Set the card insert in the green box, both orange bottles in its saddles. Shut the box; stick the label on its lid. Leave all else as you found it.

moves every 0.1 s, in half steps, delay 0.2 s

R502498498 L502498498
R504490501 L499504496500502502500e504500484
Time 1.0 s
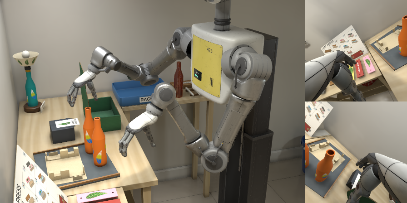C523 R416684689500600500410500455104t509490633i525612635m507613635r489613631e491675758 L484686583500600500590500544104t509510633i525388635m506387635r489387631e560703592

R508478503 L491512491499504506500e514502462
R509458505 L483520481497508508500e525504439
R511436506498500500500 L476524472494512511500e532500424
R508416503 L473522466492520511500e534494410
R504400501 L474516460490528511500e531486398
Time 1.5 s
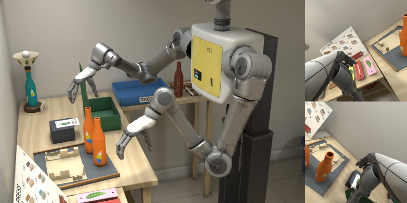C523 R417676690500600499410500455104t509490633i525612635m507613635r489613631e488672759 L480690579495600497592505539104t509510633i525388635m506387635r489387631e564704581

R500398498 L478506456489532506500e525478403
R497406493e446424512 L487494454488534502500e515474415
R495426493502500500500e457422518 L498484447486536498500
R497448495e471436518 L507478440484534496500
R499470496e485454516 L511478429485532494500
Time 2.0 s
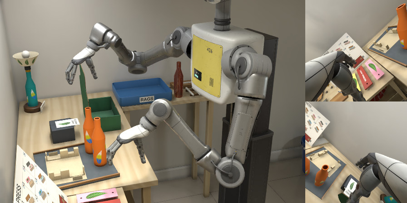C523 R416653690500600500411500455104t509490633i525612635m507613635r489613631e476656761 L475691567491599488599510511104t509510633i525388635m506387635r489387631e570698557

R500486498e496468516 L510480419487532490500
Re501482510 L507484412490532486500
L501486411492532485500
L496490420496530483500
L492494434500526484500
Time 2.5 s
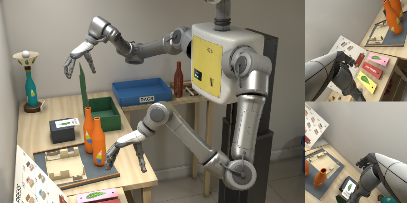C523 R416649689500600500411500455104t509490633i525612635m507613635r489613631e474648765 L476687546496598479598499480104t509510633i525388635m506387635r489387631e572686536

L491496450502518488500
L495496467503512492500
L498496484503506496500
hold
hold
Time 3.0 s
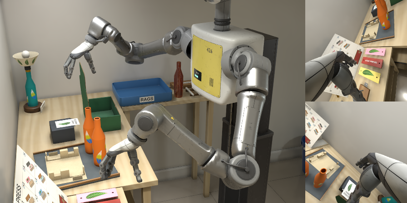C523 R416649689500600500411500455104t509490633i525612635m507613635r489613631e474648765 L474686534503598481593490465104t509510633i525388635m506387635r489387631e570677527

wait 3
R504496499 L504500501
R506496499
hold
L504498499
hold
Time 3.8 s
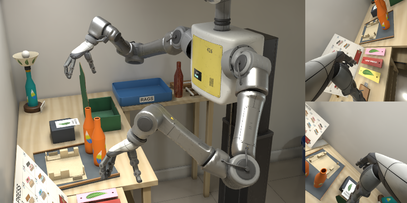C523 R416649689500600500411500455104t509490633i525612635m507613635r489613631e474648765 L475686534503598481593490465104t509510633i525388635m506387635r489387631e570677527

hold
R502492500 L502492500
R502478500e494480497 L502478500e496482501
R504462501e496464497 L502464500e496466501
R504454499e496458497 L502456500e498458502
R504460499e499462496 L504462501e500460502
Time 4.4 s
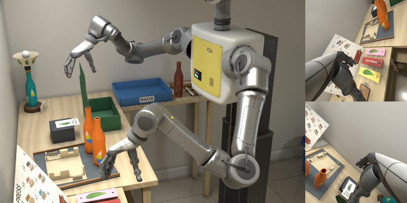C523 R416646689500600500411500455104t509490633i525612635m507613635r489613631e474644765 L475683534503598481593490465104t509510633i525388635m506387635r489387631e570674527

R504474499e499476496 L502476498e500472502
R502492500
R502500500
L502498500
hold
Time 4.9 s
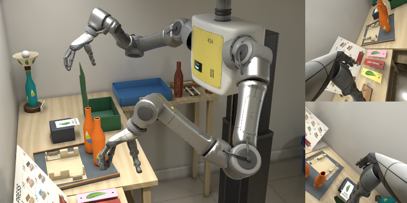C523 R416639689500600500411500455104t509490633i525612635m507613635r489613631e474639765 L475677534503598481593490465104t509510633i525388635m506387635r489387631e570668527

hold
B500499497
B499496486
B498491471
B497487456
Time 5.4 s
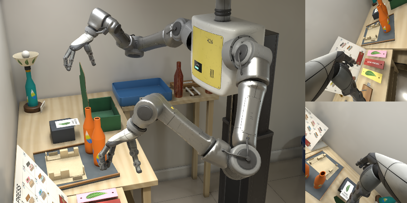C523 R416639690500600500410500456104t509490633i525612635m507613635r489613631e476639767 L474677535503598481593490464104t509510633i525388635m506387635r489387631e568668528

B496483444
B496480435
B495478429
B495478426
B494478427
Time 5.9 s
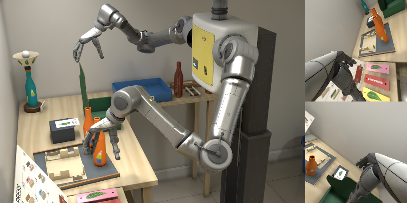C523 R424639729500600500404500474104t509490633i525612635m507613635r489613631e499639796 L451677566499598481584490447104t509510633i525388635m506387635r489387631e540668542

B495480431
B495482439
B497485450
B498489463
B499494478
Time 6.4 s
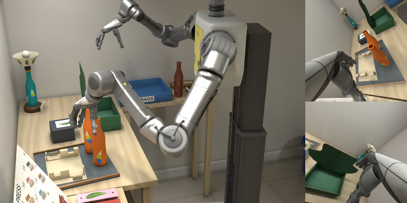C523 R445639777500600499400500498104t509490633i525612635m507613635r489613631e532639821 L431676612494598481569490428104t509510633i525388635m506387635r489387631e513668565

hold
hold
hold
hold
hold
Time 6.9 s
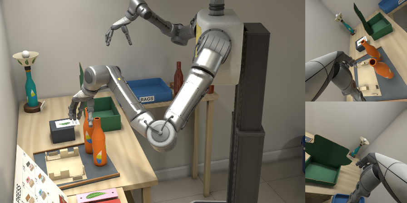C523 R451639785500600500400500504104t509490633i525612635m507613635r489613631e538639824 L428677621493598482565490425104t509510633i525388635m506387635r489387631e509668570

hold
hold
hold
L497508495500504500500t500499500i500501500m500501500r500501500
L489522494498508500500t501496501i500504501m500505500r500505500
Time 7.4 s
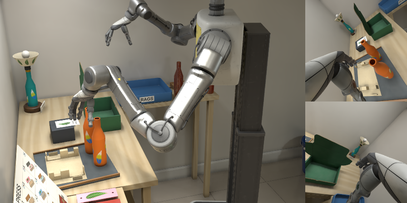C523 R451639786500600500400500504104t509490633i525612635m507613635r489613631e538639824 L428677622493598482565490424104t509510633i525388635m506387635r489387631e509668570

L477540491496512497500t501493500i500507500m500508500r500508500
L466554487496518497500t501491500i500509500m500510500r500510500
L458570482496524499500t502490500i500510500m500510500r500510500
L455584477496526501500t502490500i500510500m500510500r500510500
L455590475496526501500t502490500i500510500m500510500r500510500
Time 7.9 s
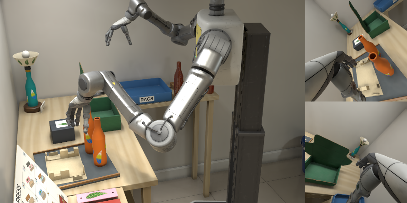C523 R451639786500600500400500504104t509490633i525612635m507613635r489613631e538639824 L422686620493598480556487418087t510500634i525398635m506398635r489397631e507667570

L459590476496524501500t502490500i500510500m500510500r500510500
L465582477495522503500t502489500i500510500m500511500r500510500
L475570480495518503500t500500501i500501500m500502500r500506500
L484550485497514504500t500489499i500506499m500503499r500505500
L492530489497508504500t500501500i500502500m500502500r500501500
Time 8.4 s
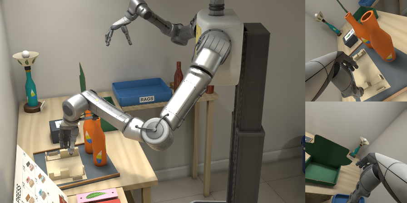C523 R451639786500600500400500504104t509490633i525612635m507613635r489613631e538639824 L410709613488597478537483408054t513484634i525414636m506414635r489414631e504666572

L499514494500504502500t500498500i500505500m500505500r500503500
L502504498t500496500i500502500m500501500
Lt502478496i499511498m500504499
Lt500499500i500501500m500501500
Lt499505501m500501501
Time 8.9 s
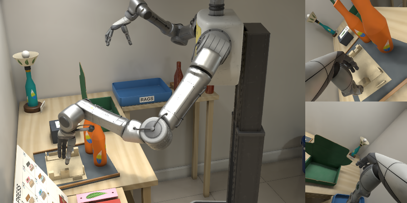C523 R451639786500600500400500504104t509490633i525612635m507613635r489613631e538639824 L408715612486596478532483407045t514479634i525419635m506417635r489418631e503666573

hold
hold
L502496500
Lt500501500
hold
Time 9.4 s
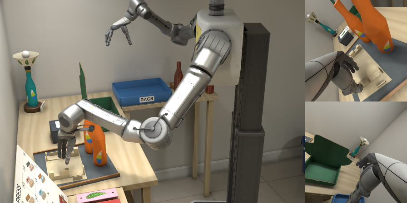C523 R451639786500600500400500504104t509490633i525612635m507613635r489613631e538639824 L408715612486596478532483407044t514479634i525419635m506419636r489418631e503666573

hold
L501508496
L499518494
L495532491
L494542489
L494544489
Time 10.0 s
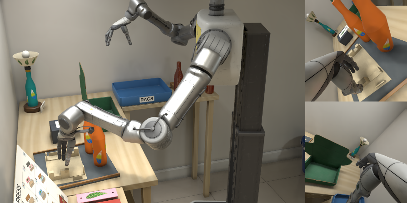C523 R451639786500600500400500504104t509490633i525612635m507613635r489613631e538639824 L408719611486596478532483407044t514480634i525419635m506419636r489418631e503667574

L496538489498500502500
L499526492
L501514496
L500506498
hold
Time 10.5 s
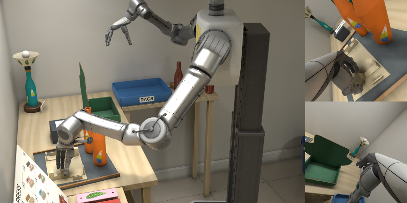C523 R451639786500600500400500504104t509490633i525612635m507613635r489613631e538639824 L406728609486596477532482407044t514480634i525419635m506419636r489418631e503668576

L502498498
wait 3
L502500498t501496500i500503500m500504500r500504500
Lt501494500i500505500m500506500r500505500
Lm500506500r500505500
Lt501495500i500504500m500506500r500505500
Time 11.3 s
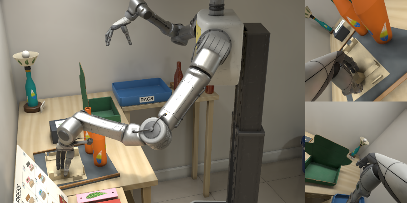C523 R451639786500600500400500504104t509490633i525612635m507613635r489613631e538639824 L406728609486596477532482407038t514476634i525422635m506422636r489421631e503668576

Lt501496500i500504500m500506500r500505500
Lt501496500i500504500m500506500r500505500
Lt501496500i500505500m500506500r500505500
Lt501496500i500505500m500506500r500505500
Lt501496500i500505500m500506499r500505500
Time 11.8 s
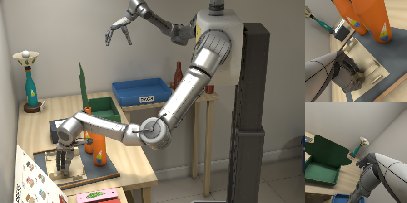C523 R451639786500600500400500504104t509490633i525612635m507613635r489613631e538639824 L406728609486596477532482407023t515470634i525429635m506432636r489429631e503668576

Lt501495500i500505500m500506499r500505500
Lt500501500i500505500m500501500r500505500
Lt500501500i500505500r500505500
Lt501495499i500501500m500502499r500505500
Lt502486496i499503498m500504498r500504500
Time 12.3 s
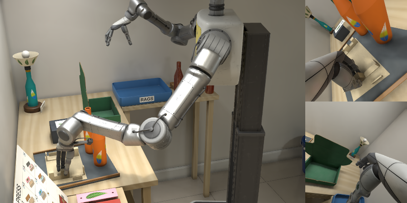C523 R451639786500600500400500504104t509490633i525612635m507613635r489613631e538639824 L406728609486596477532482407017t515469635i525436636m506436636r489438631e503668576

Lt502480494i499506497m500505497
Lt502480494i499509497m500506497
Lt502482495m500507498
Lt502483495
Lt501483495
L502494498t502482495m499507497
L502486498t502482495
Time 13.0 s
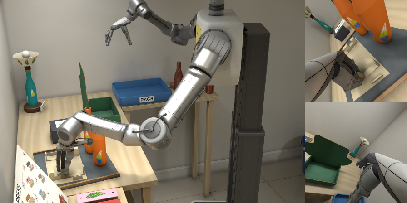C523 R451639786500600500400500504104t509490633i525612635m507613635r489613631e538639824 L406728609486596477532482407014t516466634i525435635m507436636r489441632e503668576

L502472500t502482495
L500456502t501483495
L499438504500498500500t501483495e490490497
L497422508502498502500t501484494
L496408512501496504500t501484494
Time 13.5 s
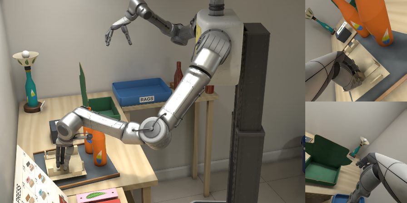C523 R451639786500600500400500504104t509490633i525612635m507613635r489613631e538639824 L406720609485596477532482407013t516465634i525435636m506436636r489441632e502667574

L494398515499494504500t501484494
L493392517499494504500t501484495i498510496r500502499
L493390519501494506500t501484495m500508496
L497390522501496506500t501484495
L502390527501496504500t501484496
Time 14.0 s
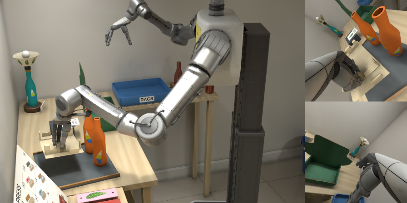C523 R451639786500600500400500504104t509490633i525612635m507613635r489613631e538639824 L404693614482595476537484409013t516465634i524435635m506436636r489441631e498661571

L511394532501496504500t501484496
L521400537t501484496r500501500
L536410544502500502500t501484495e478484513
L547420549502500502500t501484495
L560434557502502500500t501484495
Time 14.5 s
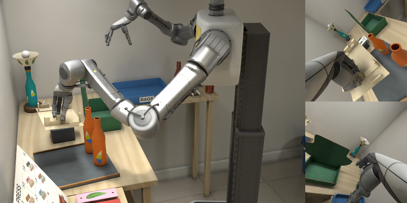C523 R451639786500600500400500504104t509490633i525612635m507613635r489613631e538639824 L407667623479595476540486409013t516465634i524435635m507436636r489441632e492654571

L572446561502504498500t500484495r500501499
L581462565502506498500t500484495
L585472565502508498500t500484495
L587482566503508496500t500484495e494492501
L589488566503508494500t500484495e490486497
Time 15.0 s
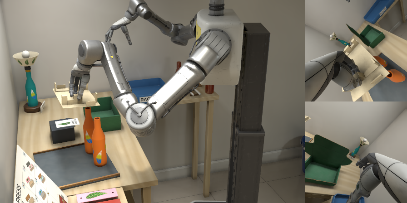C523 R451639786500600500400500504104t509490633i525612635m507613635r489613631e538639824 L426654639477595478537488408013t516465634i524435635m507436636r489441631e490654575

L589492568503508494500t500484495e486478496
L588496572503510494500t500484495e482486511
L582494577503510492500t500484495e475494531
L575496582505508491500t500484495e468486536
L564494588506506489500t500484495e460480549
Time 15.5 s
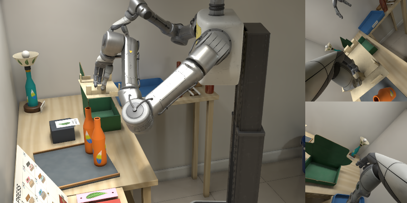C523 R451639786500600500400500504104t509490633i525612635m507613635r489613631e538639824 L448651658479596481529487405013t516465634i524435635m507436636r489441631e486650577

L555494593504506488500t500484495
L536496600504504486500t500484495
L517496604504502484500t500484495e460482579
L497502603506500485500t500484495e463470571
L479508598506500487500t500484495
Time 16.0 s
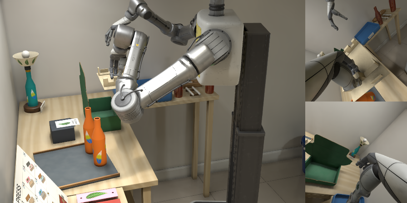C523 R451639786500600500400500504104t509490633i525612635m507613635r489613631e538639824 L460651684489598484524487404013t516465634i524435635m507436636r489441631e475646595

L466522594504498488500t499484495
L460536589503498492500t499484495
L458554579501498496500t499484495
L457566568500498500500t499484495
L459578559499498506500t499484495
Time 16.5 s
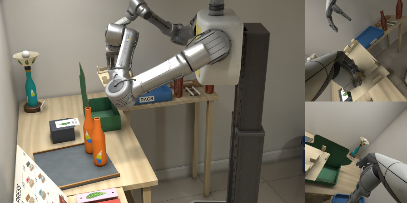C523 R451639786500600500400500504104t509490633i525612635m507613635r489613631e538639824 L452658709499599485524485404013t516465634i524435635m507436636r489441631e470643615

L460588551499498510500t499484495
L459594544497498510500t499484495
L460594539497500510500t499484495
L465586533496500512500t499484495
L472572526498500512500t499484495
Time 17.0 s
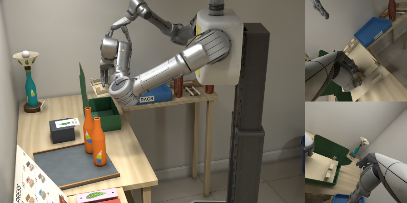C523 R451639786500600500400500504104t509490633i525612635m507613635r489613631e538639824 L440681723495598480526482405013t516465634i524435635m507436636r489441631e472648627

L479552517499500508500t499484495i500509497
L487534508t499484495
L494516501501500504500t499484495i499509497
Lt499484495
Lt499484495
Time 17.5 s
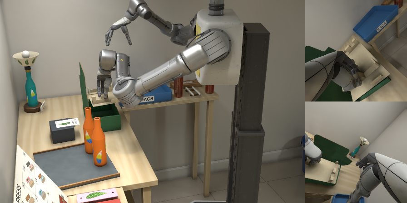C523 R451639786500600500400500504104t509490633i525612635m507613635r489613631e538639824 L435694728490597478527482405013t516465634i525435635m507436636r489441631e475651633

Lt499484495
Lt498484495
L502498498t498484495
L498504498500500498500t498484495m499509496
L490512497499500496500t498484495
L482524495499500496500t498484495
L480532497499502494500t498484495
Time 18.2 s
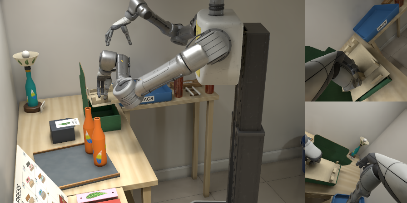C523 R451639786500600500400500504104t509490633i525612635m507613635r489613631e538639824 L435695728490597478527482405013t516465634i525435635m506436636r489441631e475651633

L482536497t498484495
L488528498500500498500t498484495
L494520501t498484495
L493514505t498484495
L493514503t498484495
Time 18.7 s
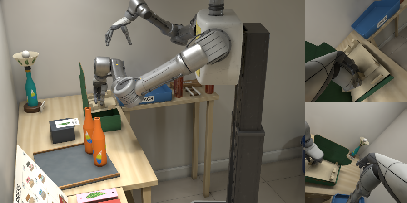C523 R451639786500600500400500504104t509490633i525612635m507613635r489613631e538639824 L430703728494597477526479406013t516465634i525435635m506436636r489441631e476652636

L496520501500500502500t498484495
L500528500499500504500t498484495
L504532499t498484495
L507536497501500506500t498484495
L509538497501500508500t498484495
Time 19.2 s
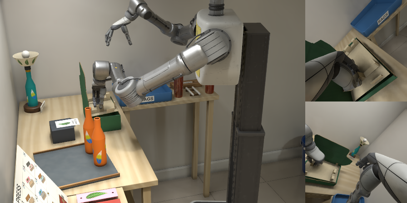C523 R451639786500600500400500504104t509490633i525612635m507613635r489613631e538639824 L428709729493597477526479406013t516465634i525435635m506436636r489441631e477653639

L509540497501500508500t498484495
L509542497501500508500t498485495
L509542497501500506500t497485495i499510497
L507536495503500507500t497485495
L507530495t497484495
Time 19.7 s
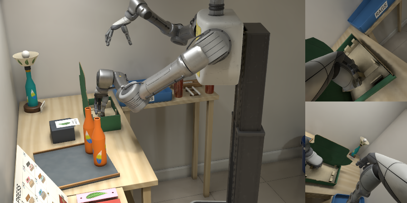C523 R451639786500600500400500504104t509490633i525612635m507613635r489613631e538639824 L430720729487596477527481406013t516465634i525435635m506436636r489442631e482659639

L505526495506500503500t497484495
L503520496t497484495
L503514496t497484495
L502506498t497484495
L502502498t497484495
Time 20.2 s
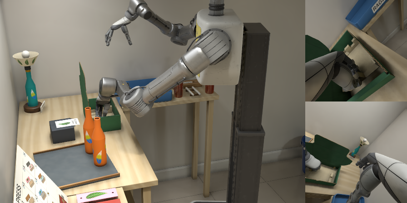C523 R451639786500600500400500504104t509490633i525612635m507613635r489613631e538639824 L430728728485597479528484405013t516465634i525436636m506436636r489442631e485663638

Lt497484495
Lt497484495
Lt497484495
Lt497484495r500499501
Lt497484495
Lt497484495
Lt497484495r500501500
L503496496t497484495
Lt497484495
Lt497484495
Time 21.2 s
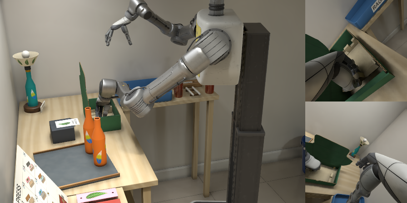C523 R451639786500600500400500504104t509490633i525612635m507613635r489613631e538639824 L430729728485597480528484405013t516466634i525436635m506436636r489442632e485663638

L502498498t497484495
Ri499500500m500493500r500498500 Lt497484495
Ri496500500m499472494r499479500 Lt497484495m500508497
Ri493500500m499447474r499445485 Lt497484495
Ri493500499m500447452r500439458 Lt497484495
Rm501470459r501460444 Lt497484495
Ri498502499m501491479r502487460 Lt497484495
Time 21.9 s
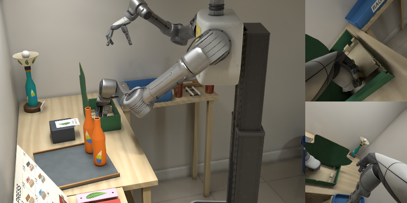C523 R451639786500600500400500504082t509490633i519611635m506566617r487568623e538639824 L430729728485597480528484405013t516466634i525436635m507436636r489442632e485663638

Rm501498492 Lt497484495r500500499
Rm500499494r501500495 Lt497484495
Rt501504501i499500500r500500498 Lt497488496i499507497m500506497
Rt501507501i500496500 Lt499496499i499502499m500502499r500500501
Rt501509500i500493500 Lt500501500i500499500m500499500
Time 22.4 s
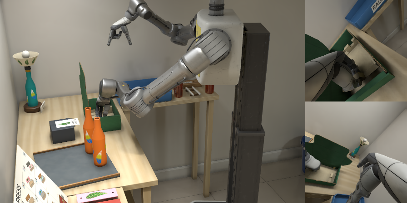C523 R451639786500600500400500504072t509490633i516609635m507547581r490543572e538639824 L430729728485597480528484405013t516466634i525436635m507436636r489441631e485663638

Rt501510500i500491500 Lr500499500
Rt501509500i500495500 Li500499500m500499500
Rt500511501i501488501m500500499r500500499 Lt500501500i500499500m500499500r500498500
Rt500500499i501500500m501500500r500501500 Lt500503500i500497500m500497500r500496500
Rt500500499i500499499m500500501 Lt499504500i500496500m500496500r500496500
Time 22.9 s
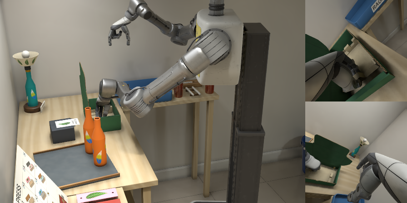C523 R451639786500600500400500504052t511505634i516598636m506547580r489543571e538639824 L430729728485597480528484405017t516468634i525434635m507434636r489441631e485663638

Rt500511500i500490500m500500499r500500499 Lt500502500m500496500r500496500
Rt502528498i502472498m500500496r500500497 Lt500499500r500494500
Rt500498500i500503500m500500501r500500501 Lr500493500
Rm500500502
hold
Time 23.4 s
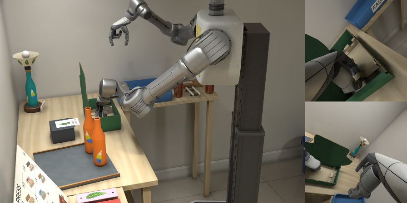C523 R451639786500600500400500504022t514524634i518577635m507547578r489544569e538639824 L430729728485597480528484405024t515470634i525430635m507430636r489433631e485663638

Rt499494500 L502496498
L502492498
L504482501m500500499
L506472501
R498496490502498500500 L506458503
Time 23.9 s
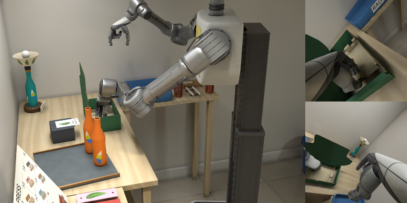C523 R451639786500600500400500504048t511507634i517595636m507547580r489544572e538639824 L430728728485597480528484405024t515469634i525430635m507429636r489429631e484663637

R493496481504496503500 L506446503
R481496463505492505500 L506436499
R470496445509486507500 L509430493502498502500
R461496425515480510500 L513426480504492503500e484486469
R457500411516476513500 L520428462503488505500
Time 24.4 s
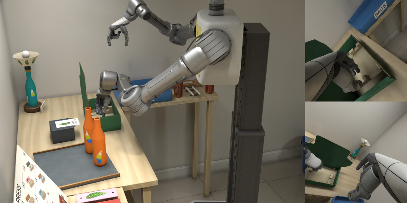C523 R448639781498600503400498499048t511507634i517595636m507547580r489544572e532638823 L432715729484597480528485405024t515469634i525430635m507429635r489429631e481660634

R458506401516474516500 L527432441507484507500
R466512400518472517500 L534440424509480509500
R478522404517472519500 L537448413510476512500
R488530407517472519500 L540456405510476512500
R499538411515470518500 L541466401511476510500
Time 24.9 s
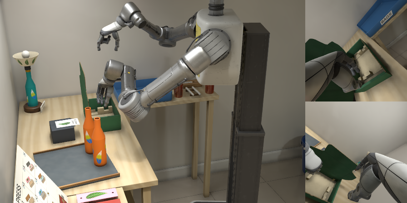C523 R436641758483597517404488476048t511507634i517595636m507547580r489544572e516641814 L438698716480597484541493409024t515469634i525430635m507429635r489429631e483664616

R507544412515470518500 L541478399511476510500
R513548413515472518500 L544490397509476509500
R517550412517472519500 L546498394511478510500
R521548412517472519500 L544504393511478508500e579526407
R523548410517472519500 L540506393511478508500e585520407
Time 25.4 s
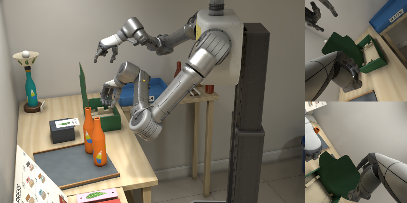C523 R436652735462589524417478449048t511507634i517595636m507547580r489544572e513653804 L448691690473596489560508420024t515469634i525430635m507429635r489429631e499674592

R525546411517472519500 L536506392511478508500e592516409
R527548411517472519500 L533508390513478508500e601508408
R530546409519472519500 L527504389513478510500
R532548410520472517500 L523502388513478510500
R529548411518472517500 L517498387513478510500
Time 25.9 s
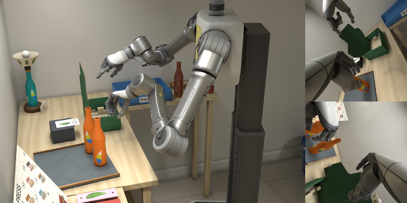C523 R441665712441577526437476427048t511507634i517595636m507547580r489544572e512664793 L457692662467594496573522435024t515469634i525430635m507429635r489429631e524677568

R525552415517472519500 L513496389515478510500
R520558418517472519500 L508492390515476510500e603464434
R516562419515472518500 L504488389513476510500e597460444
R509568425516470516500 L502484389513476508500e594460453
R502574432514470516500 L504482391513476508500e592462463
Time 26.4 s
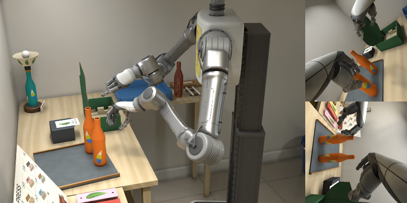C523 R447678688423561521461482410048t511507634i517595636m507547580r489544572e512673782 L460690633460591501582536455024t515469634i525430635m507429635r489429631e553669549

R493578436513468518500 L506478392513476508500
R491580440511470518500e495508479 L506474394511476508500
R489576450510472516500e493508479 L505470396511476506500
R488566458508476511500e497508479 L505470398511476506500
R488548472507482509500 L505472410509478505500
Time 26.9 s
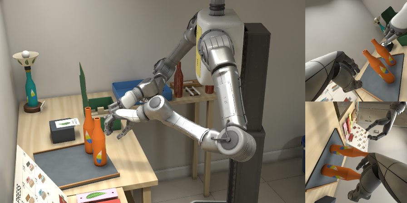C523 R446698669411545506489490401048t511507634i517595636m507547580r489544572e512676775 L461684605454589503586546478024t515469634i525430635m507429635r489429631e575657541

R492530483503488505500 L505476424506480503500
R497514493502494502500 L504482446504486503500
L501488466504490503500
L502494484
R499498504
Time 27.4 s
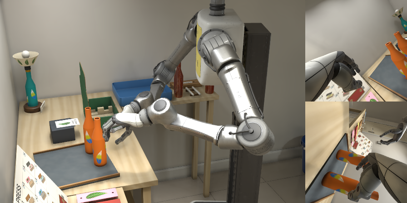C523 R444707662408539497501495400048t511507634i517595636m507547580r489544572e512678771 L461678585451587502587549495024t515469634i525430635m507429635r489429631e585652540

hold
L502498502
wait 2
R501498504 L501498504
hold
R501498504
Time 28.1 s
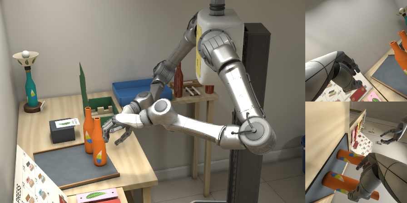C523 R443707663408539497501495400048t511507634i517595636m507547580r489544572e512678772 L461677583450587502587550497024t515469634i525430635m507429635r489429631e586652540

hold
hold
hold
R494502501
R486506502
R471512502
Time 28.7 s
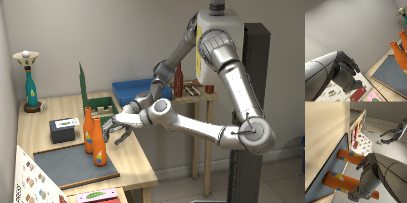C523 R443707663408539497501495400048t511507634i517595636m507547580r489544572e512678772 L461677584450587502587550497024t515469634i525430635m507429635r489429631e585652540

R462516500
R458518500498500500500
R460516500
R464514501 L504498503
R469512502
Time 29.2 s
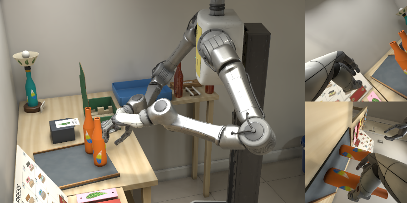C523 R433712663408539497501494400048t511507634i517595636m507547580r489544572e511678768 L461678583450587502587550497024t515469634i525430635m507429635r489429631e585652540

R480508501
R490504502
R496500501
R500498502e492496501
Rr500499500 L502498502
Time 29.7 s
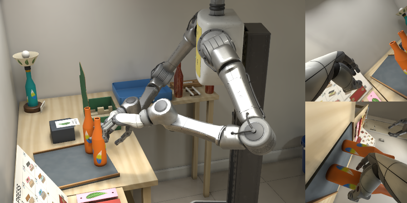C523 R428714662408539497501494400048t511507634i517595636m507547580r489544572e510679765 L461678584450587502587550497024t515469634i525430635m507429635r489429631e586652541

hold
hold
hold
Ri500499500
R500500502t501503500i500496500
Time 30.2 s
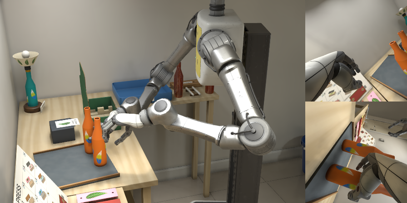C523 R427714662408539497501494400048t511507634i517595636m507547580r489543572e509678766 L461678584450587502587550497024t515469634i525430635m507429635r489429631e585653540

hold
Rt501503500i500496500
Rt501503500i500496500
Rt501503500i500496500
Ri500495500
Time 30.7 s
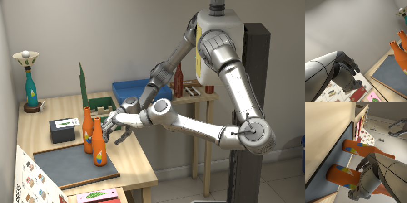C523 R427714663408539497501494400042t512510634i517590636m507547580r489543572e509678765 L461678584450587502587550497024t515469634i525430635m507429635r489429631e585653540

Rt501503500i500495500
Ri500495500
Rt501503500i499500500
hold
Rt500502500i500502500
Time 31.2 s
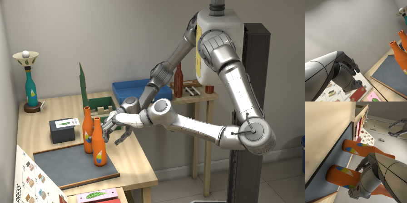C523 R427714662408539497501494400035t513514634i516584636m507547580r489543572e509678765 L461678584450587502587550497024t515469634i525430635m507429635r489429631e585653540

Rt500503500
hold
Rt501503500
Rt500513498i501485498m500500498r500501498
Rt502529494i503469493m500500496r500500497
Rt504541487i505458486r500500497
Rt503540487m500500497r500500497
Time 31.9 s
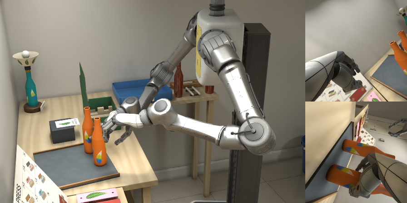C523 R427714663408539497501494400031t513518634i516584636m507547579r489544570e509678765 L461678584450587502587550497024t515469634i525430635m507429635r489429631e585653540

Rt504543485i507458485m500500497r500500497
Rt504543486m500500497r500500497
Rt504541486m500500497r500500497
R502500502t504540486m500500497r500501497
R501496504t504541486m500500497r500501497
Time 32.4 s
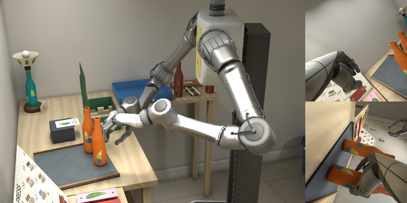C523 R427714662408539496501494400029t514520634i520583636m507547574r489543565e509679765 L461678584450587502587550497024t515469634i525430635m507429635r489429631e585653540

R501488504t504540486m500500497
R501474504500500498500t504541486m500501497r500501498
R503456505497502495500t505541486
R507438507494506489500t505541486r500501499
R510428512490510482500t505541486r500502499
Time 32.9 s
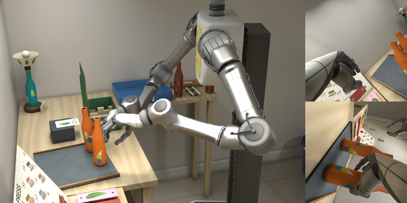C523 R427711663409540496501493400029t514520634i522583636m507548569r489545561e507676768 L461678584450587502587550497024t515469634i525430635m507429635r489429631e585653540

R513428518489516478500t505541486
R517434525487520476500t506541486e472462522
R522448532486522474500t506541486e483472522
R525460538486522472500t506541486
R526472542488524472500
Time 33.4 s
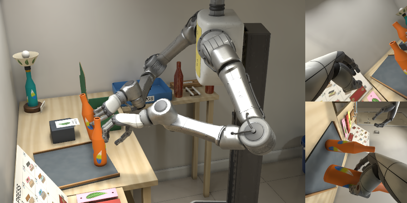C523 R430694667417556503486485402029t514520634i522583636m507548568r489547560e499666775 L461678584450587502587550497024t515469634i525430635m507429635r489429631e586653541

R526476542488524474500
R526484544488526474500
R525486548490526474500
R527490549490526472500
R525490550490526472500
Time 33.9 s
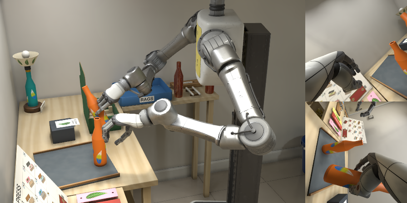C523 R438690679436576511461481410029t514520634i522583636m507548568r489547560e501665780 L461678584450587502587550497024t515469634i525430635m507429635r489429631e586653540

R521492550490526474500t509541486
R517494551490526472500t509541486e510492526
R512494552490526472500t510541486e508486527
R508492554488524472500t510541486
R504494553488524472500t510541486
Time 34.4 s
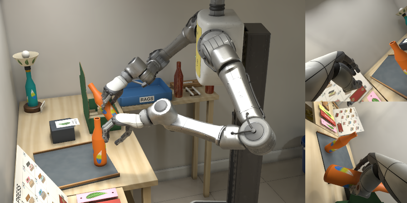C523 R444689692461591515438486423029t514520634i522583636m507548568r489547560e505663787 L461678584450587502587550497024t515469634i525430635m507429635r489429631e586652541

R502494553490524472500t511541486
R498494554490524472500t511541486
R494496556490522472500t511541486
R487498559488522472500t512541486
R485498558488522472500t512542485
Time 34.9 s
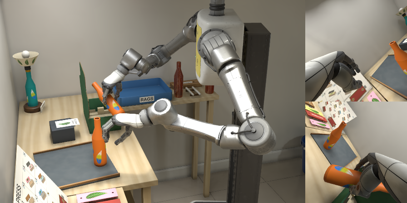C523 R445688705489599510420497440029t514520634i522583636m507548568r489547560e508659794 L461678584450587502587550497024t515469634i525430635m507429635r489429631e586652541

R483498558488522470500t512542485
R479498558490522470500t513541485
R477500557490522472500t513541485i501456483
R479504560490522472500t513541485
R481508562488522470500t513541485i503457484
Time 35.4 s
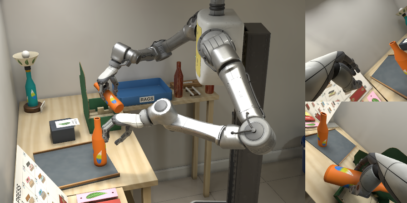C523 R441689720517599499411515456029t514521634i521583636m507548568r489547560e509653801 L461678584450587502587550497024t515469634i525430635m507429635r489429631e586652541

R481514562490522470500t513541485i507458486
R483524562492522473500t513541485
R487532561494522473500t513540486i498454482
R490536555496520475500t514540486i490454481
R493536547497518477500t515540486i495454482
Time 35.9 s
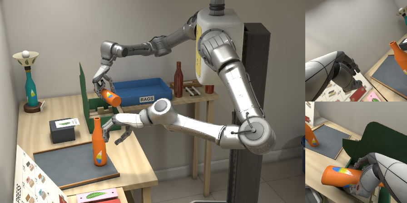C523 R437694735541590484411536472027t514522633i533582636m507548568r489547560e509649804 L461678584450587502587550497024t515469634i525430635m507429635r489429631e586652541

R497530536498512484500t515540485i504456484
R498520524499508490500t515540485i506456485
R500508512t515540486i508457486
Rt515540486i506456485
Rt515540486i508457486
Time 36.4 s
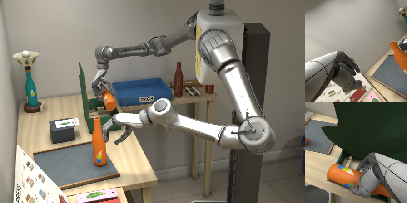C523 R436701745553581476415550482029t514522634i517585635m507548568r489547560e509650804 L461678584450587502587550497024t515469634i525430635m507429635r489429631e586652541

Rt515540486
Rt514540486
Rt514540486
R502498498t514540486
Rt514540486
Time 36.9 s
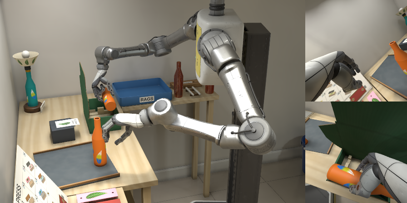C523 R436701745553582477415549482029t514522634i514585635m507548568r489547560e509650804 L461678584450587502587550497024t515469634i525430635m507429635r489429631e586652541

Rt514539486i507456485
Rt514539486
Rt514539486
Rt513539486
R500504500t513539486
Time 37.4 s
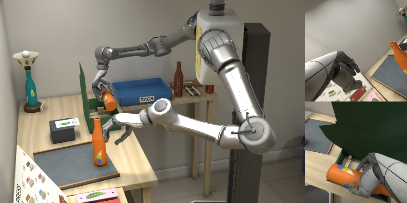C523 R436701744553582477415549482029t514522634i516585635m507548568r489547560e509650804 L461678584450587502587550497024t515469634i525430635m507429635r489429631e586652541

R500518502498500500500t513539486
R500536502496500499500t513539486
R498552502496500499500t513539486
R500558502496502499500t513539486
R504554503t513539486
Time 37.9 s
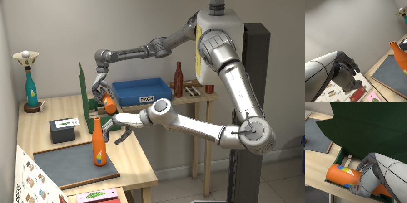C523 R435709745553581475415550481029t514522634i516585635m507548568r489547560e510653802 L461678584450587502587550497024t515469634i525430635m507429635r489429631e586652541

R506546503t513539486
R504540503t513539486
R502536500t512539486
R502532500t512539486
R502524502t512539486
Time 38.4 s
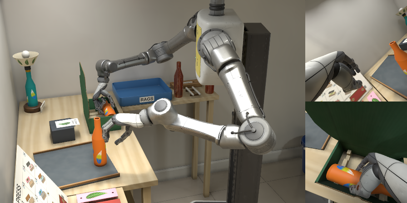C523 R435722745553580474415550481029t514522634i516585635m507548568r489547560e511658798 L461677584450587502587550497024t515469634i525430635m507429635r489429631e586652541

R502514500t512539486
R502506500t512539486
Rt512539486
Rt512539486
Rt512539486
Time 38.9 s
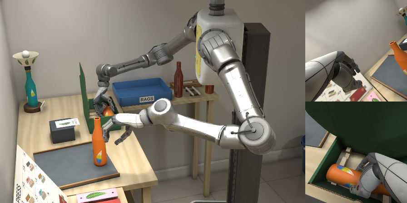C523 R435726745553581474415550481029t514521634i516585635m507548568r489547560e511660797 L461678584450587502587550497024t515469634i525430635m507429635r489429631e586652541

Rt512539486
Rt507521496i502476496
Rt500501500i500500501
Rt500499500i500501500
R502500500
Ri500500499
Rt500500499
Rt499496499i500504500m500500501
Rt499493500i500505500m500499506r500498505
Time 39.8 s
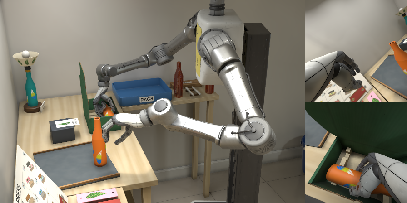C523 R435726745553581474415550481033t513518634i516587635m507548568r489547560e511660797 L461678584450587502587550497024t515469634i525430635m507429635r489429631e586652541

Rt499495500
Rt500499501i501500500m500500507r500499506
R502496500i500498500m500500506r500499506
R500494502i500497500m500500505r500499505
R497488504t500501500i500497500r500499503
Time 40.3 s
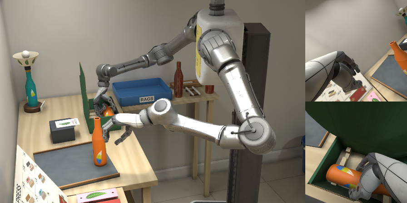C523 R435726745553581474415550481040t512513634i516591635m507547577r489545568e511660797 L461678584450587502587550497024t515469634i525430635m507429635r489429631e586652541

R493480505i500497500
R487468508
R482452510r500500501
R485438506500504502500
R492428499499512504500e495472521
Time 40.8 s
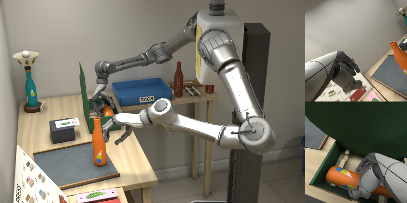C523 R432719746553581474415549481037t513514634i516587635m507547580r489544571e509657798 L461678584450587502587550497024t515469634i525430635m507429635r489429631e586652541

R500420488499520506500
R509416477499526508500
R516422460497528510500
R521432442495530509500
R525450425491526509500
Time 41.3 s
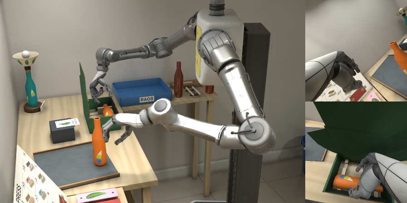C523 R432699741542584464410543497037t513514634i516587635m507547580r489544571e512652804 L461677584450587502587550497024t515469634i525430635m507429635r489429631e586652541

R525468411488520510500
R525486401487514508500
R522498396485510508500
R522504392483506508500
R522504392481502507500
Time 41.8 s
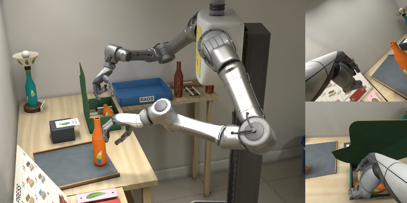C523 R437692717527582450407536509037t513514634i516587635m507547580r489544571e514661798 L461678584450587502587550497024t515469634i525430635m507429635r489429631e586652541

R522500392481502507500
R522500394481502507500
R520502396478502509500
R518506395476502511500
R513516401476504515500
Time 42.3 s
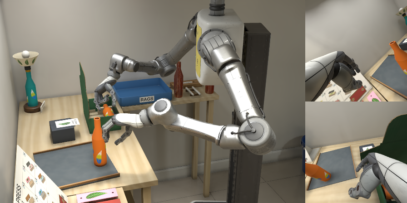C523 R442692688521574436405531505037t513514634i516587635m507547580r489544571e515675781 L461678584450587502587550497024t515469634i525430635m507429635r489429631e586652541

R508530406475506519500
R502544415473508520500
R499554425472510522500
R495556439474512524500
R495554451476512523500
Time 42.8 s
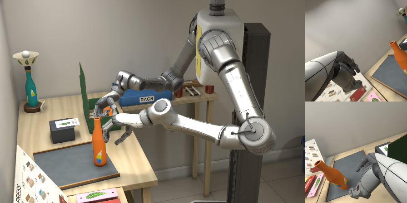C523 R442701663507560420402517504037t513514634i516587635m507547580r489544572e527689761 L461678584450587502587550497024t515469634i525430635m507429635r489429631e585652541

R495546465481510517500e553528441
R497532477488508512500e535516457
R498520490493506507500
R500508498
hold
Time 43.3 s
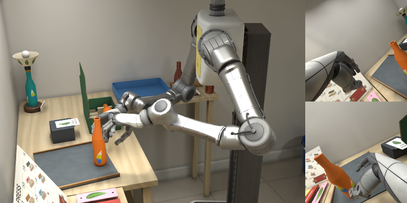C523 R440710653494548412401504509037t513514634i516587635m507547580r489544572e539696748 L461678584450587502587550497024t515469634i525430635m507429635r489429631e585653540

hold
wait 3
R501498504
hold
hold
hold
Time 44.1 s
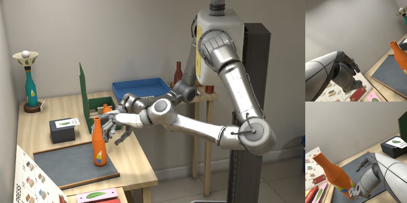C523 R440711653493547412401504510037t513514634i516587635m507547580r489544572e540696747 L461678584450587502587550497024t515469634i525430635m507429635r489429631e585653541

R501502494t499496500i500505500
R500508484t499492500i500508500
R500516472
R499520464
R500522458
R500522458498500500500
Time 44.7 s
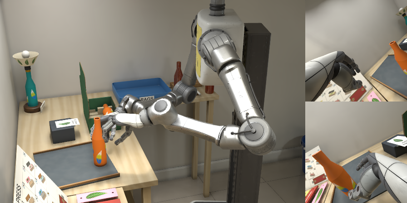C523 R440713649493547412401504510047t511507634i516595635m507547580r489544572e540696742 L461678584450587502587550497024t515469634i525430635m507429635r489429631e585653541

R499520464
R498516471
R499510482
R502504488
hold
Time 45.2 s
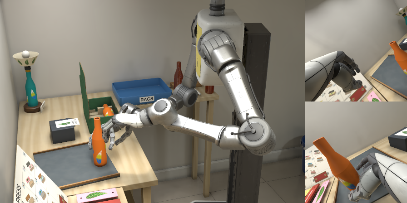C523 R439719639494547412401505510048t511507634i516595635m507547580r489544572e539696732 L461678584450587502587550497024t515469634i525430635m507429635r489429631e585653541

R502500500
hold
hold
R502498500t500501500i500497500
Rt500504500i500494500
Ri500494500
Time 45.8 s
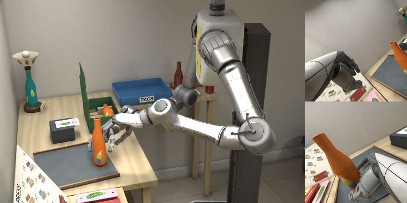C523 R439719638493547412401505510048t511507634i516594635m507547580r489544572e539696731 L461678584450587502587550497024t515469634i525430635m507429635r489429631e585653541

Rt500504500i500494500
Rt500503500i500495500
Rt500503500i500495500
Ri501500500
Rt500502500i500501500
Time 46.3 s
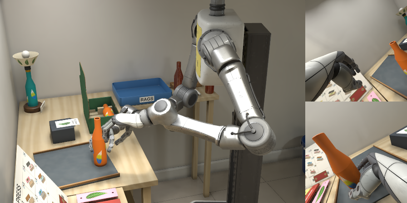C523 R439719638493547412401505510038t512512634i516586635m507547580r489544572e539696731 L461678584450587502587550497024t515469634i525430635m507429635r489429631e585653541

Rt500502500
Rt501503500
hold
Rt499499500i500499500
Rt500509499i501489499m500500499r500500499
Rt502524496i503475495m500500497r500500497
Rt504539490i505462489m500500496
Rt504541488i505461487r500500497
Rt504543487i504459486m500500497r500500497
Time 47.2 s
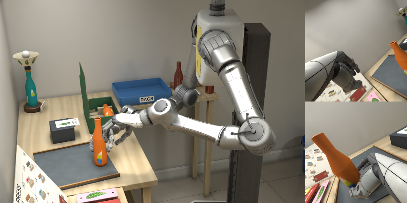C523 R439720638494547412401505510032t513516634i517583635m507547578r489544569e539696731 L461678584450587502587550497024t515469634i525430635m507429635r489429631e585653541

Rt504543487m500500497r500500497
Rt504542487i499459485m500500497r500500497
Rt505542486i490459484m500500497r500501497
R502492502t506542487m500500497r500501497
R502482502500500502500
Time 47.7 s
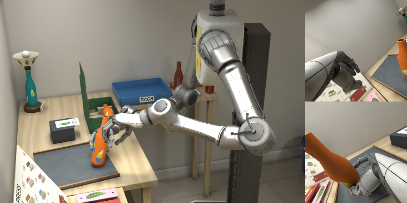C523 R439720637494547412401505510030t513518634i529581636m507547573r489544565e539696731 L461678584450587502587550497024t515469634i525430635m507429635r489429631e585653541

R504472503501502504500m500501497r500501498
R511462508503504509500e512504504
R516456513504508513500e521506505
R523450522507512519500t509542486i497458484r499501499e540508500
R530450531511514524500t510542486e553510498
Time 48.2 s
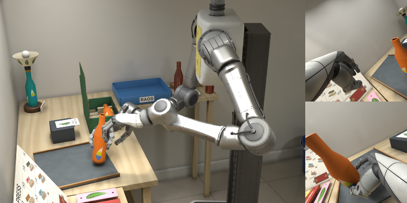C523 R440714638490548413401500512031t513518634i525582636m507548568r489546561e542697732 L461678584450587502587550497024t515469634i525430635m507429635r489429631e585653540

R534452543517516525500t511542486r500501499e561510499
R534454556521518521500t511542486i504459486
R531456565526518518500t511542486i505460486e543506521
R530458573530516515500t511542486e509504560
R526462581533516509500t511542486e476498592
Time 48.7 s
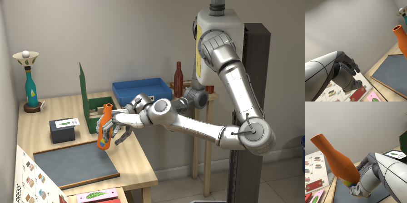C523 R447702650468556424405478524031t513518634i516583635m507548568r489547560e557699733 L461678584450587502587550497024t515469634i525430635m507429635r489429631e585653540

R524464586534516505500t510542486i505459486e459490601
R521468590536514503500t511542487e466488582
R519470590536514501500t511541487i502458485e481490558
R513474591536514499500t511541486i495457483e487492545
R506476594538512500500t512542486i501458484e484490542
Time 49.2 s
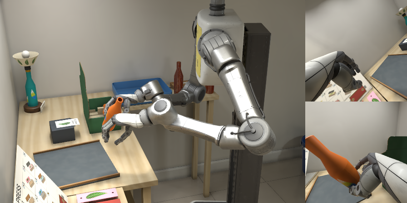C523 R452693672454573450411464528031t513518634i527582636m507548568r489547560e551697754 L461678584450587502587550497024t515469634i525430635m507429635r489429631e585653540

R499480599539510496500t512542486i507460486e479486547
R491484602539508494500t512542486i506459486e472482550
R484488605539508494500t512542486e468480554
R478492606538506491500t512542486e463476557
R470494605536504489500t511542486e461470561
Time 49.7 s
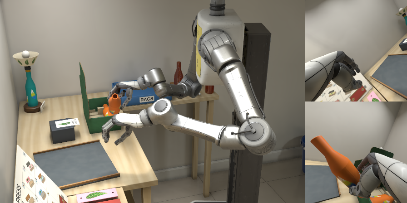C523 R452689699452586482413457523031t513518634i515583635m507548568r489547560e546693767 L461678584450587502587550497024t515469634i525430635m507429635r489429631e585653541

R466498604536502489500t511542486e462464563
R460504603536500489500t511542486e466460566
R457510601534498489500t511542486e470456566
R451516596530494490500t511542486e474452567
R446520591526490492500t511542486e478450565
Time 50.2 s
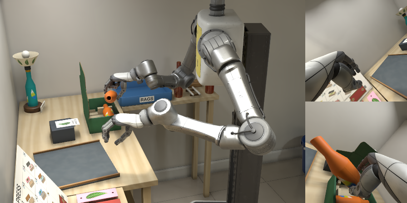C523 R443689727460591512409459510031t513518634i515583635m507548568r489547560e537684784 L461678584450587502587550497024t515469634i525430635m507429635r489429631e585653540

R439530586523484493500t511542486e481450562
R436534577519480493500t511542486e482450556
R440536566513480494500t510542486e483456544
R447530555509482495500t510542486e483462534
R462524537507486497500t510542487e487474520
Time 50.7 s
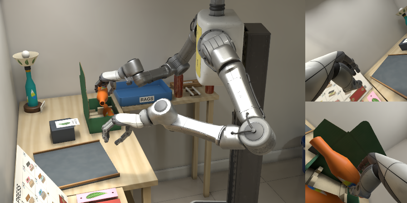C523 R427697750465590527406466490031t513518634i516583635m507548568r489547560e532671799 L461678584450587502587550497024t515469634i525430635m507429635r489429631e585653540

R476514523504490499500t510542487e490484511
R491508509t510542486e495494505
Rt510542486e498498502
Rt510542486
Rt510542486
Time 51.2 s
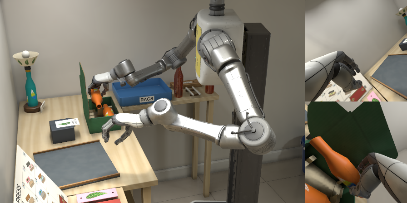C523 R419702757465589528407469480031t513518634i516583635m507548568r489547560e530667803 L461678584450587502587550497024t515469634i525430635m507429635r489429631e586653540

Rt510542487
Rt510542487
Rt510542486
R502496498t510542486
Rt510542487
Rt510542487
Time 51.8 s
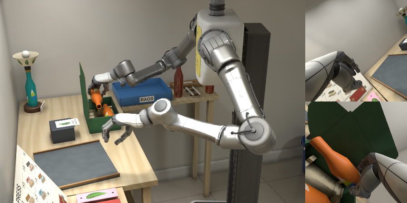C523 R419702757464589528407469480031t513518634i516583635m507548568r489547560e530667802 L461678584450587502587550497024t515469634i525430635m507429635r489429631e586653540

Rt510542487
Rt509542487
R500504498t509542487
R496516497t509542487
R491532495500498502500t509542487
R485548494t509542487
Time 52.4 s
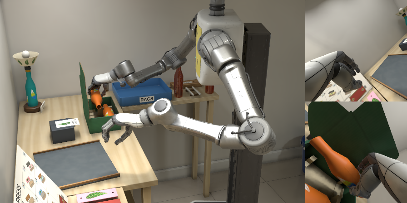C523 R418704757464589528407469480031t513518634i516583635m507548568r489547560e530668801 L461678584450587502587550497024t515469634i525430635m507429635r489429631e586653540

R485554494500498502500t509542487
R489554494
R494546497500498500500
R498540500e500512486
R500534500e500510488
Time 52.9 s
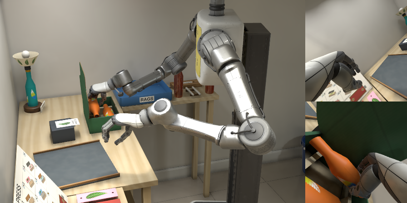C523 R414718755463589528408469479031t513518634i516583635m507548568r489547560e530674795 L461678584450587502587550497024t515469634i525430635m507429635r489429631e586653540

R502530500e502510486
R504522501e504510488
R502514500e501506492
hold
R502500500
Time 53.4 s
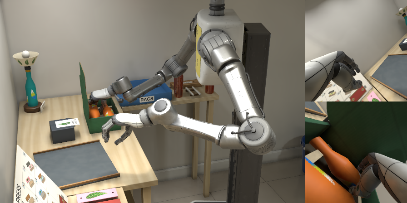C523 R414726755463589528408469478031t513518634i516583635m507548568r489547560e531676792 L461678584450587502587550497024t515469634i525430635m507429635r489429631e586653541

hold
hold
hold
Rt504522496i502478496
Rt500501500i500499500
Rt500499500i500501500
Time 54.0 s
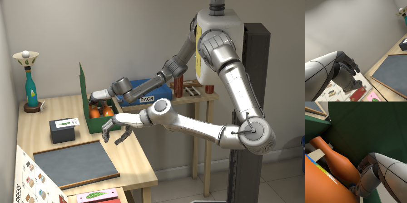C523 R414726755463589528408468478032t513518634i516583635m507548568r489547560e531676792 L461678584450587502587550497024t515469634i525430635m507429635r489429631e586653541

R502498500
Ri500501500
Rt500500499
Rt499496499i500505500m500500501r500500501
Rt499494499i501507500m500499506r500498505
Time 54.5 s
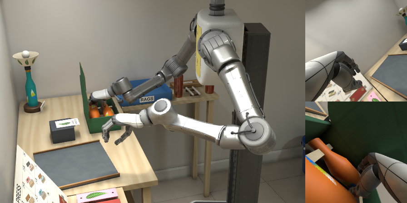C523 R414726755463589528408469478034t513516634i515585635m507548568r489547560e530676792 L461678584450587502587550497024t515469634i525430635m507429635r489429631e586653541

Ri501508500r500499505
Rt499495500i501508500m500500507r500499506
Rm500500506r500499505
Rm500500505r500498505
Ri500506500
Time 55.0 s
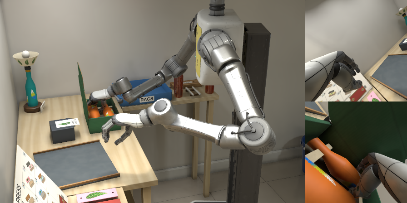C523 R414726755464589528407469478037t513515634i516589636m507548576r489545567e530676792 L461678584450587502587550497024t515469634i525430635m507429635r489429631e586653541

R504498499r500499502
R507490497i500506499
R509482495
R513468494
R516456490
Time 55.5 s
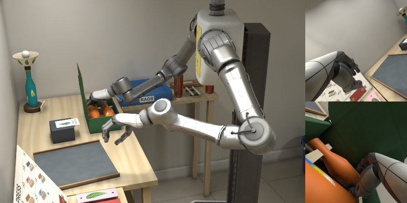C523 R415725755464589528407469478039t513514634i516591635m507547580r489543571e531676793 L461678584450587502587550497024t515469634i525430635m507429635r489429631e586653541

R521446483500504502500t500501500i500501500
R526444472500508502500t501503500i500496500
R533446456500512502500i500494500e494510483
R539452441500516500500i500494500e489520468
R543456428498514498500e485526453
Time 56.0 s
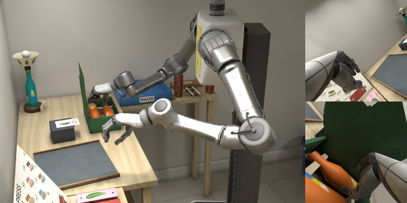C523 R420712749463589529407467482041t512513634i516593635m507547580r489543571e531676793 L461678584450587502587550497024t515469634i525430635m507429635r489429631e586653541

R545458418497510495500e482526447
R541456413497504495500e477522448
R537452413497496495500e473516449
R532454410498492498500e471512451
R526462407500488500500e467510447
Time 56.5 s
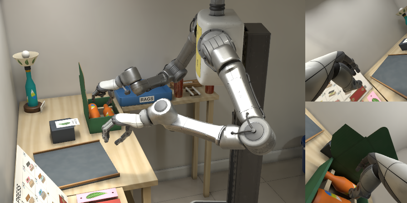C523 R431701729468590529405469490038t513514634i516588635m507547580r489543571e527682781 L461678584450587502587550497024t515469634i525430635m507429635r489429631e585653540

R522474408504488503500e469510447
R516484418504490503500
R510490435504492503500
R506494456502494502500
R506496477
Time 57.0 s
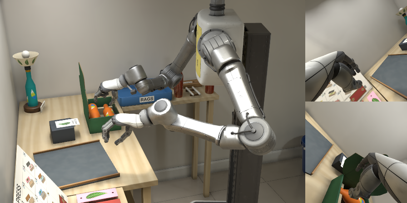C523 R436694706464589528407469481038t513514634i516588635m507547580r489543571e520684767 L461678584450587502587550497024t515469634i525430635m507429635r489429631e585653541

R503498492500498500500
R502500500
hold
hold
hold
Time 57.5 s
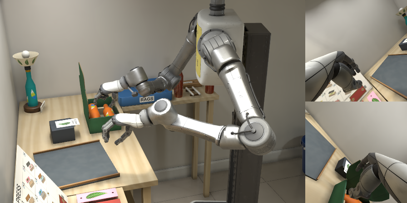C523 R437693701463589528408468478038t513514634i516588635m507547580r489543571e520684765 L461678584450587502587550497024t515469634i525430635m507429635r489429631e585653541

hold
R501498504
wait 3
B500498495
B501494481
B502489463
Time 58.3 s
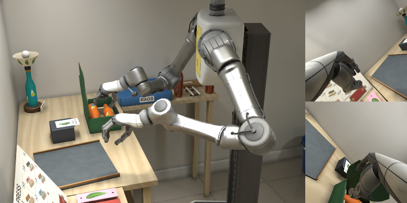C523 R437693701463589528408468478038t513514634i516588635m507547580r489543571e520684766 L461678584450587502587550497024t515469634i525430635m507429635r489429631e585653541

B503485450
B503483446
B503484452
B502489466
R505496495
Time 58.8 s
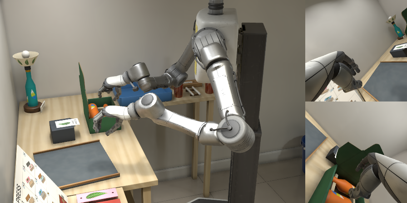C523 R441694731468589533405468493038t513514634i516588635m507547580r489543571e535684782 L447678610451587509585550483024t515469634i525430635m507429635r489429631e561653549

hold
hold
hold
hold
hold
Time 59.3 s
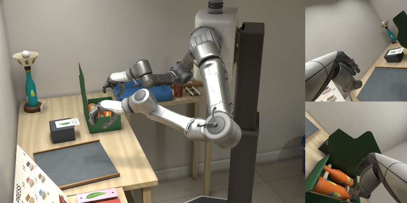C523 R443693737469589534405468496038t513514634i516588635m507547580r489543571e537684784 L445678616452587512584550480024t515469634i525430635m507429635r489429631e558652551

hold
hold
hold
Lt500501500i500497501m500501500
Lt498510502i498486503m499510493r500506497
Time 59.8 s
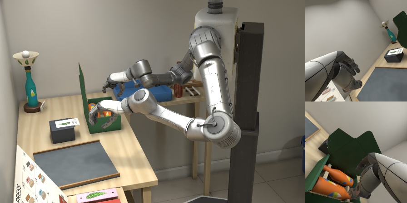C523 R443693737469589534405468497038t513514634i516588635m507547580r489543571e537684784 L444678617452587511584550480024t515469634i525430635m507429635r489429631e558653551

Lt496525502i497472502m499523473r500521482
Lt494534499i493466498m500521456r500529458
Lt496529497i494474496m501510459r500517454
Li495487496m501500477r500504468
Lm500499491r501498483
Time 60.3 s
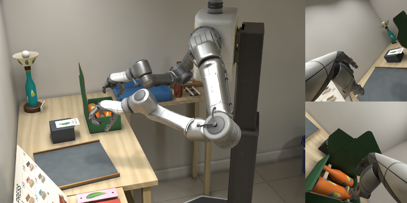C523 R443693737469589534405468497038t513514634i516588635m507547580r489543571e537684784 L444678617452587511584550480059t510500636i520395637m506454596r488458598e558653551

Li499498499m500500497r501499492
Rt500498500
R500492502t500501500i500496500
R497480504498502502500t501505500i500492500 Lr500500499
R493458505495506503500t502509500i500490500
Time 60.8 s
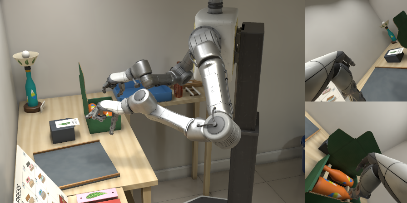C523 R443693737469589534405468497039t512513634i516588635m507547580r489543571e537684784 L444678617452587511585550480071t509510633i517392635m506453581r489456572e558653551

R487438506491508505500t502509500i500496500
R480420509489510504500t501508500i500497500e456484485
R474404512489512504500t499497500i500499500e444476486
R465398515488510502500t500507498i501487498m500500499r500500498e436468484
R459398520486504500500t500500501i500500501m500500501r500501500e431460488
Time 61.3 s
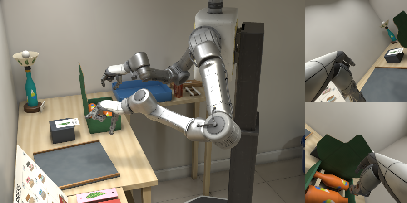C523 R439679739468590530406465505023t514524634i517579635m507547580r489543571e528681781 L444678617452587511584550480071t509510633i517392635m506453581r489456571e558653551

R451406527485498494500t500503501i499501501r500500501e432452498
R444416534486492488500t501512498i501490498m500500499r500500499
R440428540486486484500t500501500i499500500m500499500r500500501
R439440543485480482500r500500501
R445452542483476481500i499507501m500500501r500500501
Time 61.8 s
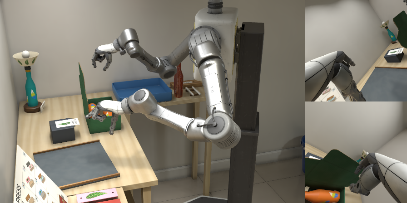C523 R426655744474595518404473508010t516532633i517569634m507547579r489543570e510668781 L444678617452587511584550480071t509510633i517392635m506453581r489456571e558653551

R453464542480474483500i500502500
R460474540478474485500
R466484537478474487500
R469498532475474488500
R468512528471476492500
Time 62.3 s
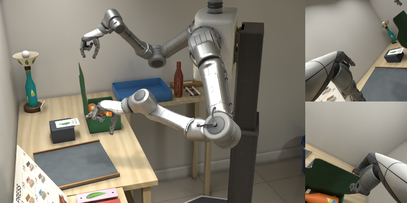C523 R413645754490599497401489489019t514526634i516575635m507547580r489543572e501655786 L444678617452587511584550480071t509510633i517392635m506453581r489456571e558652551

R468520522471482494500
R470524514474486496500
R475524506480490497500
R483520504486494500500
R491512503492498501500
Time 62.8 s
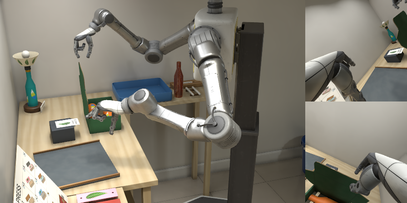C523 R404649757500596473404492473019t514526634i516575635m507547580r489543572e499652787 L444678617452587511585550480071t509510633i517392635m506453581r489456571e559652551

hold
hold
R504500501t500502500
R502508498t501505500i500497500
R501516494t501506500i500496500
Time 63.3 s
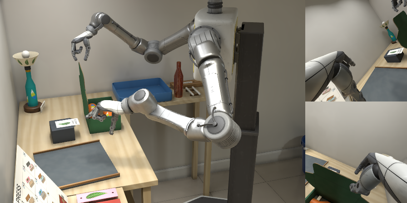C523 R402651758501595468404491472019t514526634i516575635m507547580r489543572e499652787 L444678617452587511584550480071t509510633i517392635m506453581r489456571e559652551

R501528490t501505500i500496500
R502536488t501504500i500496500
R502538488t501504500i500496500
R501532490t501504500i500495500
R503520494t501504500i500495500
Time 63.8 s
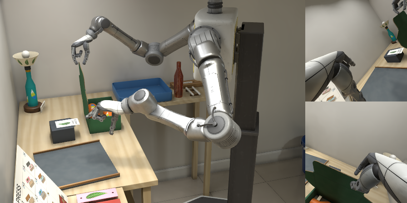C523 R402658755501595468404491472009t516533634i517570635m507547580r489543572e501656785 L444678617452587511585550480071t509510633i517392635m506453581r489456571e559652551

R502510498t501504500i501495500
Rt501504500i501495500
Rt501504500i501495500
R504498501t501504500i500495500
Rt501504500i500495500
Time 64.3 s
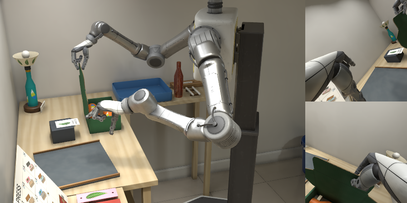C523 R402662754501595468404491472000t517540634i518563636m507547580r489543572e502658784 L444678617452587511584550480071t509510633i517392635m506453581r489456571e559652551

Rt500504500i500495500
Rt500503499i501495499
Rt501511496i502488495m500500497r500500497
R500500500499500504500t502519492i504481491
R494500499496500512500t502521491i504480491m500500496r500500497
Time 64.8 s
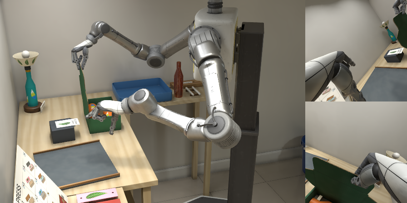C523 R402662754501595468404491472000t517543635i517559636m507547580r489543572e502658784 L444678617452587511584550480071t509510633i517392635m506453581r489456571e559652551

R490502497493500519500t502521491i501479490m500500497r500500497
R488508498492500529500t502520492m500500497r500500497
R488516500491500535500t503520492m500500497r500500497
R492524501488500537500t502519492m500500497r500501497
R498532502488500537500t502519492m500500497r500501497
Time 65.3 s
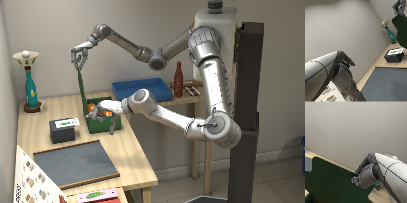C523 R398663752485592464407474473000t518545634i518558636m507547574r489544566e507664782 L445678617452587511584550480071t509510633i517392635m506453581r489456571e558652551

R501540504488500537500t502517493m500500497r500501497
R505548505488500537500t501517493m500500497
R507554505488500537500t501516494m500501497r500501498
R510554503489500535500t501514494
R512554504489500535500t501513494i505473489r500502499
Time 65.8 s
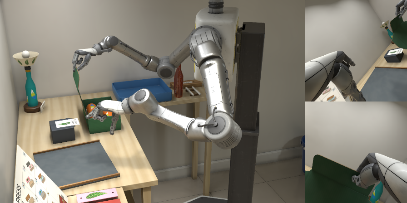C523 R397667752456578455422442477000t519551632i517563637m507547570r489545562e520677779 L445678617452587512584550480071t509510633i517392635m506453581r489456571e558653551

R512550504489500535500t501515493
R512546504489500535500t501516493e535524495
R512544504491500535500t502518492i505476490e524518487
R512542504491500535500t502518492e515512484
R509538505489500533500t502519492e502508476
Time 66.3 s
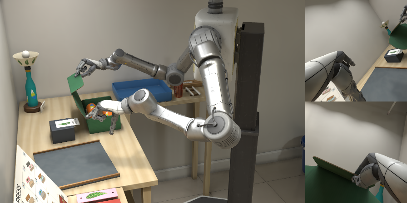C523 R398677752434554448445418484000t518547633i517561636m507548568r489547560e530684777 L444678617452587511584550480071t509510633i517392635m506453581r489456571e558653551

R507530505490500527500t502519492e494506473
R504522503493500517500t502520491i504476491e490502474
R504514503499500508500t502520491
Rt503520491
hold
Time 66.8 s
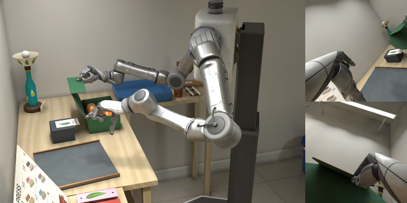C523 R399682753423533445467406491000t518547633i520562637m507548568r489547560e530686771 L444678617452587511584550480071t509510633i517392635m506453581r489456571e558652551

R502504498
Rt502515494i498479492 Lt501496501i500499500
Rt501505498i499494498 L497496504502498498500t501493501i499503500
Rt500499500i501500500 L493494507507494497500t501491501i499506500
Ri503500500 L488490510513488496500t502490500i500509500
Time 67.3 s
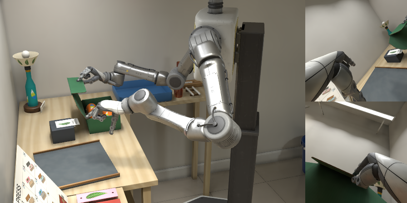C523 R399683753423532446467406491000t518546633i519562637m507548568r489547560e530686771 L444677617452587512585549481067t509506634i516393636m506453581r489456571e558653551

Rt500499500i501500500 L484488514519484493500t501491500i500509500
R504498499501498496500t500499500i501499499 L477484517524478491500t501491500i500510500
R508492501503498492500t500497500i501501499e512498530 L475482521526476490500t501491500i500510500
R516484504504500486500t499493500i499503498m500499503r500499503e523496552 L472484522526474492500t501491500i500510500
R521476507507500481500t498489501i496505498m500499507r500497507 L472486524527474492500t501491500i500510500
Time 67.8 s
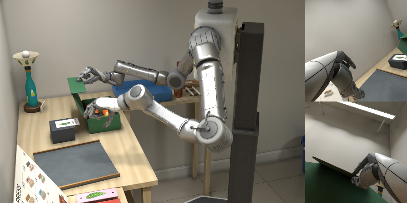C523 R400682753424535445465407489000t518544633i523567637m507548568r489547560e531686774 L439674621455587520589545504043t512491634i516409636m506453581r489456571e550661556

R527468508508500475500t498487501i496507498m500498508r500497507 L474488526527474494500t501492500i500504500
R533464511508500471500t498487500i495509497m500500507r500498504 L476490527527472496500t500499500i500503500
R538460514508498471500t498488500i496510499m499500506r500499504 L475492531527472498500t500499500
R540456518506500473500t498490500i498507501r500500504 L477496535527472498500t500499500e459556575
R541456520504504474500i500503501m500501503 L478502539524470500500t500498499i500505499m500500499e461556583
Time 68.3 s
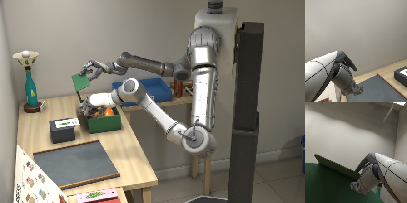C523 R407675756434555449445418483021t515526634i516579634m507547578r489543568e539679796 L431672628454583531587535536031t513483634i516417636m506453581r489456571e540676571

R541458520501510478500i500500501 L481506544524470500500t500498500i500501500
R542462516498518484500i500499500m500501500 L484510552524468502500t500499500
R537464512494524489500m500500499 L487514561522468501500m500500501
R529466508491530495500 L486522567522468501500
R519468511488534498500 L483528570524470502500e485534613
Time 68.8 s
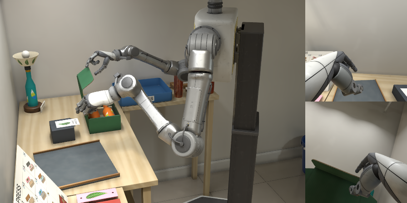C523 R418666761440567456429430490029t514520634i516582635m507548581r489544571e545685791 L425674641444575535572523565028t514480634i516419636m507453580r489456571e532691597

R504470525484536498500e491530414 L479538576526472504500e490526608
R488470541482534497500e479510452 L474544577528474504500e487514585
R471470558481532495500e468490495 L470550580530476504500e471502548
R457472574481528495500e453480505 L468552578530480504500e457492518
R446478581479526493500e440476497 L470548564526484504500e458492512
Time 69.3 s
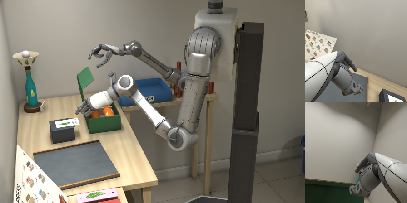C523 R417657770430563466429434522029t514520634i516582635m507547580r489544571e543690776 L418684661433565536552506585028t514480634i516418636m507454580r489456571e528696621

R442486580477524491500e439472503 L477538549522486503500e466492513
R443498572475524488500e442468510 L485524530514492502500e473494506
R446510565476522486500 L493512517508496501500e480494497
R448522553474520484500e445472492
R449534541472518482500e451468503 L502500500
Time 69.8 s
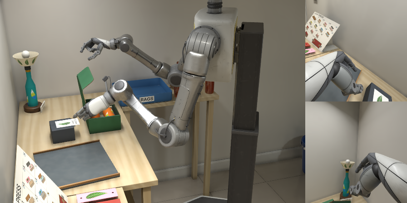C523 R402656790430563467430448550029t514520634i516582635m507547580r489544571e529683778 L412692673427557538543494590028t514480634i516418636m507454580r489456571e520695623

R449548533471512479500e456466510
R449560529471506479500e454464511
R450570523471498479500
R449576519470492481500
R449580515470484481500
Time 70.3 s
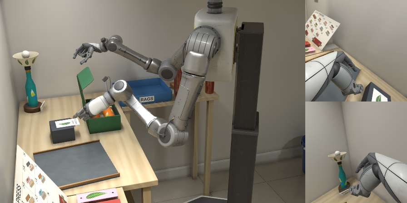C523 R388669799439565455428477565029t514520634i516582635m507547580r489544571e517674781 L412693674427557539543493590028t514480634i516418636m507454580r489456571e520694623

R452582513472480484500
R458574510474482486500
R465564507479484489500
R475546504485488492500
R488524500491492495500
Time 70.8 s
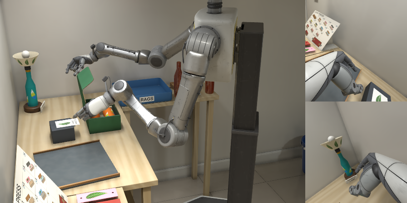C523 R376689801456558432417502555029t514520634i516582635m507547580r489544571e501654788 L412693674427557539543493590028t514480634i516418636m507454580r489456571e520694623

R498508498
hold
hold
hold
hold
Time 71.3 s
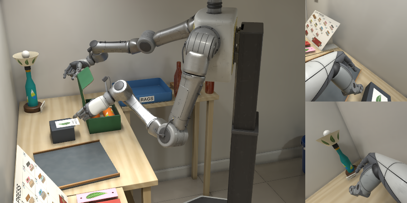C523 R374693802460556428415507552029t514520634i516582635m507547580r489544571e491638788 L412693674427557539543493590028t514480634i516418636m507454580r489456571e520694623

hold
hold
L501498496
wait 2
R509494495
hold
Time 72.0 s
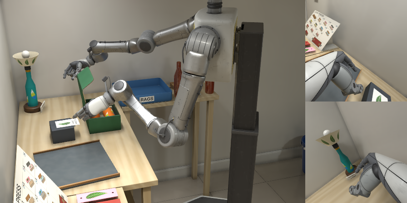C523 R374693802460557428415507552029t514520634i516582635m507547580r489544571e491638788 L412693673427557539543493590028t514480634i516418636m507454580r489456571e520694622

L502500498
R509496491 L502500500
R513496484 L501498508
R518494474 L501498522500500502500
R524494463500500502500e537572481 L499498536e482496524
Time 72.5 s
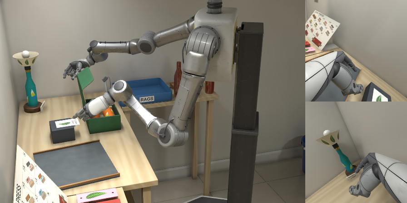C523 R374693801460557428415507552029t514520634i516582635m507547580r489544571e494644788 L412693674427557539543493590028t514480634i516418636m507454580r489456571e520694623

R529494456e538570477 L502496543502498502500e469492516
R533494456498500502500 L508496544502498502500e468490511
R540492465 L518498539e483496518
R552492479 L533494537
R559492483 L544494541
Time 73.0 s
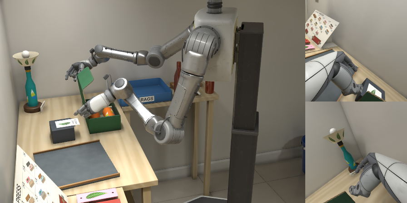C523 R380692792460556428415507553027t514521634i516582635m507547580r489544571e507663784 L412693684426555538542494591027t514480634i516418636m507454580r489456571e515693627

R562492475498498502500t498489501 L543492551t498510501
R558492464t497484502 L536492558500502502500t497516502e502500543
R550496463500494502500t498487501 L524496554498504500500t498513501e493498535
R536498461504486503500t498491500 L513496548494512499500t499509500
R523496465507476505500 L504494539492522499500
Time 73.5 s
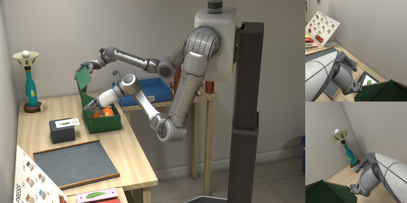C523 R395691788460556427415506552028t514520634i516582635m507547580r489544571e521676782 L422691695426555539543494590028t514480634i516418636m507454580r489456571e518694635

R515492470509470507500 L498494528490530501500e492496489
R508490475509466507500t500498500 L493492519488534500500t500502500
R503488478511464506500t500499500 L492490515486536500500t500501500
R499488480511462508500 L490488513488536500500t500501500
R499486480511462508500t500500501 L490486513488536500500t500501500
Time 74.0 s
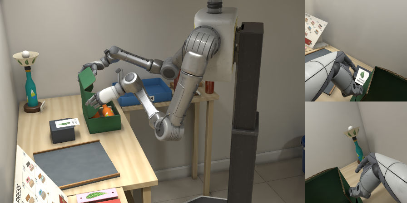C523 R400690781472559424406499533032t513516634i516582635m507547580r489544571e522675786 L422691704435559548560501580031t513484634i516418636m507454580r489456571e516694633

R499484480511464508500 L490486511488536500500t500499500e454478453
R499484482511464506500t500501500 L490486511488538500500
R499486480511464506500t500501500 L488484510488538500500
R501484480511464508500t500501500 L490484511486536500500t500499500
R501484482513464508500t500501500 L490486511486536500500
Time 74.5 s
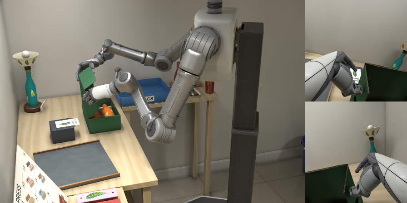C523 R400687776496567426401490496031t513518634i516582635m507547580r489544571e510662792 L420688708456567560585510552030t513482634i516418636m507454580r489456571e504688619

R501484482513466508500 L492486511488536500500e447458460
R501486480511466506500t500502499 L492486511488536500500t500499500e445454461
R505486481511466508500 L494486511488534502500e448456468
R513488484508470511500i501499500 L500488512487530504500t500497500e459462478
R522492491505476519500t500505500i501495500m500500499r500500499 L512492512486522512500e478478487
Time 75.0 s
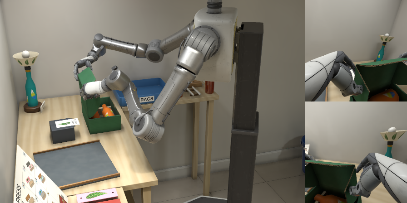C523 R400685771514574435408485463030t513519634i516583635m507547580r489544571e499648791 L418685712476575562597515520030t513482634i516418636m507454580r489456571e491678609

R534498501498486526500t501511499i502489499m500500497r500500497 L530498515487512522500e504502499
R547504509493494531500t501516497i502484497m500500496 L542504514489506531500t501497500
R553510512489498535500t500511498i501489498r500500497 L548510515491502535500
R553514512486500536500t500506499m500500497r500500497 L548516515490500537500t501496500
R547520511486502536500t499502500i500498500m500500497r500500497 L546520515490498537500e544534515
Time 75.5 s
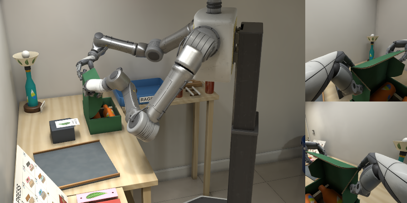C523 R407685772507578438420467450016t515528633i517574634m507547577r489544569e508658794 L423685715471577556594534503029t513481634i516418636m507454580r489456571e494679608

R545524511488500537500t499500501i500499501m500500497r500500497 L543522512488500537500
R541526510490498537500t499498501i500500501m500500497r500501498 L539524512486504536500
R537528510495494534500t499497501i500501500m500500499 L537528510485508532500
R533526509502488531500t500499500i500498500m500500501r500501501 L533526507482512526500i500501499
R529522508508482526500m500500503r500500502 L530524504480516515500
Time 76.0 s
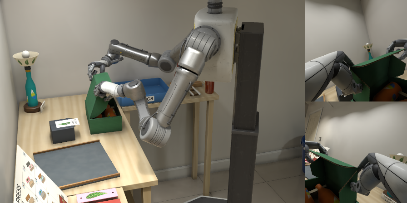C523 R417690775482570431437438453017t515529634i517576635m507547572r489544564e522671794 L433690718447570548578563496027t514479634i516418636m507453580r489456571e504685609

R523518507516478515500i500498500m500500503r500499503 L524518504477522503500t500500499
R521514505523476506500m500500503 L521514505477524493500t500500499e459468474
R521514505526474502500t500497501i500501500r500499505 L521514505477524489500t500499500m500499500e451462477
R521514505524476500500t499494501i500504500m500500502 L519514505480524487500t500497500
R518510505520482499500t499493500i500506500m500500502 L516510504484518487500t501492500i501506500m500500498r500500498
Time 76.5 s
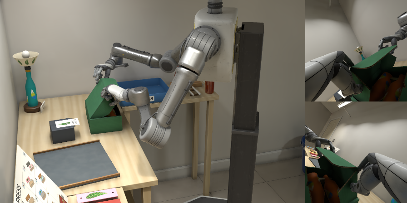C523 R423695777483575437458436436018t515528634i516576635m507547576r489544567e520667797 L440696720450575543571564470029t513481634i516417635m507453580r489456571e498680603

R512506500512490500500t499495500i500505500m500500502 L512506502489512492500t501487498i501511499m500500496r500500497
R506500499506496499500i500503500m500500503 Lt501488498r500500497
Ri501500500 Lt500493499i501509499m500500497r500500497
Ri500499500 Lt499499500i501506499m500500497r500500497
Lt499501500i501504500m500500497r500500497
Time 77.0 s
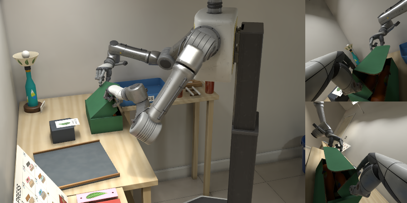C523 R427698779490583445465445424029t514520634i516583635m507547579r489543571e519665798 L443698720461582541570556455021t515473633i516420635m507453577r489456568e493675601

Lt499501500i501503500m500500497r500499498
Ri500499500 Lt499501500i500502500m500500499
R503496496 Lt499501500i500502500m500500501r500500501
R501496494 Lt499501500i500501500m500500503r500500502
Lt499501500m500500503r500500503
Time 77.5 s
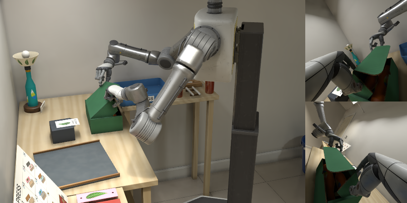C523 R427698778490583445465445424028t513520634i516582635m507547580r489543571e519665798 L443698720461583540570555455024t514476634i516419635m507453573r489456565e493675601

Lt499500500
Lt499500500m500500502r500501502
Ri500501500
R505488505t500498500i500502500 L504500499i500501500m500500502r500500501
R508476513 L509500495500502500500r500500501
R513464524498502502500 L513498494500504500500
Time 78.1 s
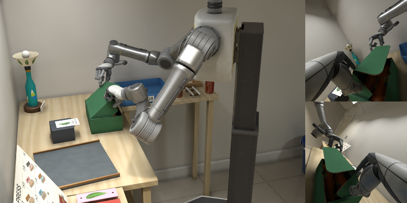C523 R426698778490583445465445424029t513520634i516582635m507547580r489543571e519665798 L444698720461583540570555455025t514477634i516419636m507453577r489457568e493675601

R516458529492508501500 L515498492500504500500
R519462523486516500500 L513498494t499503500i500502499m500500502r500500502
R520472515480522501500 L509498495500502500500
R521480511475528502500
R521484507473530502500 Li501504500
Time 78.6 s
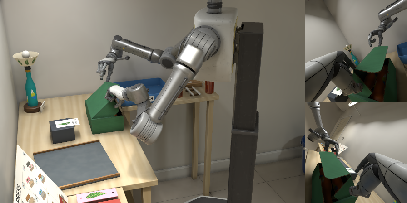C523 R429689784485579441459440431031t513518634i516583635m507547580r489543571e526668802 L446698719462583541569555454028t514479634i516416635m507453579r489457570e494675599

R521486505473530502500
R519484505473530502500 Li501505500
R519484505471530502500 Li501505500
R520486503471528502500 Li501506500
R521486495477528503500
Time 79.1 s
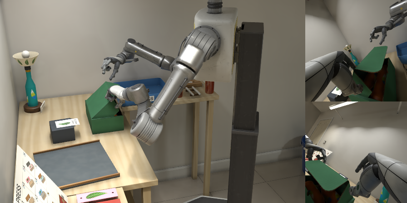C523 R433684786467564430445427459031t513518634i516583635m507547580r489543571e541680796 L446698719462583542569555453029t514480634i516416635m507453580r489456571e494675599

R523482479486528502500
R529478456497528504500
R532478432509528505500 Li501505499
R533484416513524506500
R532492408515522506500e562530436
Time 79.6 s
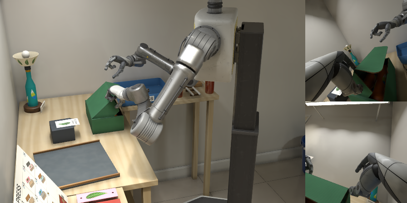C523 R439679781448554434440422483031t513518634i516583635m507547580r489543571e558692783 L446698719462583542569555453028t514480634i516418636m507453580r489456571e494675599

R530500407516520504500e565522447 Li500505500
R530504407514518504500e565514459
R527508413512516504500e558510464
R524512423511514506500e546508464
R515518440510510503500e532506472
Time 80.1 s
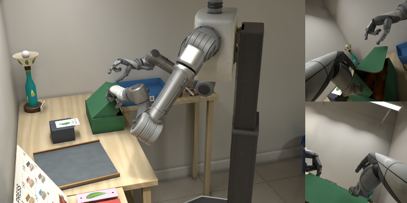C523 R446679758435560454440422484031t513518634i516583635m507547580r489543571e575697769 L446698719462583542569555453028t514480634i516418636m507453580r489456571e493675599

R504526456506508503500e520502487
R498532473e513498506
R496536483502502500500e510496518 Li500505499
R494538489502502500500e503496521
R491538493e498498516
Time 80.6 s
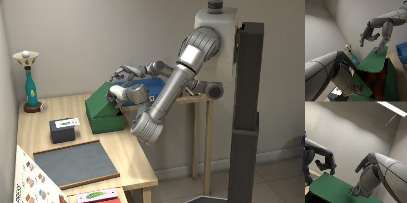C523 R448685746430560462440421485031t513518634i516583635m507547580r489543571e581698766 L446698719462583542569555453028t514480634i516419636m507453580r489456571e493675599

R489538494e492498513 L502502498i500502499
R487540494e490498513 L502504500i500499500
R486540496t500498500e490496515 L506512501i500497501
R490540497e491496517 L510518501i500496501
R496538497t500498500 L510524501
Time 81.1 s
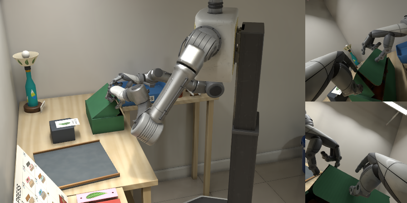C523 R445696745429561463440421484030t513519634i516583635m507547580r489543571e581697770 L447699719462583542569555453027t514480634i516421635m507453580r489456571e494676599

R504538501 L510528503502498500500
R506532501 L508526503
R506522501 L508520501
R504512501 L504510499
hold
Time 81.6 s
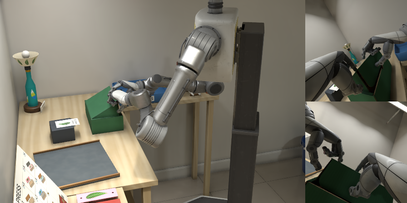C523 R445705745429561464440421484032t513517634i516583635m507547580r489543571e582696775 L449706720461582542569556454029t514480634i516418635m507453580r489456571e499679600

L500500500
Li499501500
hold
Rt500500501 Li500501500
R500498500500500500500t500501501 Lt500498500
R502498500501498494500 Lt501496500
R506500503504498488500
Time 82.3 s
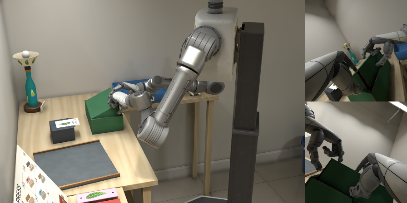C523 R445706745430561464440421484032t513517634i516583635m507547580r489543571e582695776 L449707720462582542569556454029t514480634i516418636m507453580r489456571e499680600

R511502508507498481500 Lt501496500
R515506510508498473500t500499500 Lt500500501
R516510513509498467500t500500499 Lt500497499i501506499m500500499
R518518513509498465500 L502498498t500494499i501509499m500500497r500500498
R517524511509500467500i500495500e482500499 L503496496t501492499i501509499m500500496r500500497e493494495
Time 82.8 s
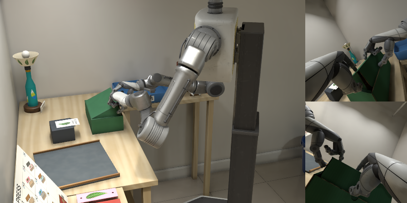C523 R448708746442573465428433480033t513518635i516587636m507547580r489543571e581697769 L449707720462582542569556454024t514476634i516419635m507453580r489456571e499680600

R513528506508500473500i500494500e482498511 L505490493t500502501i499498501m500500502r500500501
R508528503507500479500i500493499e484498512 L507480483t499504501i499497501
R506526503504500484500i500493499e487500506 L507474477t499503501i499499501m500500502
R506518501503500490500i500494499e492500501 L509474477i500502500m500500501
R504512499i500495500e496500499 L509480481
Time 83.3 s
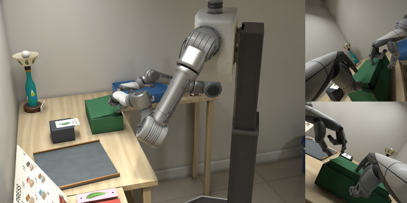C523 R452716749462588471414454475031t513518634i516585635m507547580r489543571e577697770 L449704717461582542569556454019t515474634i516423636m507453580r489457571e498677597

R502508498 L506486489
R502502500500500498500 L503494494
R502488500 L500498498
R502474500
R502462498i500501500
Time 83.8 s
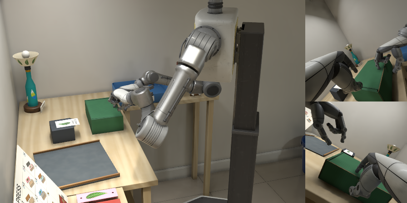C523 R452718749465589472413458475030t513518634i516582635m507547580r489543571e577697770 L451700714462582542569556454018t515474635i517425636m507453580r489456572e498676594

R500458498i500503500
R502464500i500503500
R502476500
R502486500
hold
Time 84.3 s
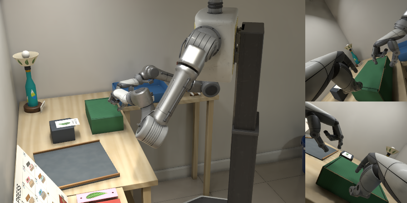C523 R452709749465589472413458475030t513518634i516583635m507547580r489543571e575697771 L450700714462582542569556454018t515474635i517425636m507453580r489456572e498676594

hold
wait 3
R500500500 L504498501
hold
R502500500
hold
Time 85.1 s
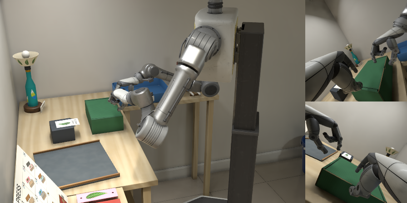C523 R452709749465589472413458475031t513518634i516583635m507547580r489543571e575697771 L451700714462582542569556454018t515474635i517425636m507453580r489456572e498676594

hold
R495490493t500502500i500498500 L498498488t501496500i500503500
R486482484498500498500t501505500i500495500 L494498473t501497499i500502499
R472470470499500496500 L491498450t501492498i501508498m500500498r500500499
R458464455499500496500i500496500e437496501 L486498433t500499500i499503500m500499500r499500500e513470439
R447460437499500494500t500503500i500496500e422490511 L483498421t500497500i500503500m500499500r500500499e516462432
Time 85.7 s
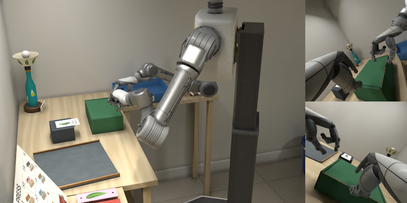C523 R449706746467590471412459475025t514522634i516579635m507547580r489543571e570697770 L449700708462582542569555454012t515469634i517428635m507453580r489456571e500674589

R438462430499502494500i500496500e410486505 L482500420t501491498i501508498m500500497r500500497e520460432
R431470423503504496500t501503500e407482500 L485500435t500501500i500499500m500500501r501500500e520468446
R429482421506504501500t500501500i500498500e408476505 L491498454r500500501e515478464
R426494426507506505500t501508498i501491498m500500498r500500498e412472505 L497498477m500500502r500500502e509488483
R423504432508506511500t500501500i500499500m499500500r500500501e419470502 L501498492
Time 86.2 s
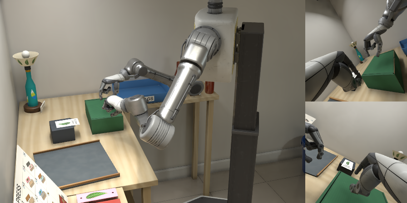C523 R432698727470591473410463476019t514526634i516575635m507547580r489543571e548693771 L445700691462582542569556454009t516467634i517431635m507453580r490456570e505665574

R424522442511504518500t500504500i500497500r500501500e429472500
R428538453511500522500t500509498i501492498m500500498r500501498e447478492
R439546465509498524500t500499500i500501500m500500501r500500501e468492473
R455548475505496523500t499495501i499506501r500499501e488504458
R474544484501496518500m500500502
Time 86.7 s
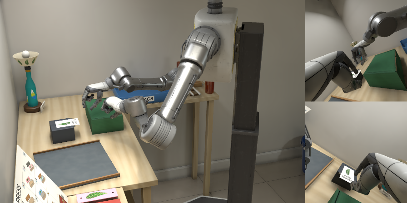C523 R411704713457588482415453475007t516534632i518567634m507547579r489544570e531687769 L445700689462582542569556454012t515469634i517429635m507453580r489456571e505665573

R487532494500496512500 L502498500
R496518499
R500504502499500504500
R502498502500500502500
hold
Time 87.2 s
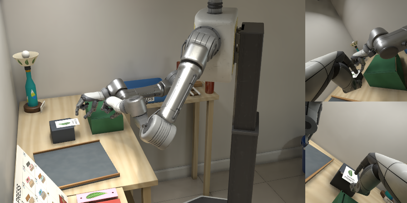C523 R407711710449584482421446472017t515527634i517574635m507547581r489543571e532688762 L445700689462582542569556454012t515469634i517429635m507453580r489456571e505665573

hold
hold
hold
R504498503 L504498503
R503498505 L503498505
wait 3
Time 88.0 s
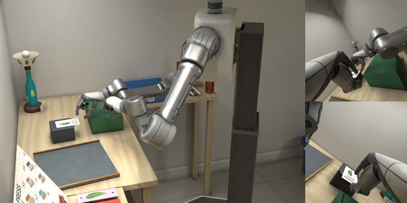C523 R407711711449584482421446472017t515527634i517574635m507547581r489543571e532688763 L445700690462582542569556454012t515469634i517429635m507453580r489456571e505665573

R494504499 L502498500
R486514498
R480522497
R477526494502498502500
R481522495
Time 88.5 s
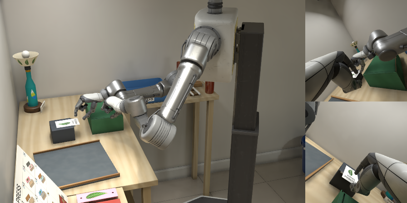C523 R404714710449584482421446472017t515527634i517574635m507547581r489543571e530687760 L445700689462582542569556454012t515469634i517429635m507453580r489456571e505665573

R488512498500500500500
R496504499
hold
hold
hold
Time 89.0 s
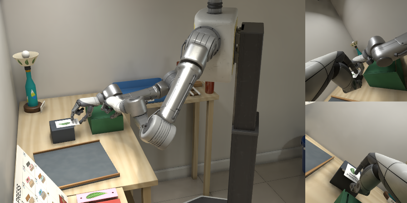C523 R400718709449584482421446471017t515527634i517574635m507547581r489543571e527686757 L445700690462582542569556454012t515469634i517429635m507453580r489456571e505665573

Rt501503500i500497500
R502500500t501505500i500496500
Ri500496500
Rt501504500i500495500
Ri500495500
Rt500503500i500495500
Rt500503500i500495500
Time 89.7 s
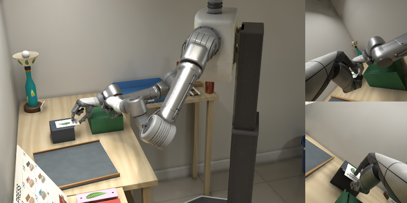C523 R400718709449584482421446471008t516533634i517568636m507547580r489543571e527686757 L445700689462582542569556454012t515469634i517429635m507453580r489456571e505665573

Rt500503500i500495500
Rt501503500i501495500
Rt500504500i500499500
R502498502t501505500
Rt501503500
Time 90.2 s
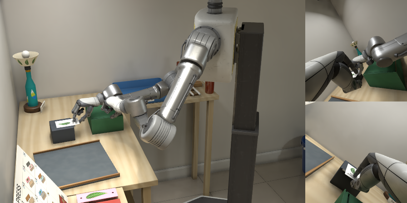C523 R400718709449584482421446471003t516536634i517562636m507547580r489543571e527686757 L445700689462582542569556454012t515469634i517429635m507453580r489456571e505665573

Rt500506498i501492498m500500499
Rt501509497i502488496m500500497r500500497
Rt501509497m500500496
Rt500507498i501492498r500500497
Rt500507498m500500497r500501497
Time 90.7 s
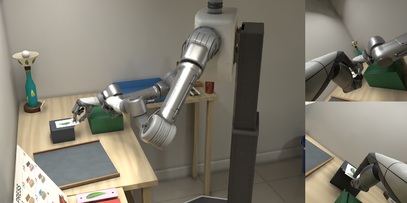C523 R400718709449584482421445471000t516538634i517560635m507547578r489543569e527686757 L445700689462582542569556454012t515469634i517429635m507453580r489456571e505665573

R502496500t500507498m500500497
R502490500t500507498
R502482500t500507498i501493497
R502472500t500508498i501491497m500500499r500501499
R504460501t500507498i502491497m500500498r500501498
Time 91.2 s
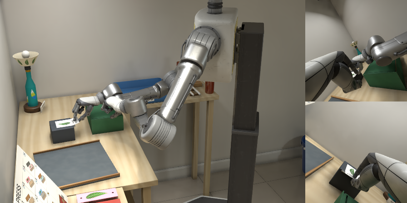C523 R400716709449584482421445471000t517540633i518558635m507547574r489544566e527686758 L445700690462582542569556454012t515469634i517429635m507453580r489456571e505665573

R506448501t500507498i502491497m500500497r500501498
R504440503t500508498i502492497r500500498
R502434500t500509497i501491496m500501498r500501498
R504428503498500502500t500510497i501489496m500501498r500501498 L499500506500500498500
R507424507498502502500t500510497m500501498r500501498 L499500510501498494500
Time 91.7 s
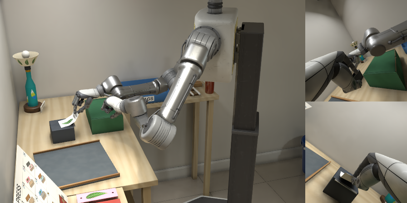C523 R400703709449584482421445471000t517543633i519555634m507548571r489546563e524684763 L445700689462582542569556454012t515469634i517429635m507453580r489456571e505665573

R515426520497504504500t500510497m500500498e496490530 L495500519504498488500
R525434534497506506500t500511496i502489495e509496538 L489500531504496484500
R539448552495508507500t500511496i502488495m500500499r500500499e527504549 L483502544506494477500
R551460566497510508500t500511496e543510553 L480506554506494471500
R561474578499508506500t500511496e559512555 L477506559507492467500
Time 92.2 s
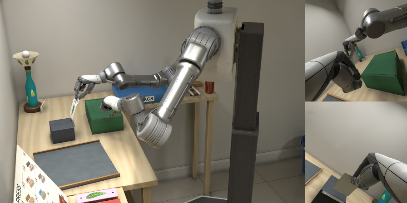C523 R405685715445581482422442476000t517543633i518555635m507548568r489547561e526683772 L442701696471585544577548458012t515469634i517429635m507453580r489456571e499665578

R565484580499506506500t500511496e566512556 L477508559507492465500
R567494581499502508500t500511496e574510560 L477506559507492465500
R565504578499500508500t500511496 L475506559507492467500
R556512569499498510500t500511496 L477506559509492467500
R544518557499496510500t500511496 L477508557509492467500
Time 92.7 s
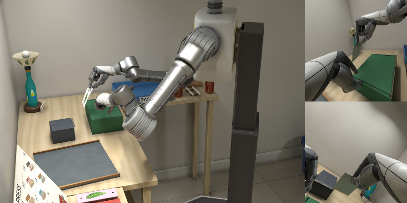C523 R421682736439577483425437480000t517543633i518555635m507549568r489547560e545686788 L437704712495587549591524467012t515469634i517429635m507453580r489456571e485664593

R531518539499496508500t500511496 L479506549506492471500
R519514525499496506500t500511496 L482504542506494477500e465484543
R510508512t500511496 L488504528505496482500e473486530
Rt500511496 L493502517502498488500e485492520
Rt500511496 Le494498511
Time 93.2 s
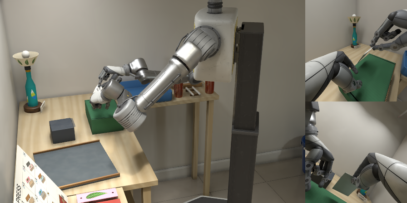C523 R428685746435573481430432479000t517543633i518555635m507548568r489547560e557686794 L432706724514582555596502473012t515469634i517429635m507453580r489456571e476662605

Rt500511496 L500496502
Rt500511496
Rt500511496
Rt500511496 L502498498
Rt500511496
R500498498t500511496
R501498496t500511496
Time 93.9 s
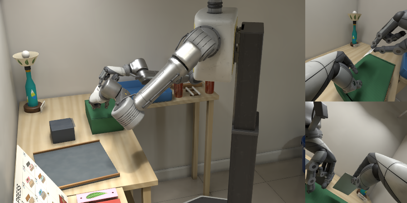C523 R428686746435573481430432479000t517543633i518555635m507548568r489547560e557686794 L431706725515582555596500473012t515469634i517429635m507453580r489456571e476662606

Rt500511496
Rt500512496
Rt499512496
Rt499511496
R502504500t499511496
R504512501496502499500t499511496
R508524501494504499500t499511496
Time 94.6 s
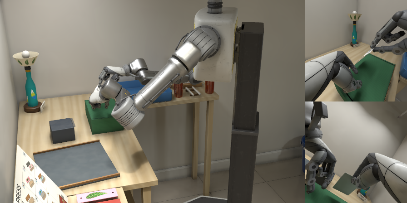C523 R428686745435573481430432479000t517543633i518555635m507548568r489547560e557687793 L432706725515582555596500473012t515469634i517429635m507453580r489456571e476662606

R510536503494506499500t499512496
R515540506494508501500t499512496
R525542508491506505500t499511496
R533544509492502511500t499511496 L502498500
R537546510494500515500t499512495
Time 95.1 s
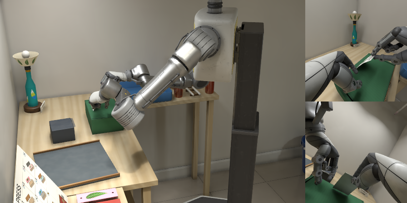C523 R431695746433571479430430486000t517543634i518555635m507549568r489547560e565692784 L431706725515582555596500473012t515469634i517429635m507453580r489456571e476662606

R535552509495502518500t499512495 L499500510
R529556508495502519500t499512496 L494504525
R519554505495500518500t499512496i502489496 L490506543
R512546504496500514500t499512496 L485508558
R506530503497500510500t499512496 L482508564e486504565
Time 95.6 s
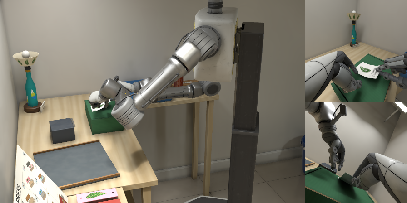C523 R438708748423559476441420490000t517543633i518555635m507548568r489547560e577697770 L430707730516582555596500473012t515469634i517429635m507453580r489456571e475663611

R504514501t499512495 L483508560e486502565
Rt499512495 L487512547e494504552
Rt499512496 L494516527e501508533
Rt499512496 L499518510e508510517
Rt499512496 L500520502e509510509
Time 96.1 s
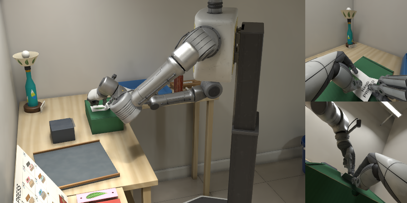C523 R439712749421555475445417492000t517543633i518555635m507548568r489547560e578698767 L426711744516582555596500473012t515469634i517429635m507453580r489456571e472664625

Rt499512495 L500518498502498500500e507510505
Rt499512495 L502516498
Rt499512495 L502510498
Rt499512496 Lt500501501
Rt499512496 Lt500498500i500502500
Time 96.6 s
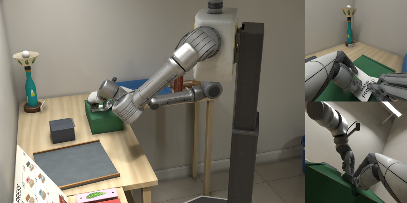C523 R439712749421556475445417492000t517543633i518555635m507548568r489547560e578698767 L426714744515581556596500474011t516468634i517429635m507453580r489456571e474666626

Rt499512496 Lt501492498i501508498m500500497r500500497
Rt499512495 Lt501487497i502512497
R498498500t500506498i501494498 Lt500502501i499497501m500500501r500500501
R496494499t500499500i500499500 Lt498507502
R496490497i500501500 Lt498511503
R494490497t500499500 Lt498512502i499494501
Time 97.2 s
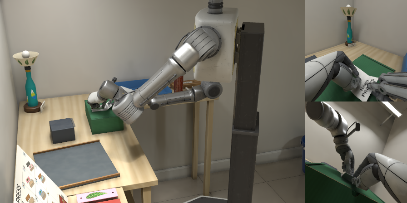C523 R439712749421556475445417492000t517543633i518555635m507548568r489547560e577698767 L426714744516581556596500474001t517462632i517435634m507453579r489457570e474666627

R494490497t500499500i500501500 Lt498512502i499494501
Ri500502500 Lt498513502i499494501
R500496500t499495500i499505500m500500501r500500501 Lt498513502i499494501
Rt498490500i498510500m500500502r500498505 Lt498513502
Rt498489500i498510500m500499507r500497507 L502498500500500500500t498513502i499495501
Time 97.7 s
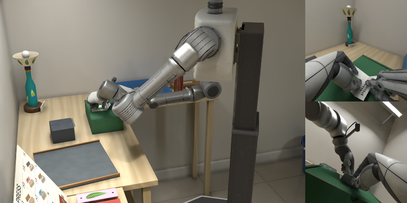C523 R438710748421556475444417492000t517540634i518557635m507548568r489547560e576698767 L426714745515581556597500474008t516466633i517431635m507453580r489456571e474666627

Rt498490500m500499504r500498507 Lt498512502i498496501
R500500500t499493501m500499507r500499505 Li499500501
Rt499495501m500500506r500500504 L502502498t499504501i500503500
Rm500500505 Lt500502501
Rt500499501 L503506496t500501501i501503499
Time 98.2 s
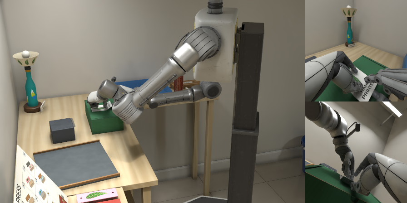C523 R438710748421556475444417492012t515528634i517567635m507547576r489543569e577698767 L425714745515581556597500474020t514476635i516426636m507453580r489456571e473666627

Rt500500501m500500501 L503510496498500502500t500500501
R496494499t500501501 L505514497t500499500
R490486499t500502500 L503518496t500499499
R488482498t500502500 L503518496t500498499
R492480499t500502500 L501518496498500502500
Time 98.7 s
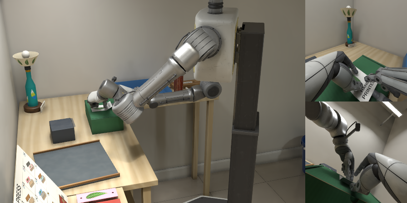C523 R437709748421556475444417492013t515528635i516568635m507547580r489544571e576698768 L426714744515581556596500474015t515473635i517430635m507453580r489456571e474666627

R498480500t501504499 Lt500498500
R502482502t501506499 Lt500498500
R506484503t502509498 Lt500497500
R506486503t502512498
R506486503t503514497 Lt501496500
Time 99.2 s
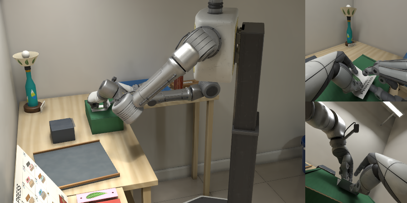C523 R436706748421556475444417492018t514523636i516568635m507547580r489544571e575698768 L426714744516581556596499473014t515472634i517430635m507453580r489456571e473665626

Rt503515497
R506488501t503517496
R506488501t503518496 Lt501495499
R506488501t503519496
R506486501t504519495
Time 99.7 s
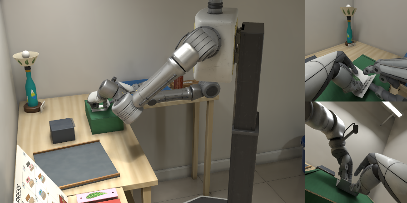C523 R436705748421556475444417492017t514525635i516568635m507547580r489544571e575698769 L426714744516581556596499473014t515471635i517430635m507453580r489456571e473665626

Rt504519495 Lt501495499
R506486501t504519495 Lt501494500i499499500
hold
R506486501t504519494
Rt504519494 Lt501494499
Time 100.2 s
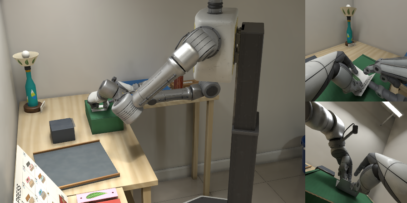C523 R436705748421556475444417492013t515528635i516568635m507547580r489544571e575697769 L426714744516582556596499473013t515471634i516430635m507453580r489456571e473665626

R506486501t504519494
Rt504519494 Lt501494499
R506486501
Rt503516495
Rt499495502 Lt501494499
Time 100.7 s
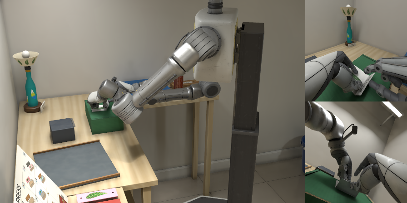C523 R436704748421555475445417492004t517537633i516568635m507547580r489544571e575697769 L426714744516582555596499473013t515470634i516429635m507453580r489456571e473665626

Rt498488504
Rt498489504 Li500501500
hold
hold
hold
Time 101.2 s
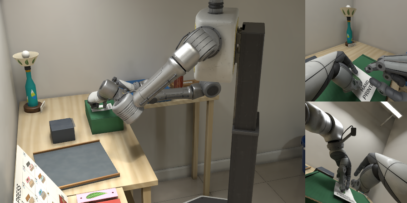C523 R437703748421556475445417492006t516535634i516568635m507547580r489544571e576697770 L426714744516582555596500473012t515470634i516429636m507453580r489456571e473665626

R498500502
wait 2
Li500501500
hold
R504498503t500498500i500502500 L500514500
R516490513500498500500t499494500i500505500 L500504500t501494498
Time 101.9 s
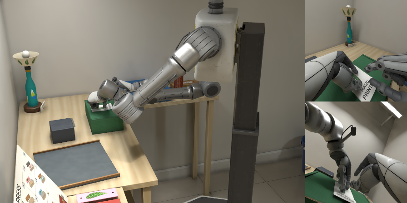C523 R437703748421556475445417492008t516534634i516568635m507547580r489544571e575697770 L426714744516582555596500473012t515470634i516429636m507453580r489456571e473665626

R532478527500496500500t499491500i500509500 L500492500
R550466542500492500500t498490500i499510500 L502480500
R562456548500490500500t498490500i499511500 L508472501t499503501
R567450550500490500500t498490500i500511500 L519480507t499505502
R564454548500492500500t498489499i500511500 L528492514
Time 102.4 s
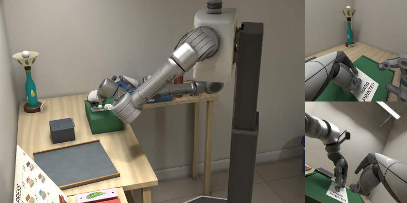C523 R446696756422556472445418489026t514522634i516580635m507547580r489544571e584693784 L426711744515582555596500474007t516465633i516430636m507453580r489456571e473665626

R551462538500492502500 L528504514
R536474528500494502500t499495500 L523512511e506508511
R520486513 L513522506
L504526501
L503518496
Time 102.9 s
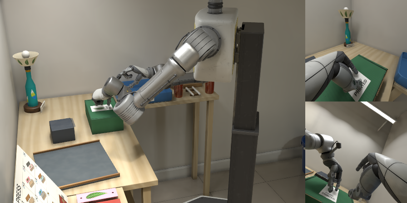C523 R458688765424556467446417486043t512510634i516591635m507547580r489544571e594684799 L432713748515582555596500474011t515469635i516430636m507453580r489456571e475667628

L503512496
L501512496t500501500
R498500500 Lt500502500i500499500
hold
Lt500502500
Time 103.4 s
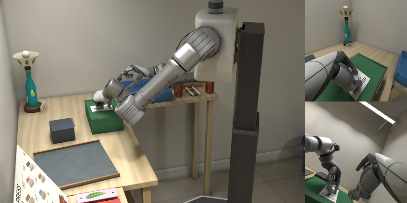C523 R458688765424556467446417486043t512510634i516591635m507547580r489544571e594684799 L432714748515582555596500473010t516468634i517430635m507453580r489456571e476668628

hold
Lt499503501i499499500
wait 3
R501498496 Li499498500
hold
hold
Lt499504501
hold
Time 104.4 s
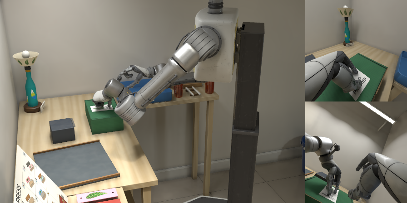C523 R458688765424556467446417486043t512510634i516591635m507547580r489544571e594684798 L432714748515582555596500473011t515469634i516430635m507453580r489456571e476668628

L501504496t498509501i499493501
L501490494t498514501i500489501
L505470481t497519500i500484500
L512444461t497515499i500487499
L519430438t499508499e484468433
L526428421i500495500e486462417
R502498498 L527432411
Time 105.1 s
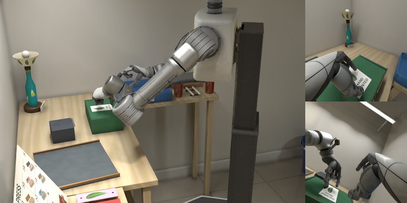C523 R457688765424556467446417486043t512510634i516591635m507547580r489544571e594684798 L434705741515582555597500474040t512489634i516412635m507453580r489456571e474665620

L527434411
L524444423
L519458442
L511474465
L506488485
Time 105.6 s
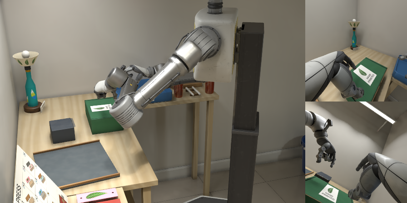C523 R458688765424556467446417486043t512510634i516591635m507547580r489544571e594684799 L440689721514582555597501474042t512490634i516409635m507453580r489456571e474657599

L503496496
hold
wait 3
L501498496
hold
hold
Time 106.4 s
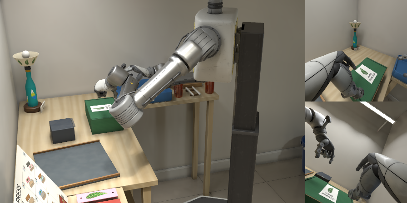C523 R457688765424556467446417486043t512510634i516591635m507547580r489544571e594684799 L441688719515582555596500474042t512490634i516409635m507453580r489456571e475655597

L502500498
hold
hold
hold
hold
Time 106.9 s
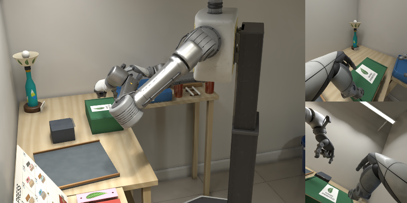C523 R457688765424556467446417486043t512510634i516591635m507547580r489544571e594684799 L440688718515582555596500474042t512490634i516409635m507453580r489456571e475655596

hold
hold
hold
hold
hold
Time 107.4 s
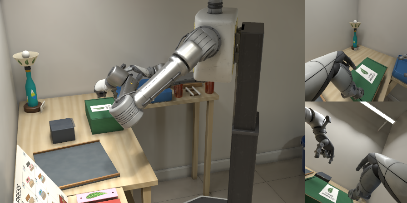C523 R457688765424556467446417486043t512510634i516591635m507547580r489544571e594684799 L440688718515582555596500474042t512490634i516409635m507453580r489456571e475655596

done
